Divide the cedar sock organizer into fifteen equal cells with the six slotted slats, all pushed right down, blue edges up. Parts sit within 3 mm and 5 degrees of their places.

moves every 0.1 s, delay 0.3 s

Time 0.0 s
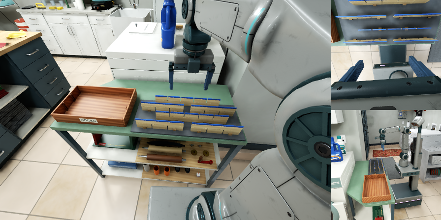C546 R515575348500600500600500497110e533519262

hold
B497500504
B488500513
B476499528
R499499498 B464499543
B454498555
B445497564
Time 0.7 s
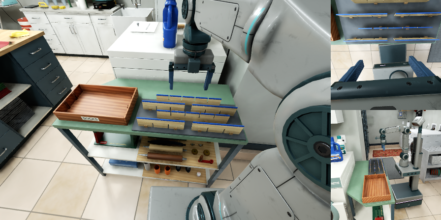C546 R515575348500600500600500497110e533519263

B438496573
R499499498 B433495578
B431495580
B431495580
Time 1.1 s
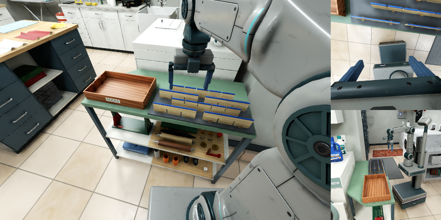C546 R515575348500600500600500497110e534519265

B433495576
B438495571
B445496563
B453497552
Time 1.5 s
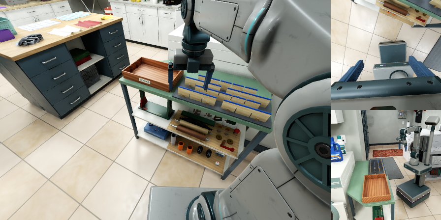C546 R515575348500600500600500497110e534519266

R501501502 B463498540
B475499527
R501501502 B488499513
R502500502 B501499507
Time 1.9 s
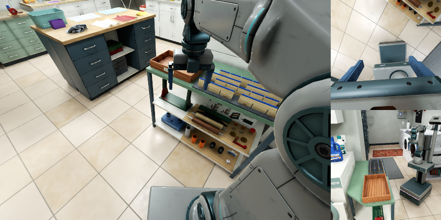C546 R515575348500600500600500497110e533519264

B515499516
R500500501 B528500533
R499501501 B541501553
B551503566
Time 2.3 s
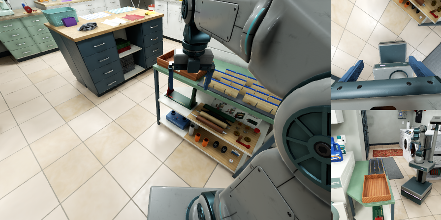C546 R515575348500600500600500497110e533519262

B560504573
R499500501 B565505579
B568505581
B568506581
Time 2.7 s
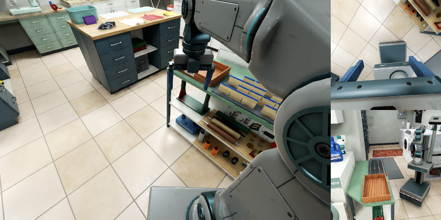C546 R515575348500600500600500497110e533519259

B566505576
B560505569
B551504558
B540503546
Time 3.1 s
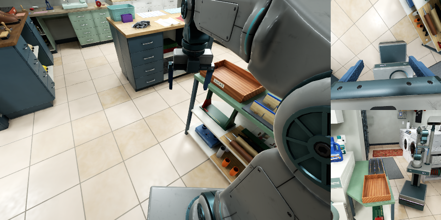C546 R515575348500600500600500497110e533519259

B528502529
R501500499 B514502513
R502500499 B505501500
B502501490
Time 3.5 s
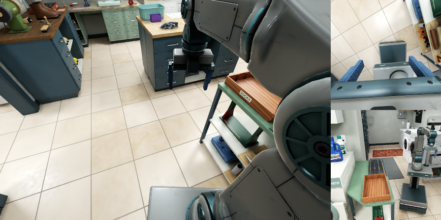C546 R515575348500600500600500497110e533519260

B504501481
B508501472
B511501464
R501500501 B513501456
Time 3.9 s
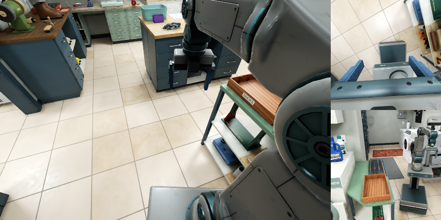C546 R515575348500600500600500497110e533519262

B515501447
B518500439
B520500431
R501500500 B522500424
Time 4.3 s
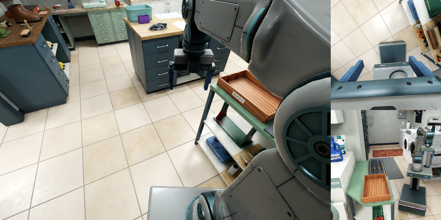C546 R515575348500600500600500497110e533519261

B523499418
B525499412
B526498407
B527498405
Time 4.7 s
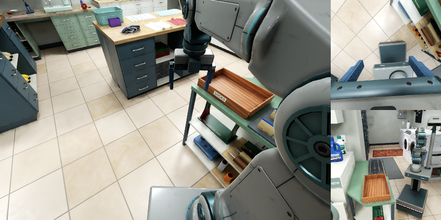C546 R515575348500600500600500497110e533519261

B527498402
B528498403
B528497402
B528497402
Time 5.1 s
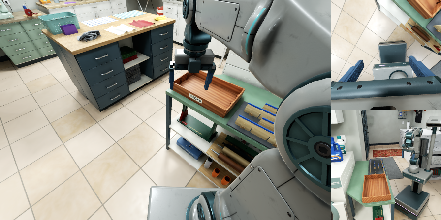C546 R515575348500600500600500497110e533519261

B527497404
B526497410
B525497414
B524498419
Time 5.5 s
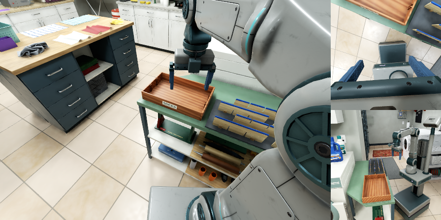C546 R515575348500600500600500497110e533519261

B523498425
B521498431
B519498437
B516498446
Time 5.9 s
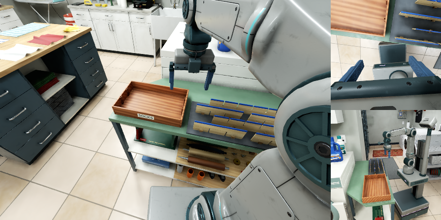C546 R515575348500600500600500497110e533519261

B514498455
B512499464
R499500500 B509499472
B506499481
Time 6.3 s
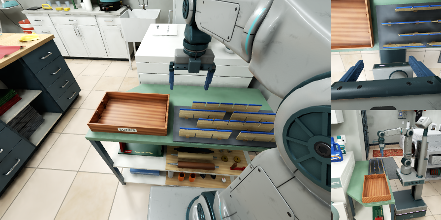C546 R515575348500600500600500497110e533519262

B503499489
hold
hold
hold
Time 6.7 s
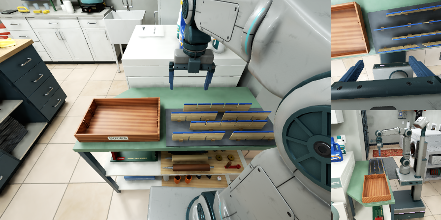C546 R515575348500600500600500497110e533519262

R500500500
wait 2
R510506506500508500492 B500500500
R519513513500515500485
R525517517500520500500
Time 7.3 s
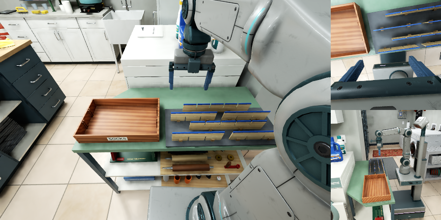C546 R515575348500600500600500497110e533519262

R525517516500520500493
R524516515500520500500
R524516516500519500492
R524516516500519500500
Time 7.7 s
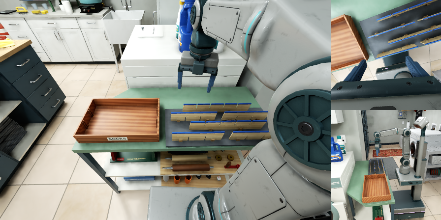C546 R522580353500600500597500477088e533519265

R524516516500519500493
R524516516500520500500
R524517516501520500492
R524516516501519500500
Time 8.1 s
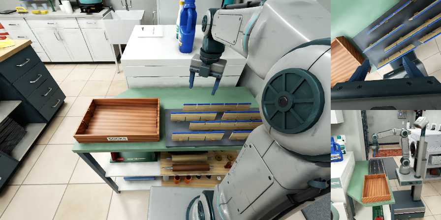C546 R532587359500600499587500451073e534520271

R524516515500519499493
R524516516500519499500
R524516516500520500492
R524516516501520500500
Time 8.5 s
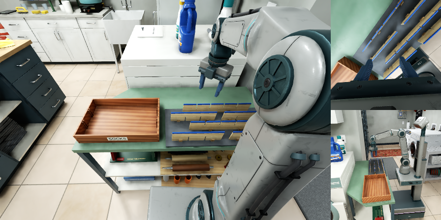C546 R542593366500600500571500429058e535521279

R524517516500519500493
R524516516500519500500
R524516516500519500492
R524516516501519499500
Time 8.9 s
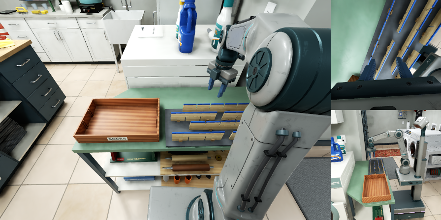C546 R551600373500600500548500412043e537522287

R524516515501519499493
R524516515500520500500
R523515515500518500500
R515510510500512500500
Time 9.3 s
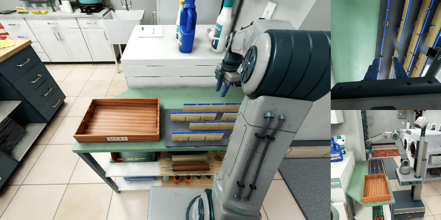C546 R561607379500600500523500403028e539526296

hold
hold
hold
R496520497
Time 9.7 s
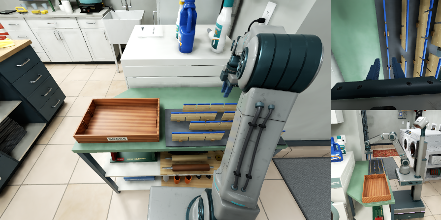C546 R568612384500600499502499400028e542529304

R492540494
R491549495
R492544497
R493542499
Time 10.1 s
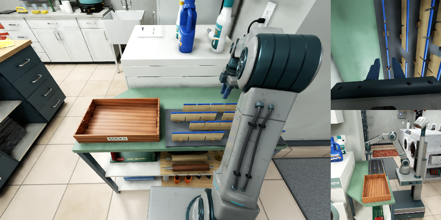C546 R568617383500600500502500400028e542529304

R493539500
R496525500
hold
R500500499501500500500
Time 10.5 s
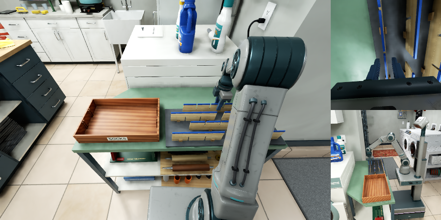C546 R565633382500600500502500400028e542532309

R500499500501500500472
hold
hold
hold
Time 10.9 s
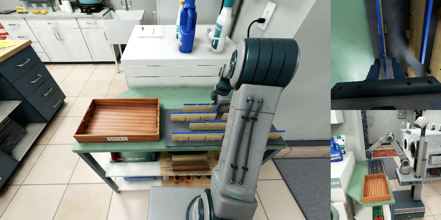C546 R564639382500600500502500400028e542533312

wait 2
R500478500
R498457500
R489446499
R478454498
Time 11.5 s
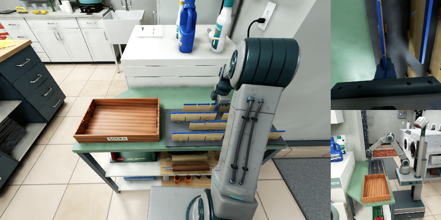C546 R564639382500600500502500400004e542533311

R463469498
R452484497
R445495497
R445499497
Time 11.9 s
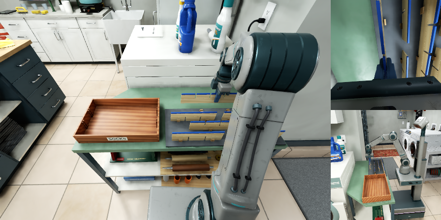C546 R558619382500600501502501400004e539529303

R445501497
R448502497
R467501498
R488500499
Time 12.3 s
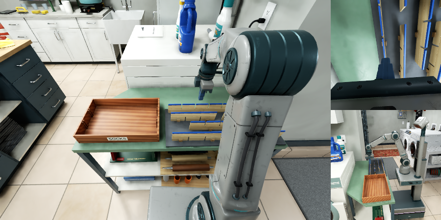C546 R536617380500600501502501400000e533526299

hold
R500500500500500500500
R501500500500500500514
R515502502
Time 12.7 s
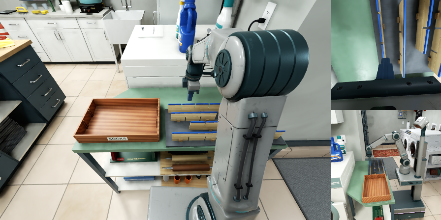C546 R525617380500600500502500400000e529526298

R533504504500500500522
R544505505
R545505505
R531504504
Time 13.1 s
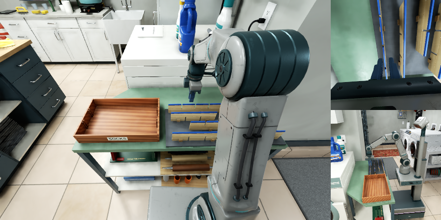C546 R529618380500600500502500400027e530526298

R514502502
hold
hold
R500513499
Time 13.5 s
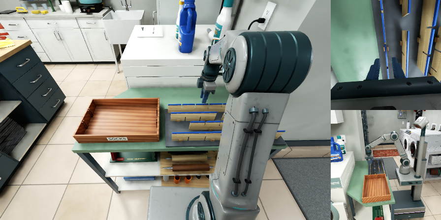C546 R543620382500600500502500400028e534527301

R500525498
R500531499
R500529500
R500528499
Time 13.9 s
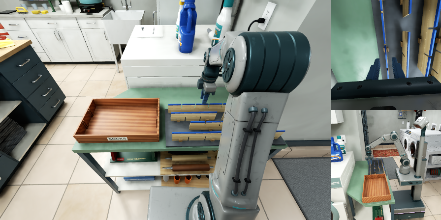C546 R543623382500600500502500400028e534528302

R500526500
R500516500
R500506500
R500500500500500500500
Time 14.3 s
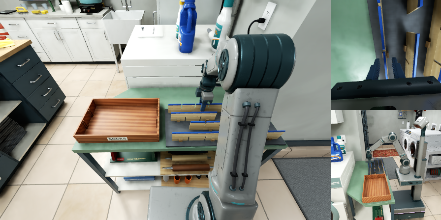C546 R543635381500600500502500400028e534530306

R500500499500500500472
R500500500
hold
hold
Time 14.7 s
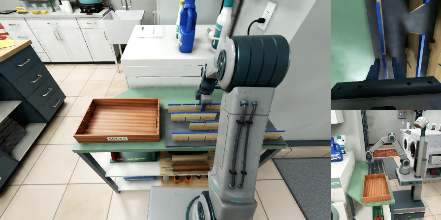C546 R543638382500600500502500400028e534531308

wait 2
R500477500
R498456500
R488446499
R476454498
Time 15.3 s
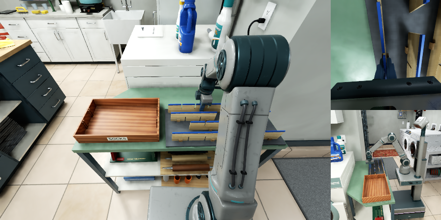C546 R543638381500600500502500400004e534531308

R461470498
R451485496
R444497496
R443500496
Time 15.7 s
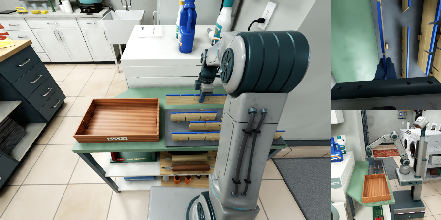C546 R539620381500600501502501400004e533527300

R443502496
R443502497
R444502496
R444502496
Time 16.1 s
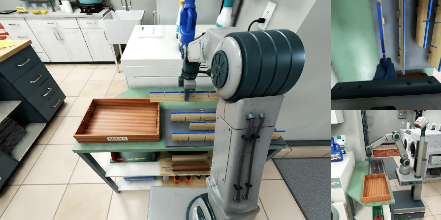C546 R518616379501600500502500400004e527526298

R444502496
R443502496
R443501496
R448501496
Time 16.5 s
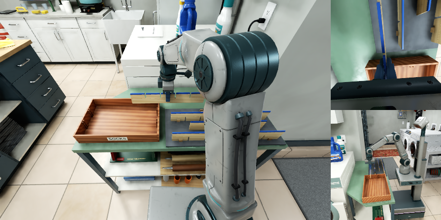C546 R495617378501600500502500400004e520528299

R466501498
R486501499500500501500
hold
hold
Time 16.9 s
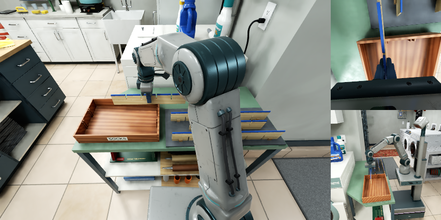C546 R472617376501600500502500400004e512531303

R478499499
R455499499
R441500498
R444502498
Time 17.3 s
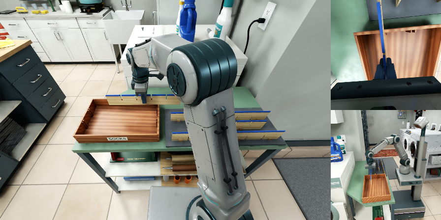C546 R468618376500600500502500400004e510532303

R454510498
R465518498
R481515499
hold
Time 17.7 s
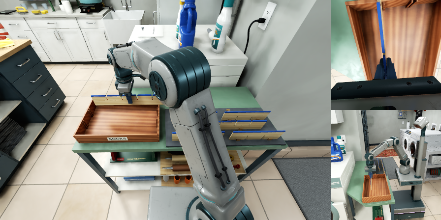C546 R449618375500600500502500400004e500538307

hold
hold
R500502500
R500504499
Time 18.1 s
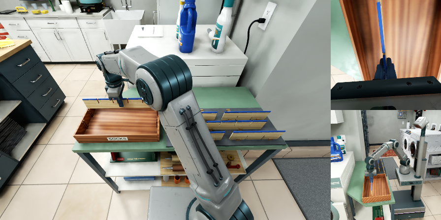C546 R439623374500600500502500400004e495542310

R500508499499500500500
R500510500
R500512500
R500512500
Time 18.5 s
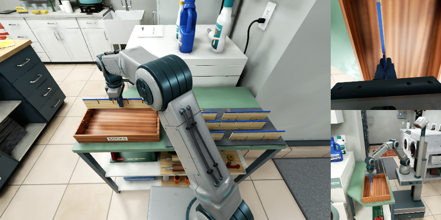C546 R439623374500600500502500400004e495542310

R500508500
hold
hold
R500509500
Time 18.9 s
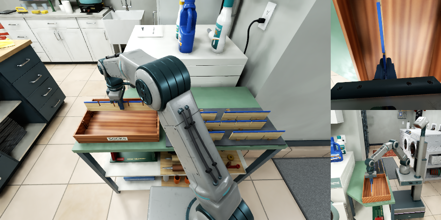C546 R439627374500600499502499400004e494543311

R500519500
R500526500
R501524500
R501515500
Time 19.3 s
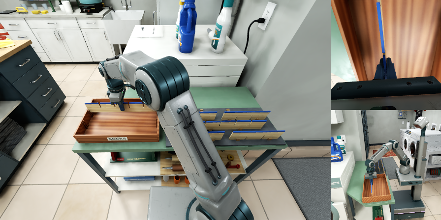C546 R439631374500600499502499400004e493544312

R500506500
hold
R500503500500500500500
R500503500500500500524
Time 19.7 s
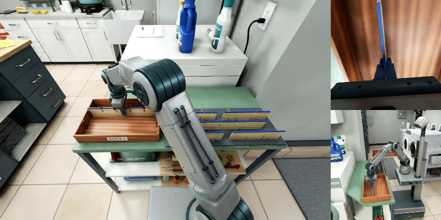C546 R439638374500600499502499400004e492546313

hold
hold
hold
hold
hold
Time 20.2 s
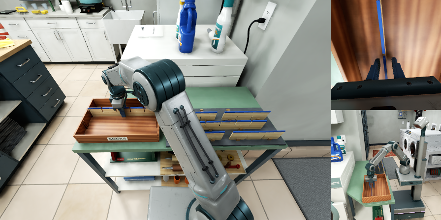C546 R439639374500600499502499400028e492546313

R500478500
R502456500
R512447498e519481488
R526456495
R541472493
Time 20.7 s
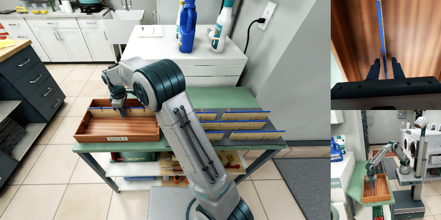C546 R439637374500600499502499400028e492545312

R550486491
R555497491
R556500491
R556501490
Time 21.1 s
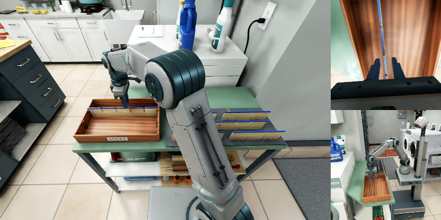C546 R446620373500600500502500400028e501537306

R555500490
R555500490
R556501490
R556501490
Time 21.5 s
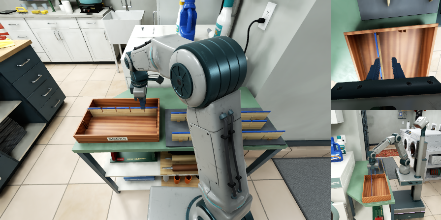C546 R468619369500600500502500400028e513529298

R555501491
R555500491
R556500490
R556500490
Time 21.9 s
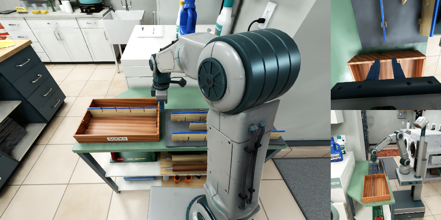C546 R493619365500600500502500400028e522524290

R555501490
R555501490
R556501490
R556501490
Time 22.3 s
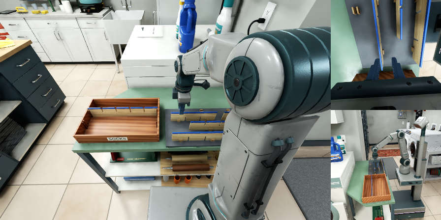C546 R516619361500600500502500400028e529522284

R555501490
R555500490
R555501490
R555501490
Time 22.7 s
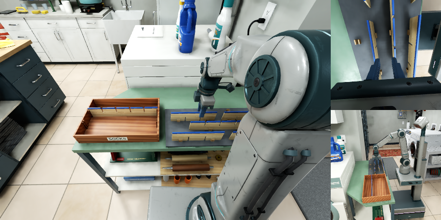C546 R538620357500600500502500400028e534521280

R552501491
R534500494
R514500498
hold
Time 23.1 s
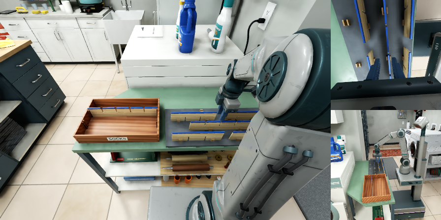C546 R558620354500600500502500400028e537521280

hold
hold
R499514500501500500500
R500527500
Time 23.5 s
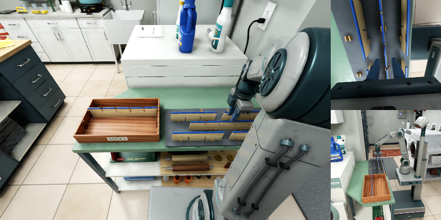C546 R570620352500600500502500400028e539521281

R500534500
R500531500
R500530500
R500527500
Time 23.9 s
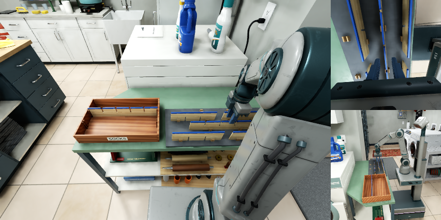C546 R570625352500600500502500400028e539522283

R500518500
hold
hold
R500499500500500500472
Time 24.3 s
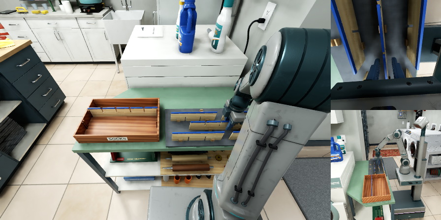C546 R570636352500600500502500400028e540524291

hold
hold
hold
hold
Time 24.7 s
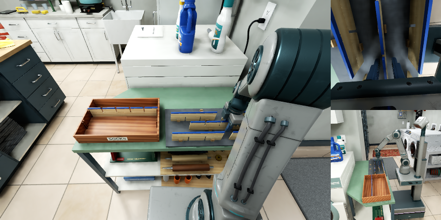C546 R570639352500600500502500400028e540524292

hold
R500477500
R497454500
R487443500
R474452501
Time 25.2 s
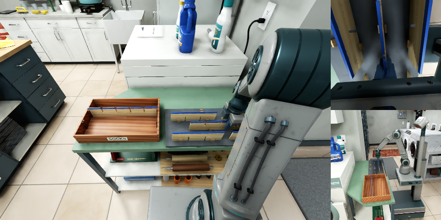C546 R569639352500600500502500400004e540524292

R459469502
R447484501
R441495501
R440499502
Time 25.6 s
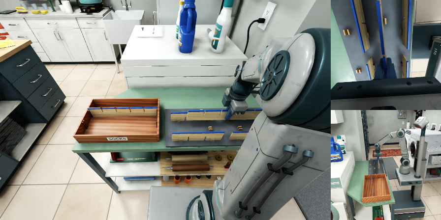C546 R563619353500600501502501400004e538521279

R441500502
R441500502
R440500502500500501500
R440501502
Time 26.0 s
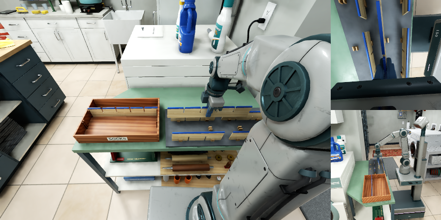C546 R539616353501600500502500400004e535520274

R440501502
R441500501
R441500502
R441500502
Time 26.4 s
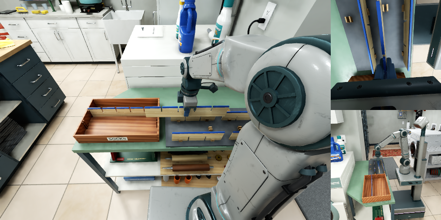C546 R518616353500600500502500400004e532520275

R440500502
R440500501
R441500501
R441500502
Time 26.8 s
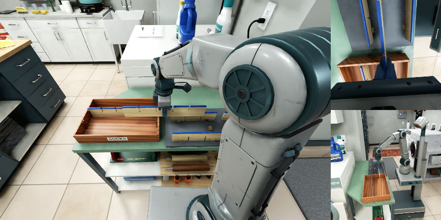C546 R494617354500600500502500400004e526521281

R441500502
R440500502
R441501501
R444503501
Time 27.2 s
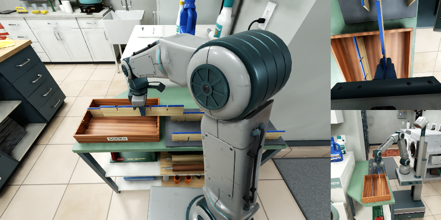C546 R466617354500600500502500400004e518524289

R459515501
R476524501
R491520501
R498508500
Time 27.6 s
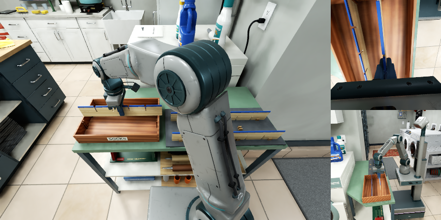C546 R443617354500600500502500400004e506530297

hold
hold
R501501500
R502504499
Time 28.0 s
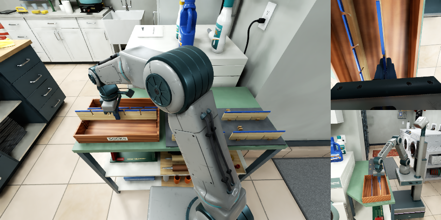C546 R439624355500600500502500400004e501534301

R502508499
R501510500
R501512500
R501512500
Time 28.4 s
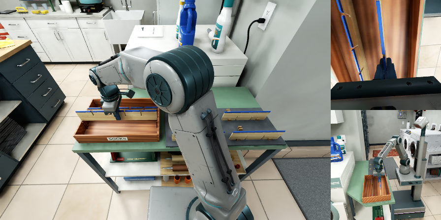C546 R440625354500600500502500400004e501534301

R500508500
hold
hold
hold
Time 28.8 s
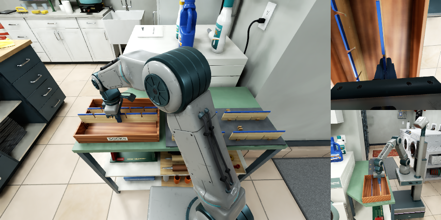C546 R440629354500600500502500400004e500534302

R500509500
R500519500
R500526500
R500524500
R501515500
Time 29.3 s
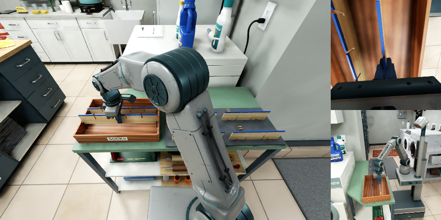C546 R440633355500600500502500400004e500535302

hold
hold
R501503500500500500524
hold
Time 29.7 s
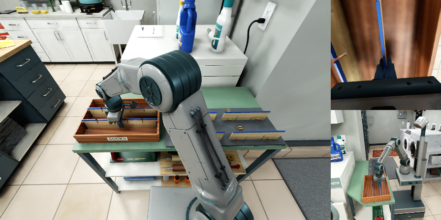C546 R440640355500600500502500400004e497537305

hold
hold
hold
hold
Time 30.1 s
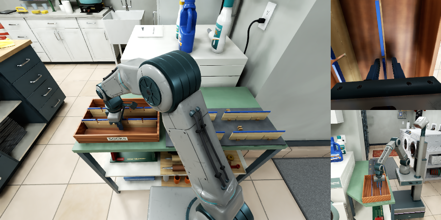C546 R440641354500600500502500400028e497538305

R500478500
R501457500
R509447501
R519454502
R534468505
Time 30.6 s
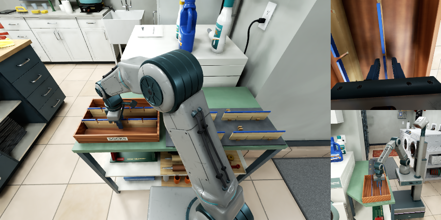C546 R440635354500600500502500400028e498537304

R545482506
R553495507
R554500507
R554501507
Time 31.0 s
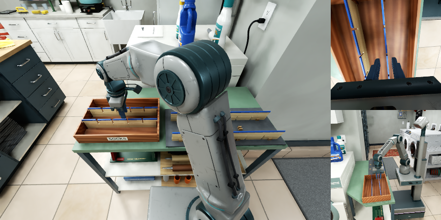C546 R450619356500600501502501400028e506530297

R553501508
R554501508
R554501507
R554501507
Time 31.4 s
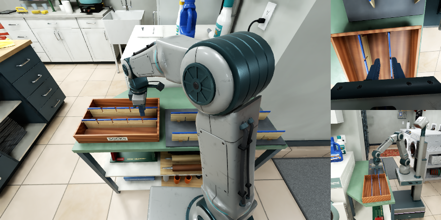C546 R471619359500600500502501400028e516526292

R554501507
R554501508
R554501507
R554501507
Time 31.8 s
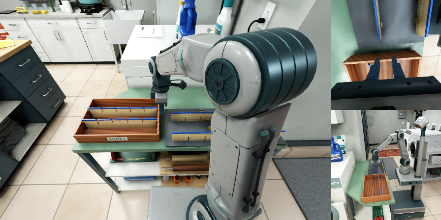C546 R493619362500600500502500400028e523524289

R550501507
R533501504
R513501502
hold
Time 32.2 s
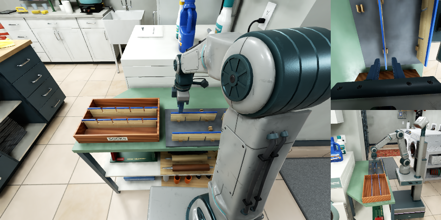C546 R515620365499600501502501400028e528523287

hold
hold
R510512499
R520524498
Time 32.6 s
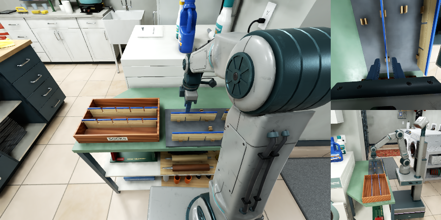C546 R521620366500600500502500400028e530523288

R522532498
R516531499
R512532500
R511530501
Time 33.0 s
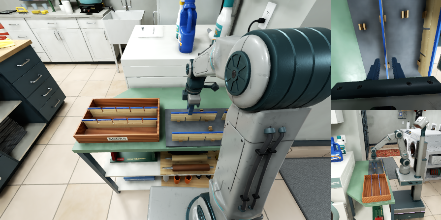C546 R525626366500600500502500400028e530523289

R507520500
hold
hold
R500499500500500500472
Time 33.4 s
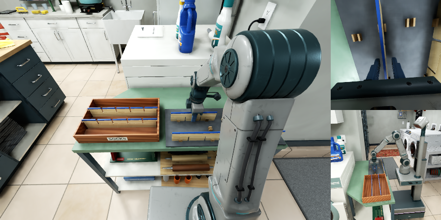C546 R530639366500600500502500400028e531525296

hold
hold
hold
hold
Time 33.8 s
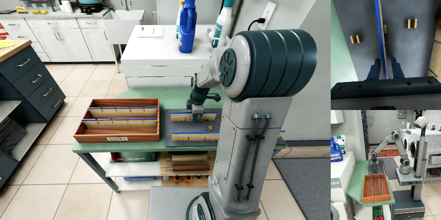C546 R531639366500600500502500400010e531526297

hold
R499477500
R497455500500499500500
R488444499500496500500
R477453499499491500500
R463469500499486500500
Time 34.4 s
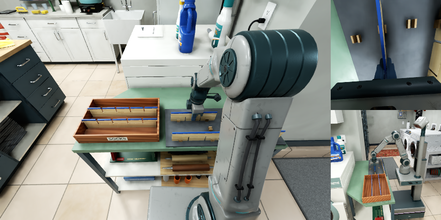C546 R531639366500600500502500400004e531525295

R454484500500482500500
R448495500500480500500
R447498500500480500500
R447500499500480500500
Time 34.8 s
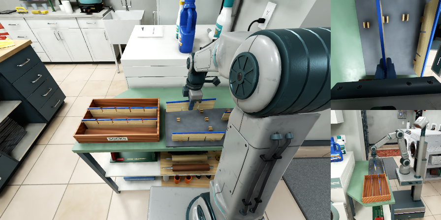C546 R522618366500600500513500401004e531522286

R448500499500480500500
R448501499500480501500
R448501500500481501500
R448500500500481500500
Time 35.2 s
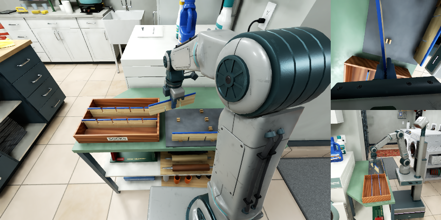C546 R501616365500600500541500409004e526523289

R448500500500480500500
R448500499500480500500
R448500499500480501500
R448500499500480501500
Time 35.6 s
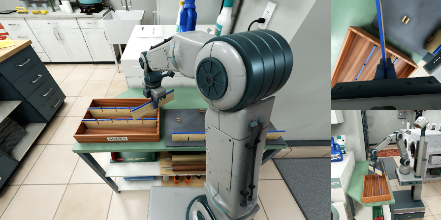C546 R480616365500600500564500423004e520526294

R448501499500480500500
R448501500500480500500
R448500500500481500500
R448500500500481500500
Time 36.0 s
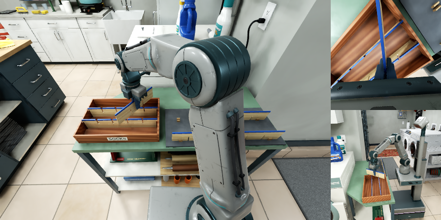C546 R458616364500600500583500444004e512530301

R448500499500480501500
R448501499500480501500
R450502499501481501500
R456510499501483500500
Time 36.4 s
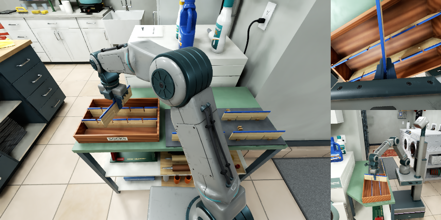C546 R437616364501600499595499469004e501538308

R466516499500487500500
R481514500500493500500
hold
hold
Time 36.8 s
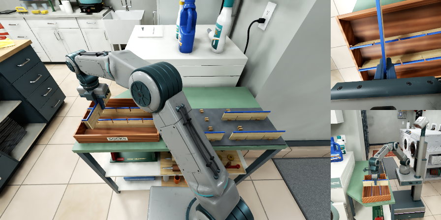C546 R417618364500600500600500496004e489548314

hold
R500501501
R500503501500500501500
R500509501e503503505
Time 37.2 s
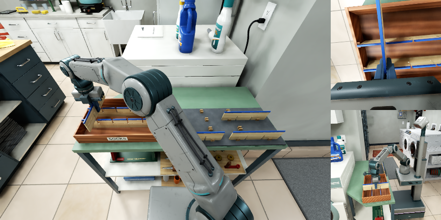C546 R412621364500600500600500502004e485552315

R500513501e502504506
R500516501
R500515499
R500510499
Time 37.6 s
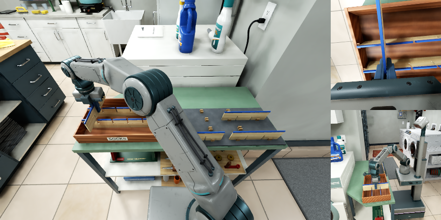C546 R412623364499600500600501502004e485553316

hold
hold
hold
hold
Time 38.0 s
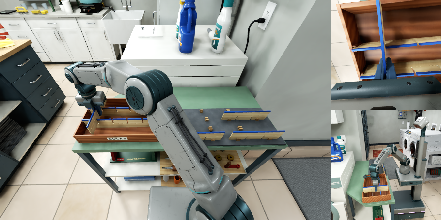C546 R412628364499600500600501502004e485554317

R500510500
R500521500
R501529500
R501527500
R501517500
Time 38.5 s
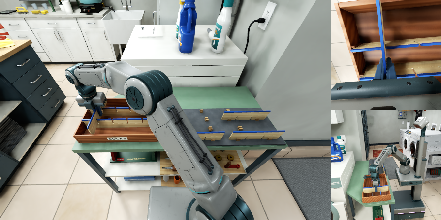C546 R412631364499600500600501502004e485554317

R500506500
hold
hold
R500503500500500500524
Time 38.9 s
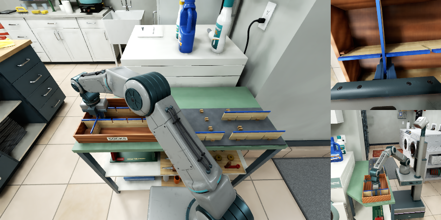C546 R412639364499600500600501502004e484557319

hold
hold
hold
hold
hold
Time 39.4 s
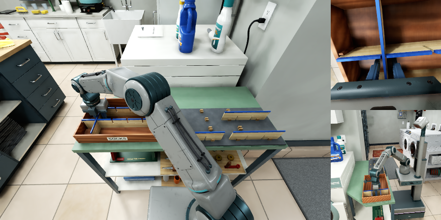C546 R412640364499600499600501502028e484557319

R500477500
R502456500
R510445497500504500500
R521454494500509500500
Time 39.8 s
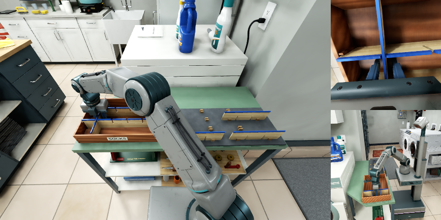C546 R412640364499600500600501502028e484557319

R534469491500514500500
R543484489499517500500
R546495488499519500500
R546499489500519500500
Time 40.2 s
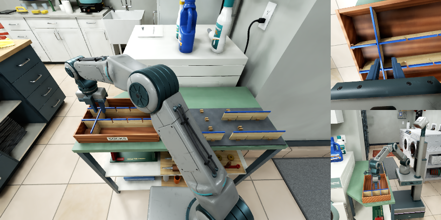C546 R418620362499600500600501494028e489549314

R547500488500519499500
R547501488499519499500
R546501488499519500500
R546500488500519500500
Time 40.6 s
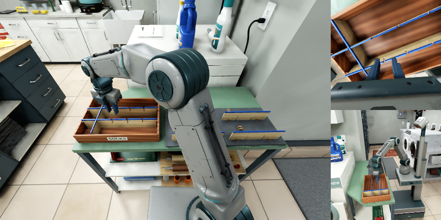C546 R434618358499600500596501471028e501536306

R547500488500520500500
R547501488500520499500
R546501488499519499500
R546500487499518500500
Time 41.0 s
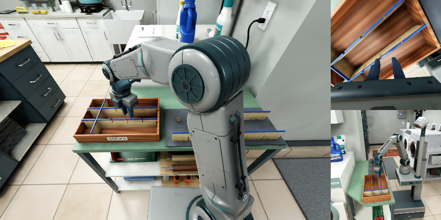C546 R455619353499600500583501444028e512528296

R546500488500519500500
R546500488500519500500
R546500488500519499500
R547501488500519499500
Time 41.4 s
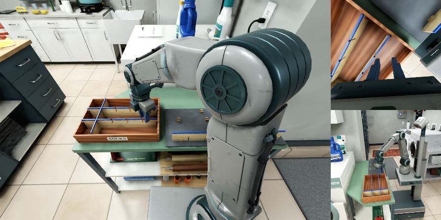C546 R472619349499600500567500426028e521523286

R547501488500519500500
R546501488499519500500
R546500487499519500500
R546500487500519499500
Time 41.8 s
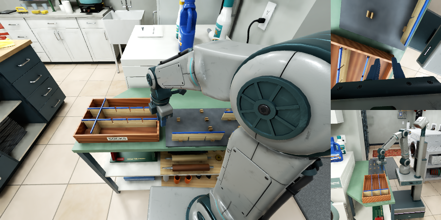C546 R493619344500600501542501409028e528520275

R546501488500519499500
R543501489500518499500
R528501493500512500500
hold
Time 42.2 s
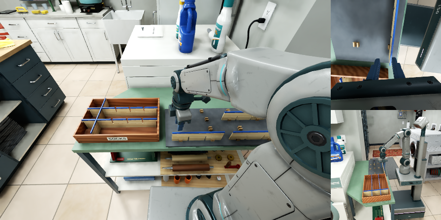C546 R509620339499600500519500402028e533519265

R501500500
hold
R502501500
R511511499
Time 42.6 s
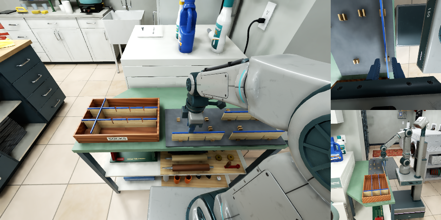C546 R521620336499600501502501400028e535519260

R521523499
R522530499
R516532500
R512532500
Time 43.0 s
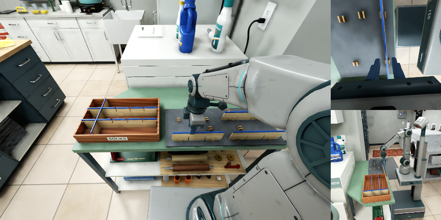C546 R523621336500600501502501400028e535519261

R510530500500500499500
R507519499
R503507500
hold
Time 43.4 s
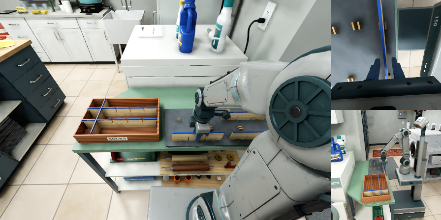C546 R530636336499600500502500400028e534519268

R500500500500500500472
hold
hold
hold
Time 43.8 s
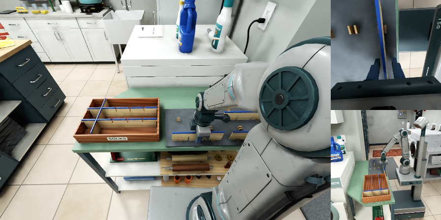C546 R532639336500600500502500400028e534520272

hold
hold
R499477500
R498455501500499500500
R490445502500495500500
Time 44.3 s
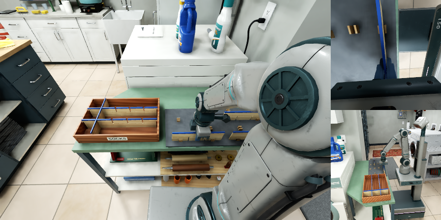C546 R532639336500600500502500400004e534520272

R480453506499491500500
R467468510499486500500
R459482512500482500500
R456494513500480500500
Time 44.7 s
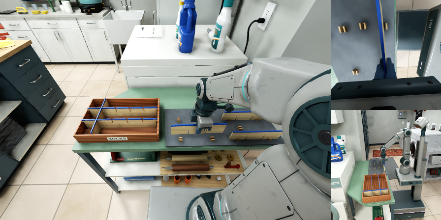C546 R529623337500600500506500400004e535519262

R455498513500480501500
R455500513500480501500
R455500513500480501500
R456501513500480500500
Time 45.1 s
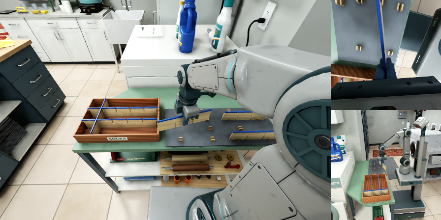C546 R513616341501600500531500405004e534519264

R456500513500481500500
R456500513501481500500
R456500513501480501500
R456500513500480501500
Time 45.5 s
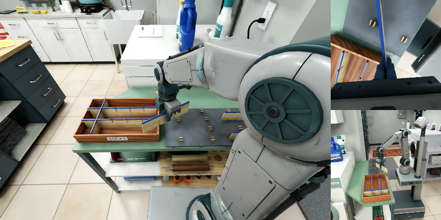C546 R495616346500600500556499417004e529520273

R456500513500481500500
R456501513500481500500
R456501512500480500500
R456500513500480500500
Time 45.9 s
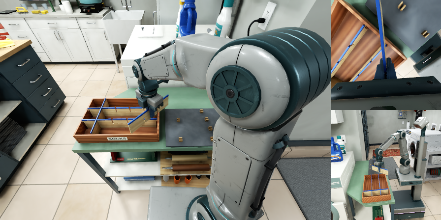C546 R477616351500600500577500436004e523522284

R456500513500480500500
R456500513501481501500
R456501513501481501500
R456500512500480500500
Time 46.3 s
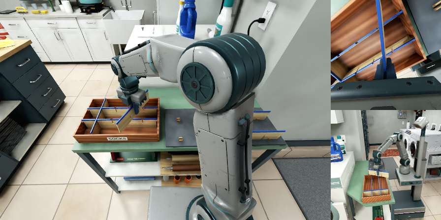C546 R458616356501600500591499459004e515527294

R457502512500480500500
R463510511500483500500
R471517508500487500500
R483514505500493501500
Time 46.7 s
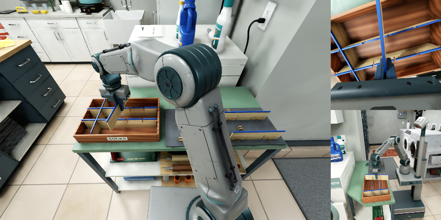C546 R440616361501600500599499486004e505534304

hold
R500499500501500501500
hold
hold
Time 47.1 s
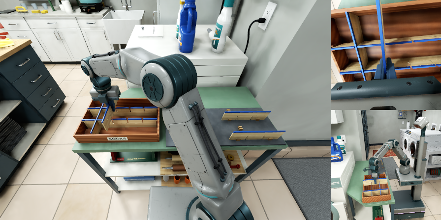C546 R430621364500600500600500502004e498542311

R500501500
R499504500
R499510500
R500514500
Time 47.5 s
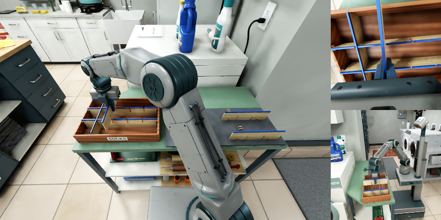C546 R430621364500600500600500502004e497541311

R500516500
R500515500
R500510500
hold
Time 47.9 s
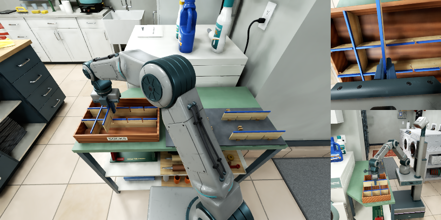C546 R430625364500600500600500502004e497542312

hold
hold
R500511500
R500522500
R500529500
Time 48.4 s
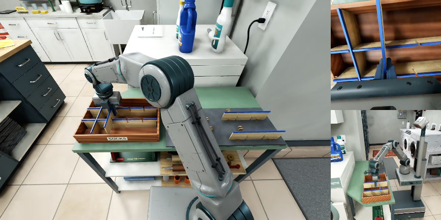C546 R430629364500600500600500502004e496543313

R500526500
R500516500
R500506500
hold
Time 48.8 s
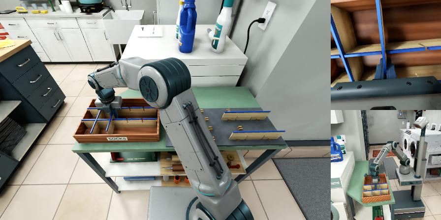C546 R430638364500600500600500502004e495545314

hold
R500503500500500500524
hold
hold
hold
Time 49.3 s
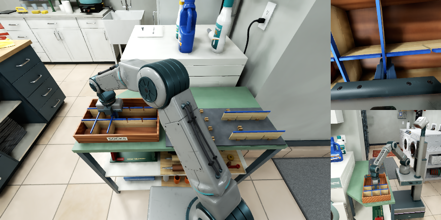C546 R430640364500600500600500502004e494546315

hold
hold
R500477500
R502455500
R512444500500503500500
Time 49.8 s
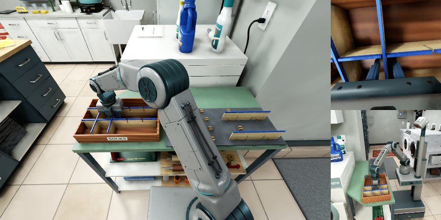C546 R430640364500600500600500502028e494546315

R524453500500507500500
R539470501500511500500
R551485501500514500500
R557496501499516500500
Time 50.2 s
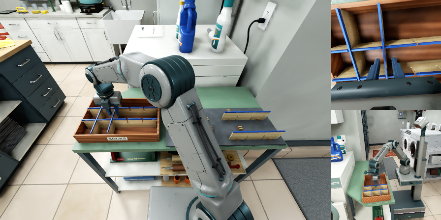C546 R431629364499600500600501502028e497542312

R558499501499517500500
R558500500500517500500
R558500500500516499500
R558500500500516499500
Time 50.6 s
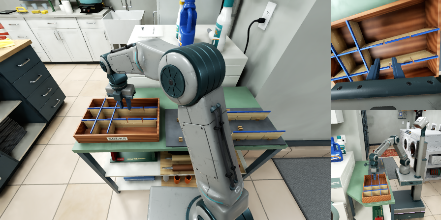C546 R447618365499600501599501485028e509533304

R558501501499516500500
R558501501500517500500
R558500501500517500500
R557500501500516500500
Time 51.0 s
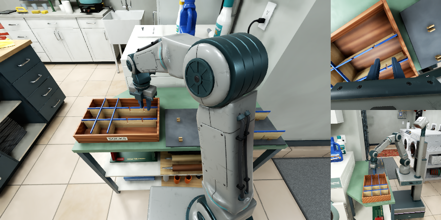C546 R474618365500600500592500460028e519527297

R557500501500516500500
R558501501500516499500
R558501500500517499500
R558501500499517500500
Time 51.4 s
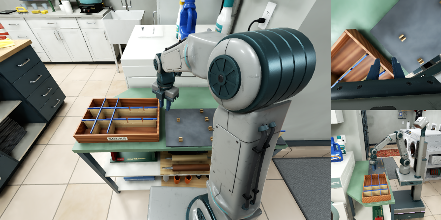C546 R497619366499600500580501440028e526524291

R557500501500516500500
R558501501500516499500
R558501500500516499500
R558501500500516500500
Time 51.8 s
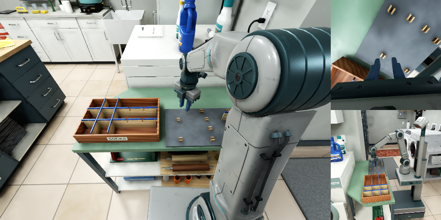C546 R520619366499600500563501423028e531523287

R557500501500516500500
R557500501500517500500
R557501501500517499500
R558501500500516499500
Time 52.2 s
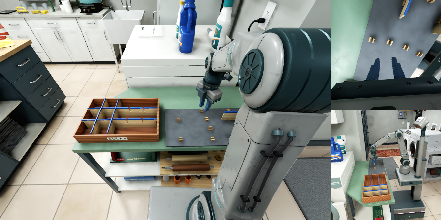C546 R544619367500600500544501410028e535523288

R558501501500516499500
R558500500500516500500
R554501500500515500500
R535501500500510500500
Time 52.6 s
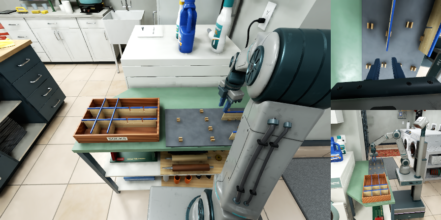C546 R567620367500600500522500403028e540524292

R514500500
hold
hold
hold
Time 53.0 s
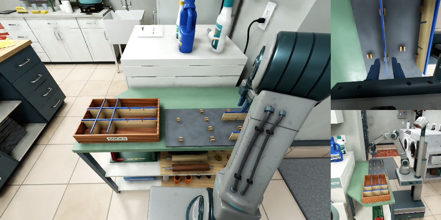C546 R588620367499600500503500400028e545527298

hold
R499500501
R499500501
hold
hold
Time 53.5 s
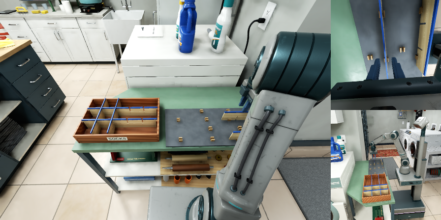C546 R588620368500600500502500400028e546527298

hold
R510512500
R520524500
R522532500
R516532500
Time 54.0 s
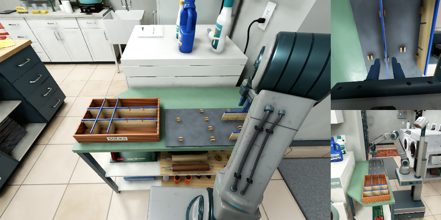C546 R588620368500600500502500400028e546527299

R511532500500500499500
R510530501
R506519500
R503507500
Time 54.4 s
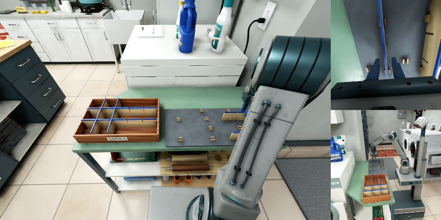C546 R594629368499600500502500400028e550531305

hold
R500500500500500500472
hold
hold
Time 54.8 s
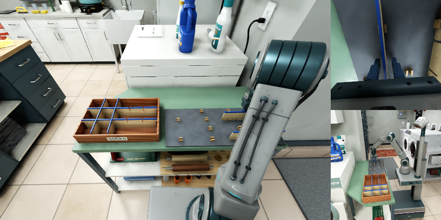C546 R598639368500600500502500400028e552534309

hold
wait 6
R500477500
R498455500500499500500
R489444499501497500500
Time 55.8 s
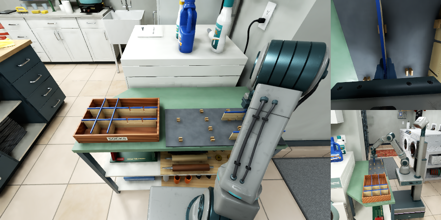C546 R598639368500600500502500400004e552534309

R478453499500494500500
R463468500499489500500
R452482500499485500500
R445494500500483501500
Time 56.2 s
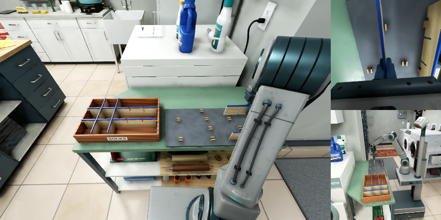C546 R596625368500600501504501400004e549530303

R444498499500483501500
R443500499500483500500
R443500499500483500500
R443500499500483500500
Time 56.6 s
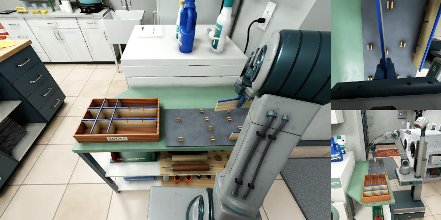C546 R579616368500600500523500403004e543525294

R443501500500483501500
R443500500500483501500
R443500499499483501500
R444500499500483500500
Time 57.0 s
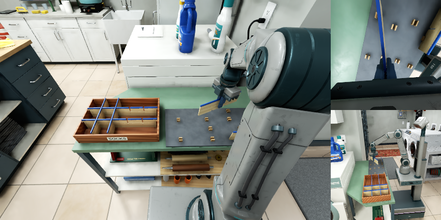C546 R556616367501600500545500411004e537523288

R444500500500483500500
R444500500500483500500
R443500499500483501500
R443500499500483501500
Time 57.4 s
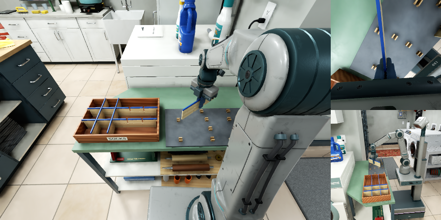C546 R532616366500600500565500424004e533522286

R443500499500483500500
R443501500500483500500
R444501499500483500500
R444500499500484501500
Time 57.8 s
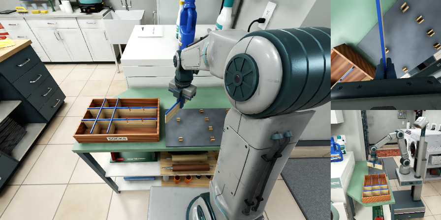C546 R509616366500600500582500442004e529523288

R444500499500484501500
R443500499500483500500
R444500499500483500500
R443500499500483500500
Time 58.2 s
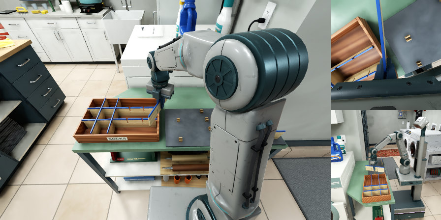C546 R489616365500600500592500460004e523525293

R445502500500483500500
R454510500500486500500
R465517499500490501500
R481514499500494501500
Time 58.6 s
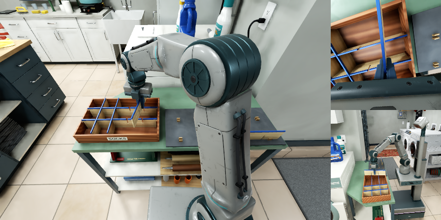C546 R463616365500600500599500486004e515529300

R493505500
hold
hold
hold
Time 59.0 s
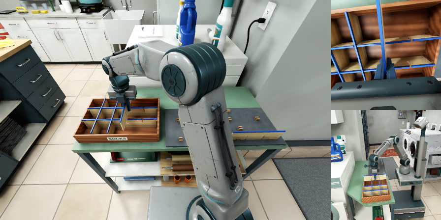C546 R449621364500600500600500501004e507534306

hold
R500501500
R500504500e502501504
R500509500
R500514501
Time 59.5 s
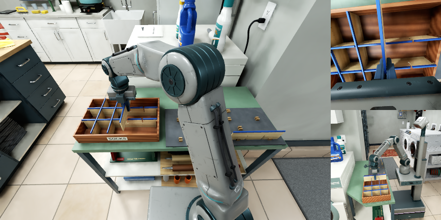C546 R448621365500600500600500502004e507534306

R500516500
R500515500
R501509500
R500504500
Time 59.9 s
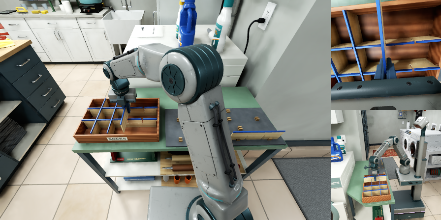C546 R448625365500600500600500502004e507535308

hold
hold
R500501500
R500510500
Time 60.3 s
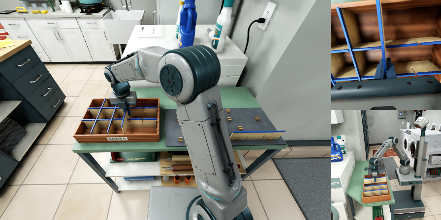C546 R448629365500600500600500502004e507536309

R500521500
R500528500
R500527500
R500516500
R500506500
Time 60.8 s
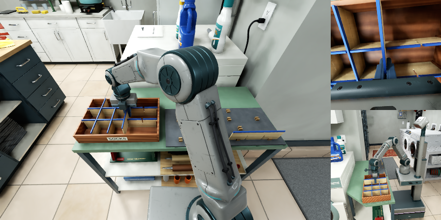C546 R448633365500600500600500502004e506537310

hold
hold
R500503500500500500524
hold
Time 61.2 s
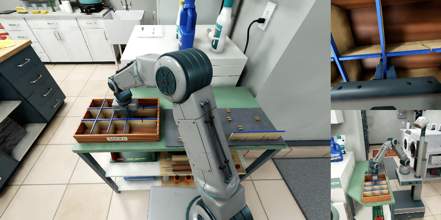C546 R448640365500600500600500502004e504539312

hold
hold
hold
hold
R500477500
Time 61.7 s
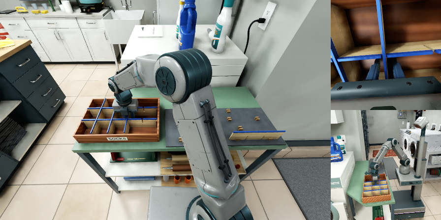C546 R448641365500600500600500502028e504539312

R502455499500501500500
R511445497500504500500
R523454495500507500500
R537470493500512500500
R548484490500515500500
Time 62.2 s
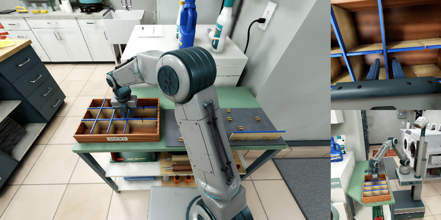C546 R448632365500600500600500502028e506537309

R554495490500517500500
R556499489499518500500
R556501489499518500500
R556501489500518499500
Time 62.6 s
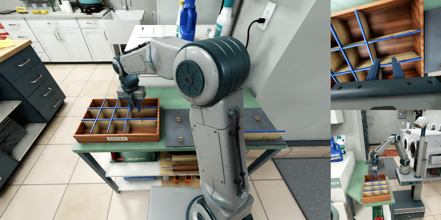C546 R462619362500600500599501487028e515529299

R555500489500518499500
R555500488500518500500
R555501489500517500500
R556501489500517500500
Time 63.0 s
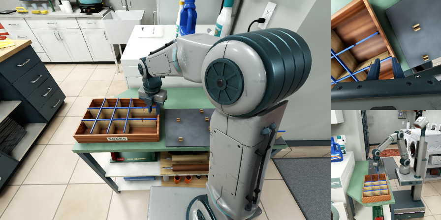C546 R484619358500600500593501462028e524523288

R555500489499518500500
R555500489499518500500
R555501489500518499500
R556501489500517499500
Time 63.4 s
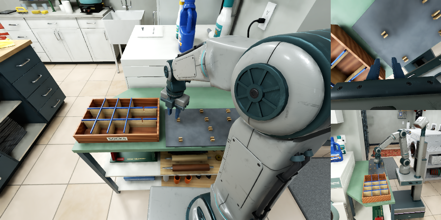C546 R507619353499600501581501441028e530521278

R556500488500517499500
R555500488500518500500
R555501488500518500500
R555501489499518499500
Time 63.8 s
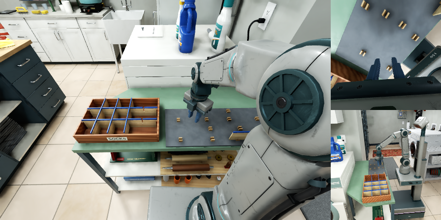C546 R529619349500600500563501422028e534520271

R555501489499517499500
R555501489500518499500
R556501489500518500500
R556501489500518500500
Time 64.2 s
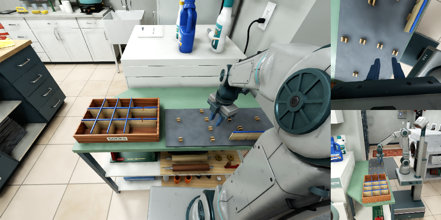C546 R552619345499600500542500409028e536519269

R555501489500517499500
R552500489500516499500
R534500493500511499500
hold
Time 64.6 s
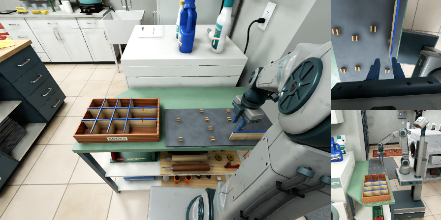C546 R574620340499600500518500402028e539520272

hold
R499500500
hold
hold
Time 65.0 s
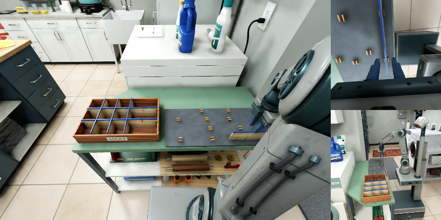C546 R589620337500600500502500400028e541520276

R511511501
R521523501
R522532501
R515532500
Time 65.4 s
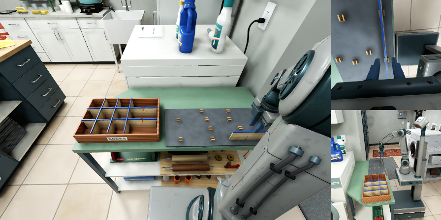C546 R589620337500600500502500400028e541520275

R511532500
R511530500
R507520500
hold
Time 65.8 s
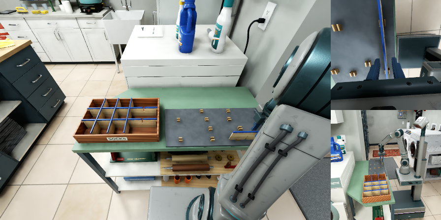C546 R596631338500600500502500400028e546523285

R500500500
R500499500500500500472
hold
R500500500
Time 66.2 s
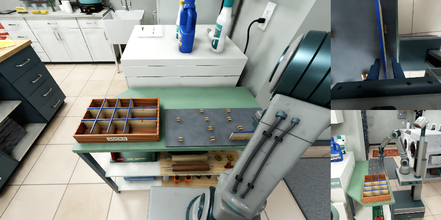C546 R599640338500600500502500400028e549525291

hold
hold
hold
R500476500
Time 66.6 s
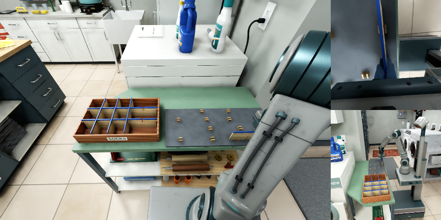C546 R599639338500600500502500400004e549525291

R497453500500499500500
R487443502500496500500
R475452505499491500500
R460469510499486500500
R448484511500482500500
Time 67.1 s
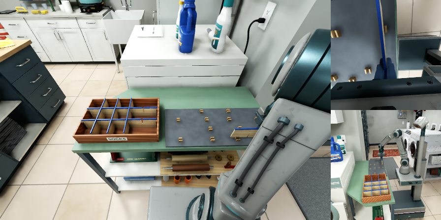C546 R598630338500600501502501400004e547523286

R442495512500481501500
R442498513500480501500
R441500513500480501500
R441501513500480500500
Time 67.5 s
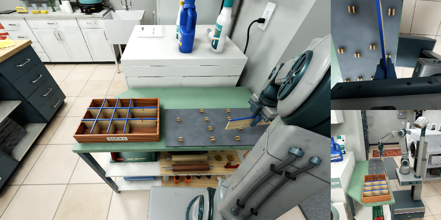C546 R584616341501600500520500402004e540520274

R441500513500480500500
R441500513500480501500
R441500513500480501500
R442500513500480501500
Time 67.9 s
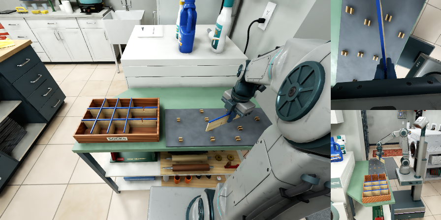C546 R560616346501600500546500411004e537519270

R441500513500480501500
R441500513500481501500
R441501512500481500500
R442500512500480500500
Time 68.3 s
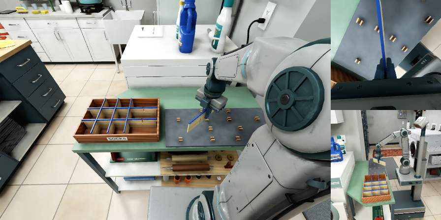C546 R536616351500600500570500428004e534520272

R442500512500480500500
R442500513500480501500
R441501513500480501500
R441501513500480501500
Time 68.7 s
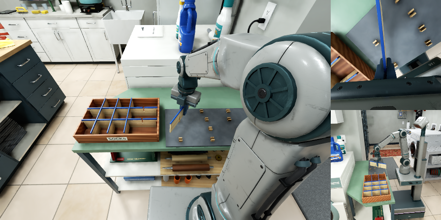C546 R512616356501600500587499450004e531521278

R441500512500480500500
R443502512501481500500
R452509511501483500500
R463517508500487501500
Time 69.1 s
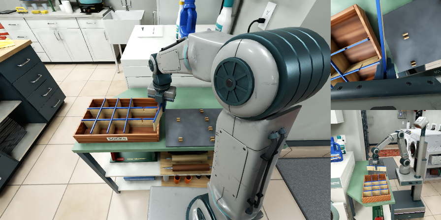C546 R488616361500600499597500476004e525523289

R480514505500493501500
R492506501
hold
R501499500
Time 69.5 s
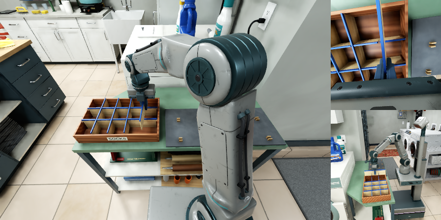C546 R468620365501600500600499500004e517529300

hold
hold
hold
R501500500
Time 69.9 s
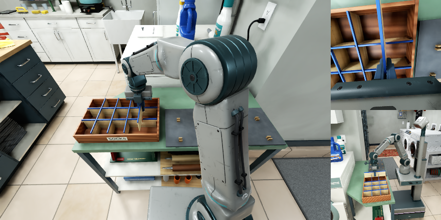C546 R466621365500600500600500502004e516529301

hold
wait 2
R500501501
R500503501
R500509500
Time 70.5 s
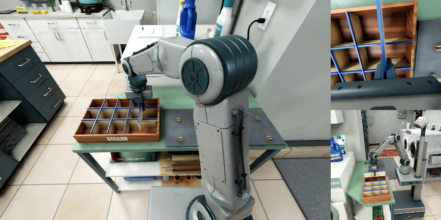C546 R466621365500600500600500502004e516529301

R500514500
R500516500
R500515500
R500510499
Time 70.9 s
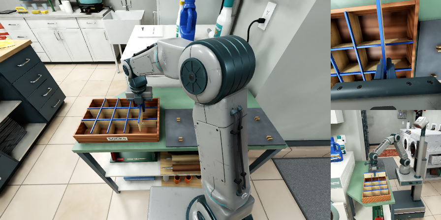C546 R466624365500600500600500502004e516530302

R500504500
hold
hold
R501510500
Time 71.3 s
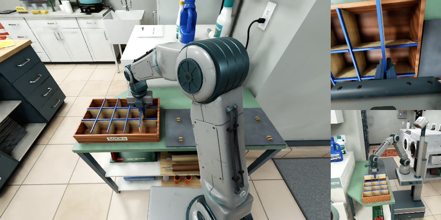C546 R466629365500600500600500502004e515531303

R501521500
R500529500
R500527500
R500516500
R500506500
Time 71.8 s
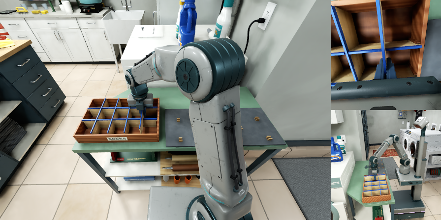C546 R467634365500600500600500502004e514532305

hold
R500502500500500499500
hold
hold
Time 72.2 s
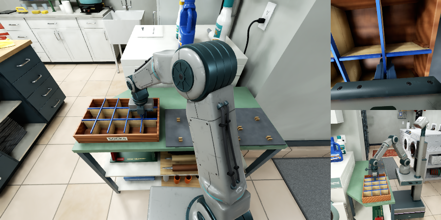C546 R466640366500600500600500502004e513534308

R500502500500500500524
hold
hold
hold
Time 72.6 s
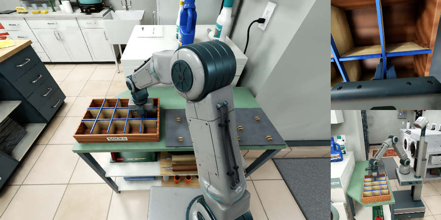C546 R466640366501600500600499502004e512534308

hold
hold
hold
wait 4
R499477499
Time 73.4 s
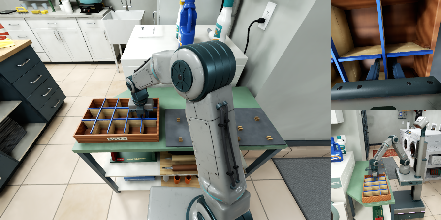C546 R466640365501600500600499502028e512534308

R500454499500500500503
R501440497
R505444495500500500512
R512449487
R521455476499500500517
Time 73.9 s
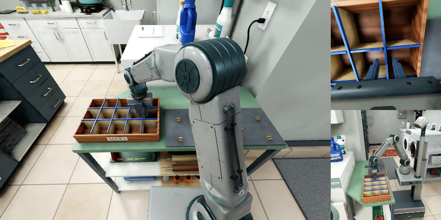C546 R466631365501600500600499502031e514531304

R528463467
R529472465
R520484476500500500500
R509494490
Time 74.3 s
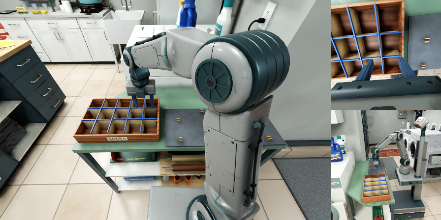C546 R472608358501600500600500502060e520525292

hold
R500501501
hold
hold
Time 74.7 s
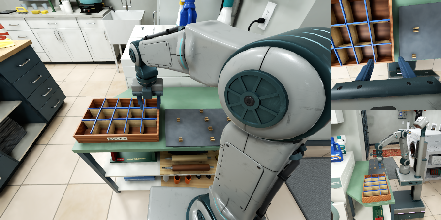C546 R479602350500600500600500502060e526521280

hold
hold
hold
hold
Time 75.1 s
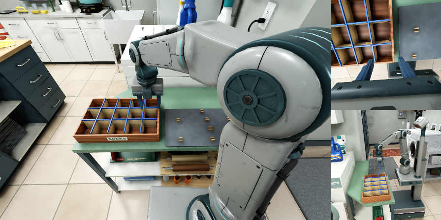C546 R479603350501600500600499502060e526521280

hold
hold
hold
hold
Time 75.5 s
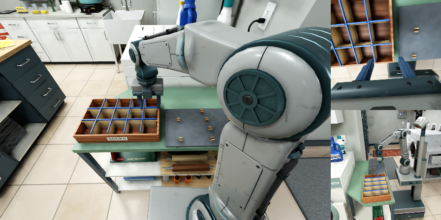C546 R479603350501600500600499502060e526521280

hold
hold
hold
hold
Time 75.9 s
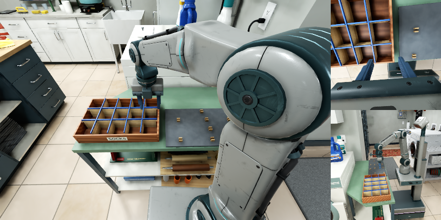C546 R479603350501600500600499502060e526521280

done
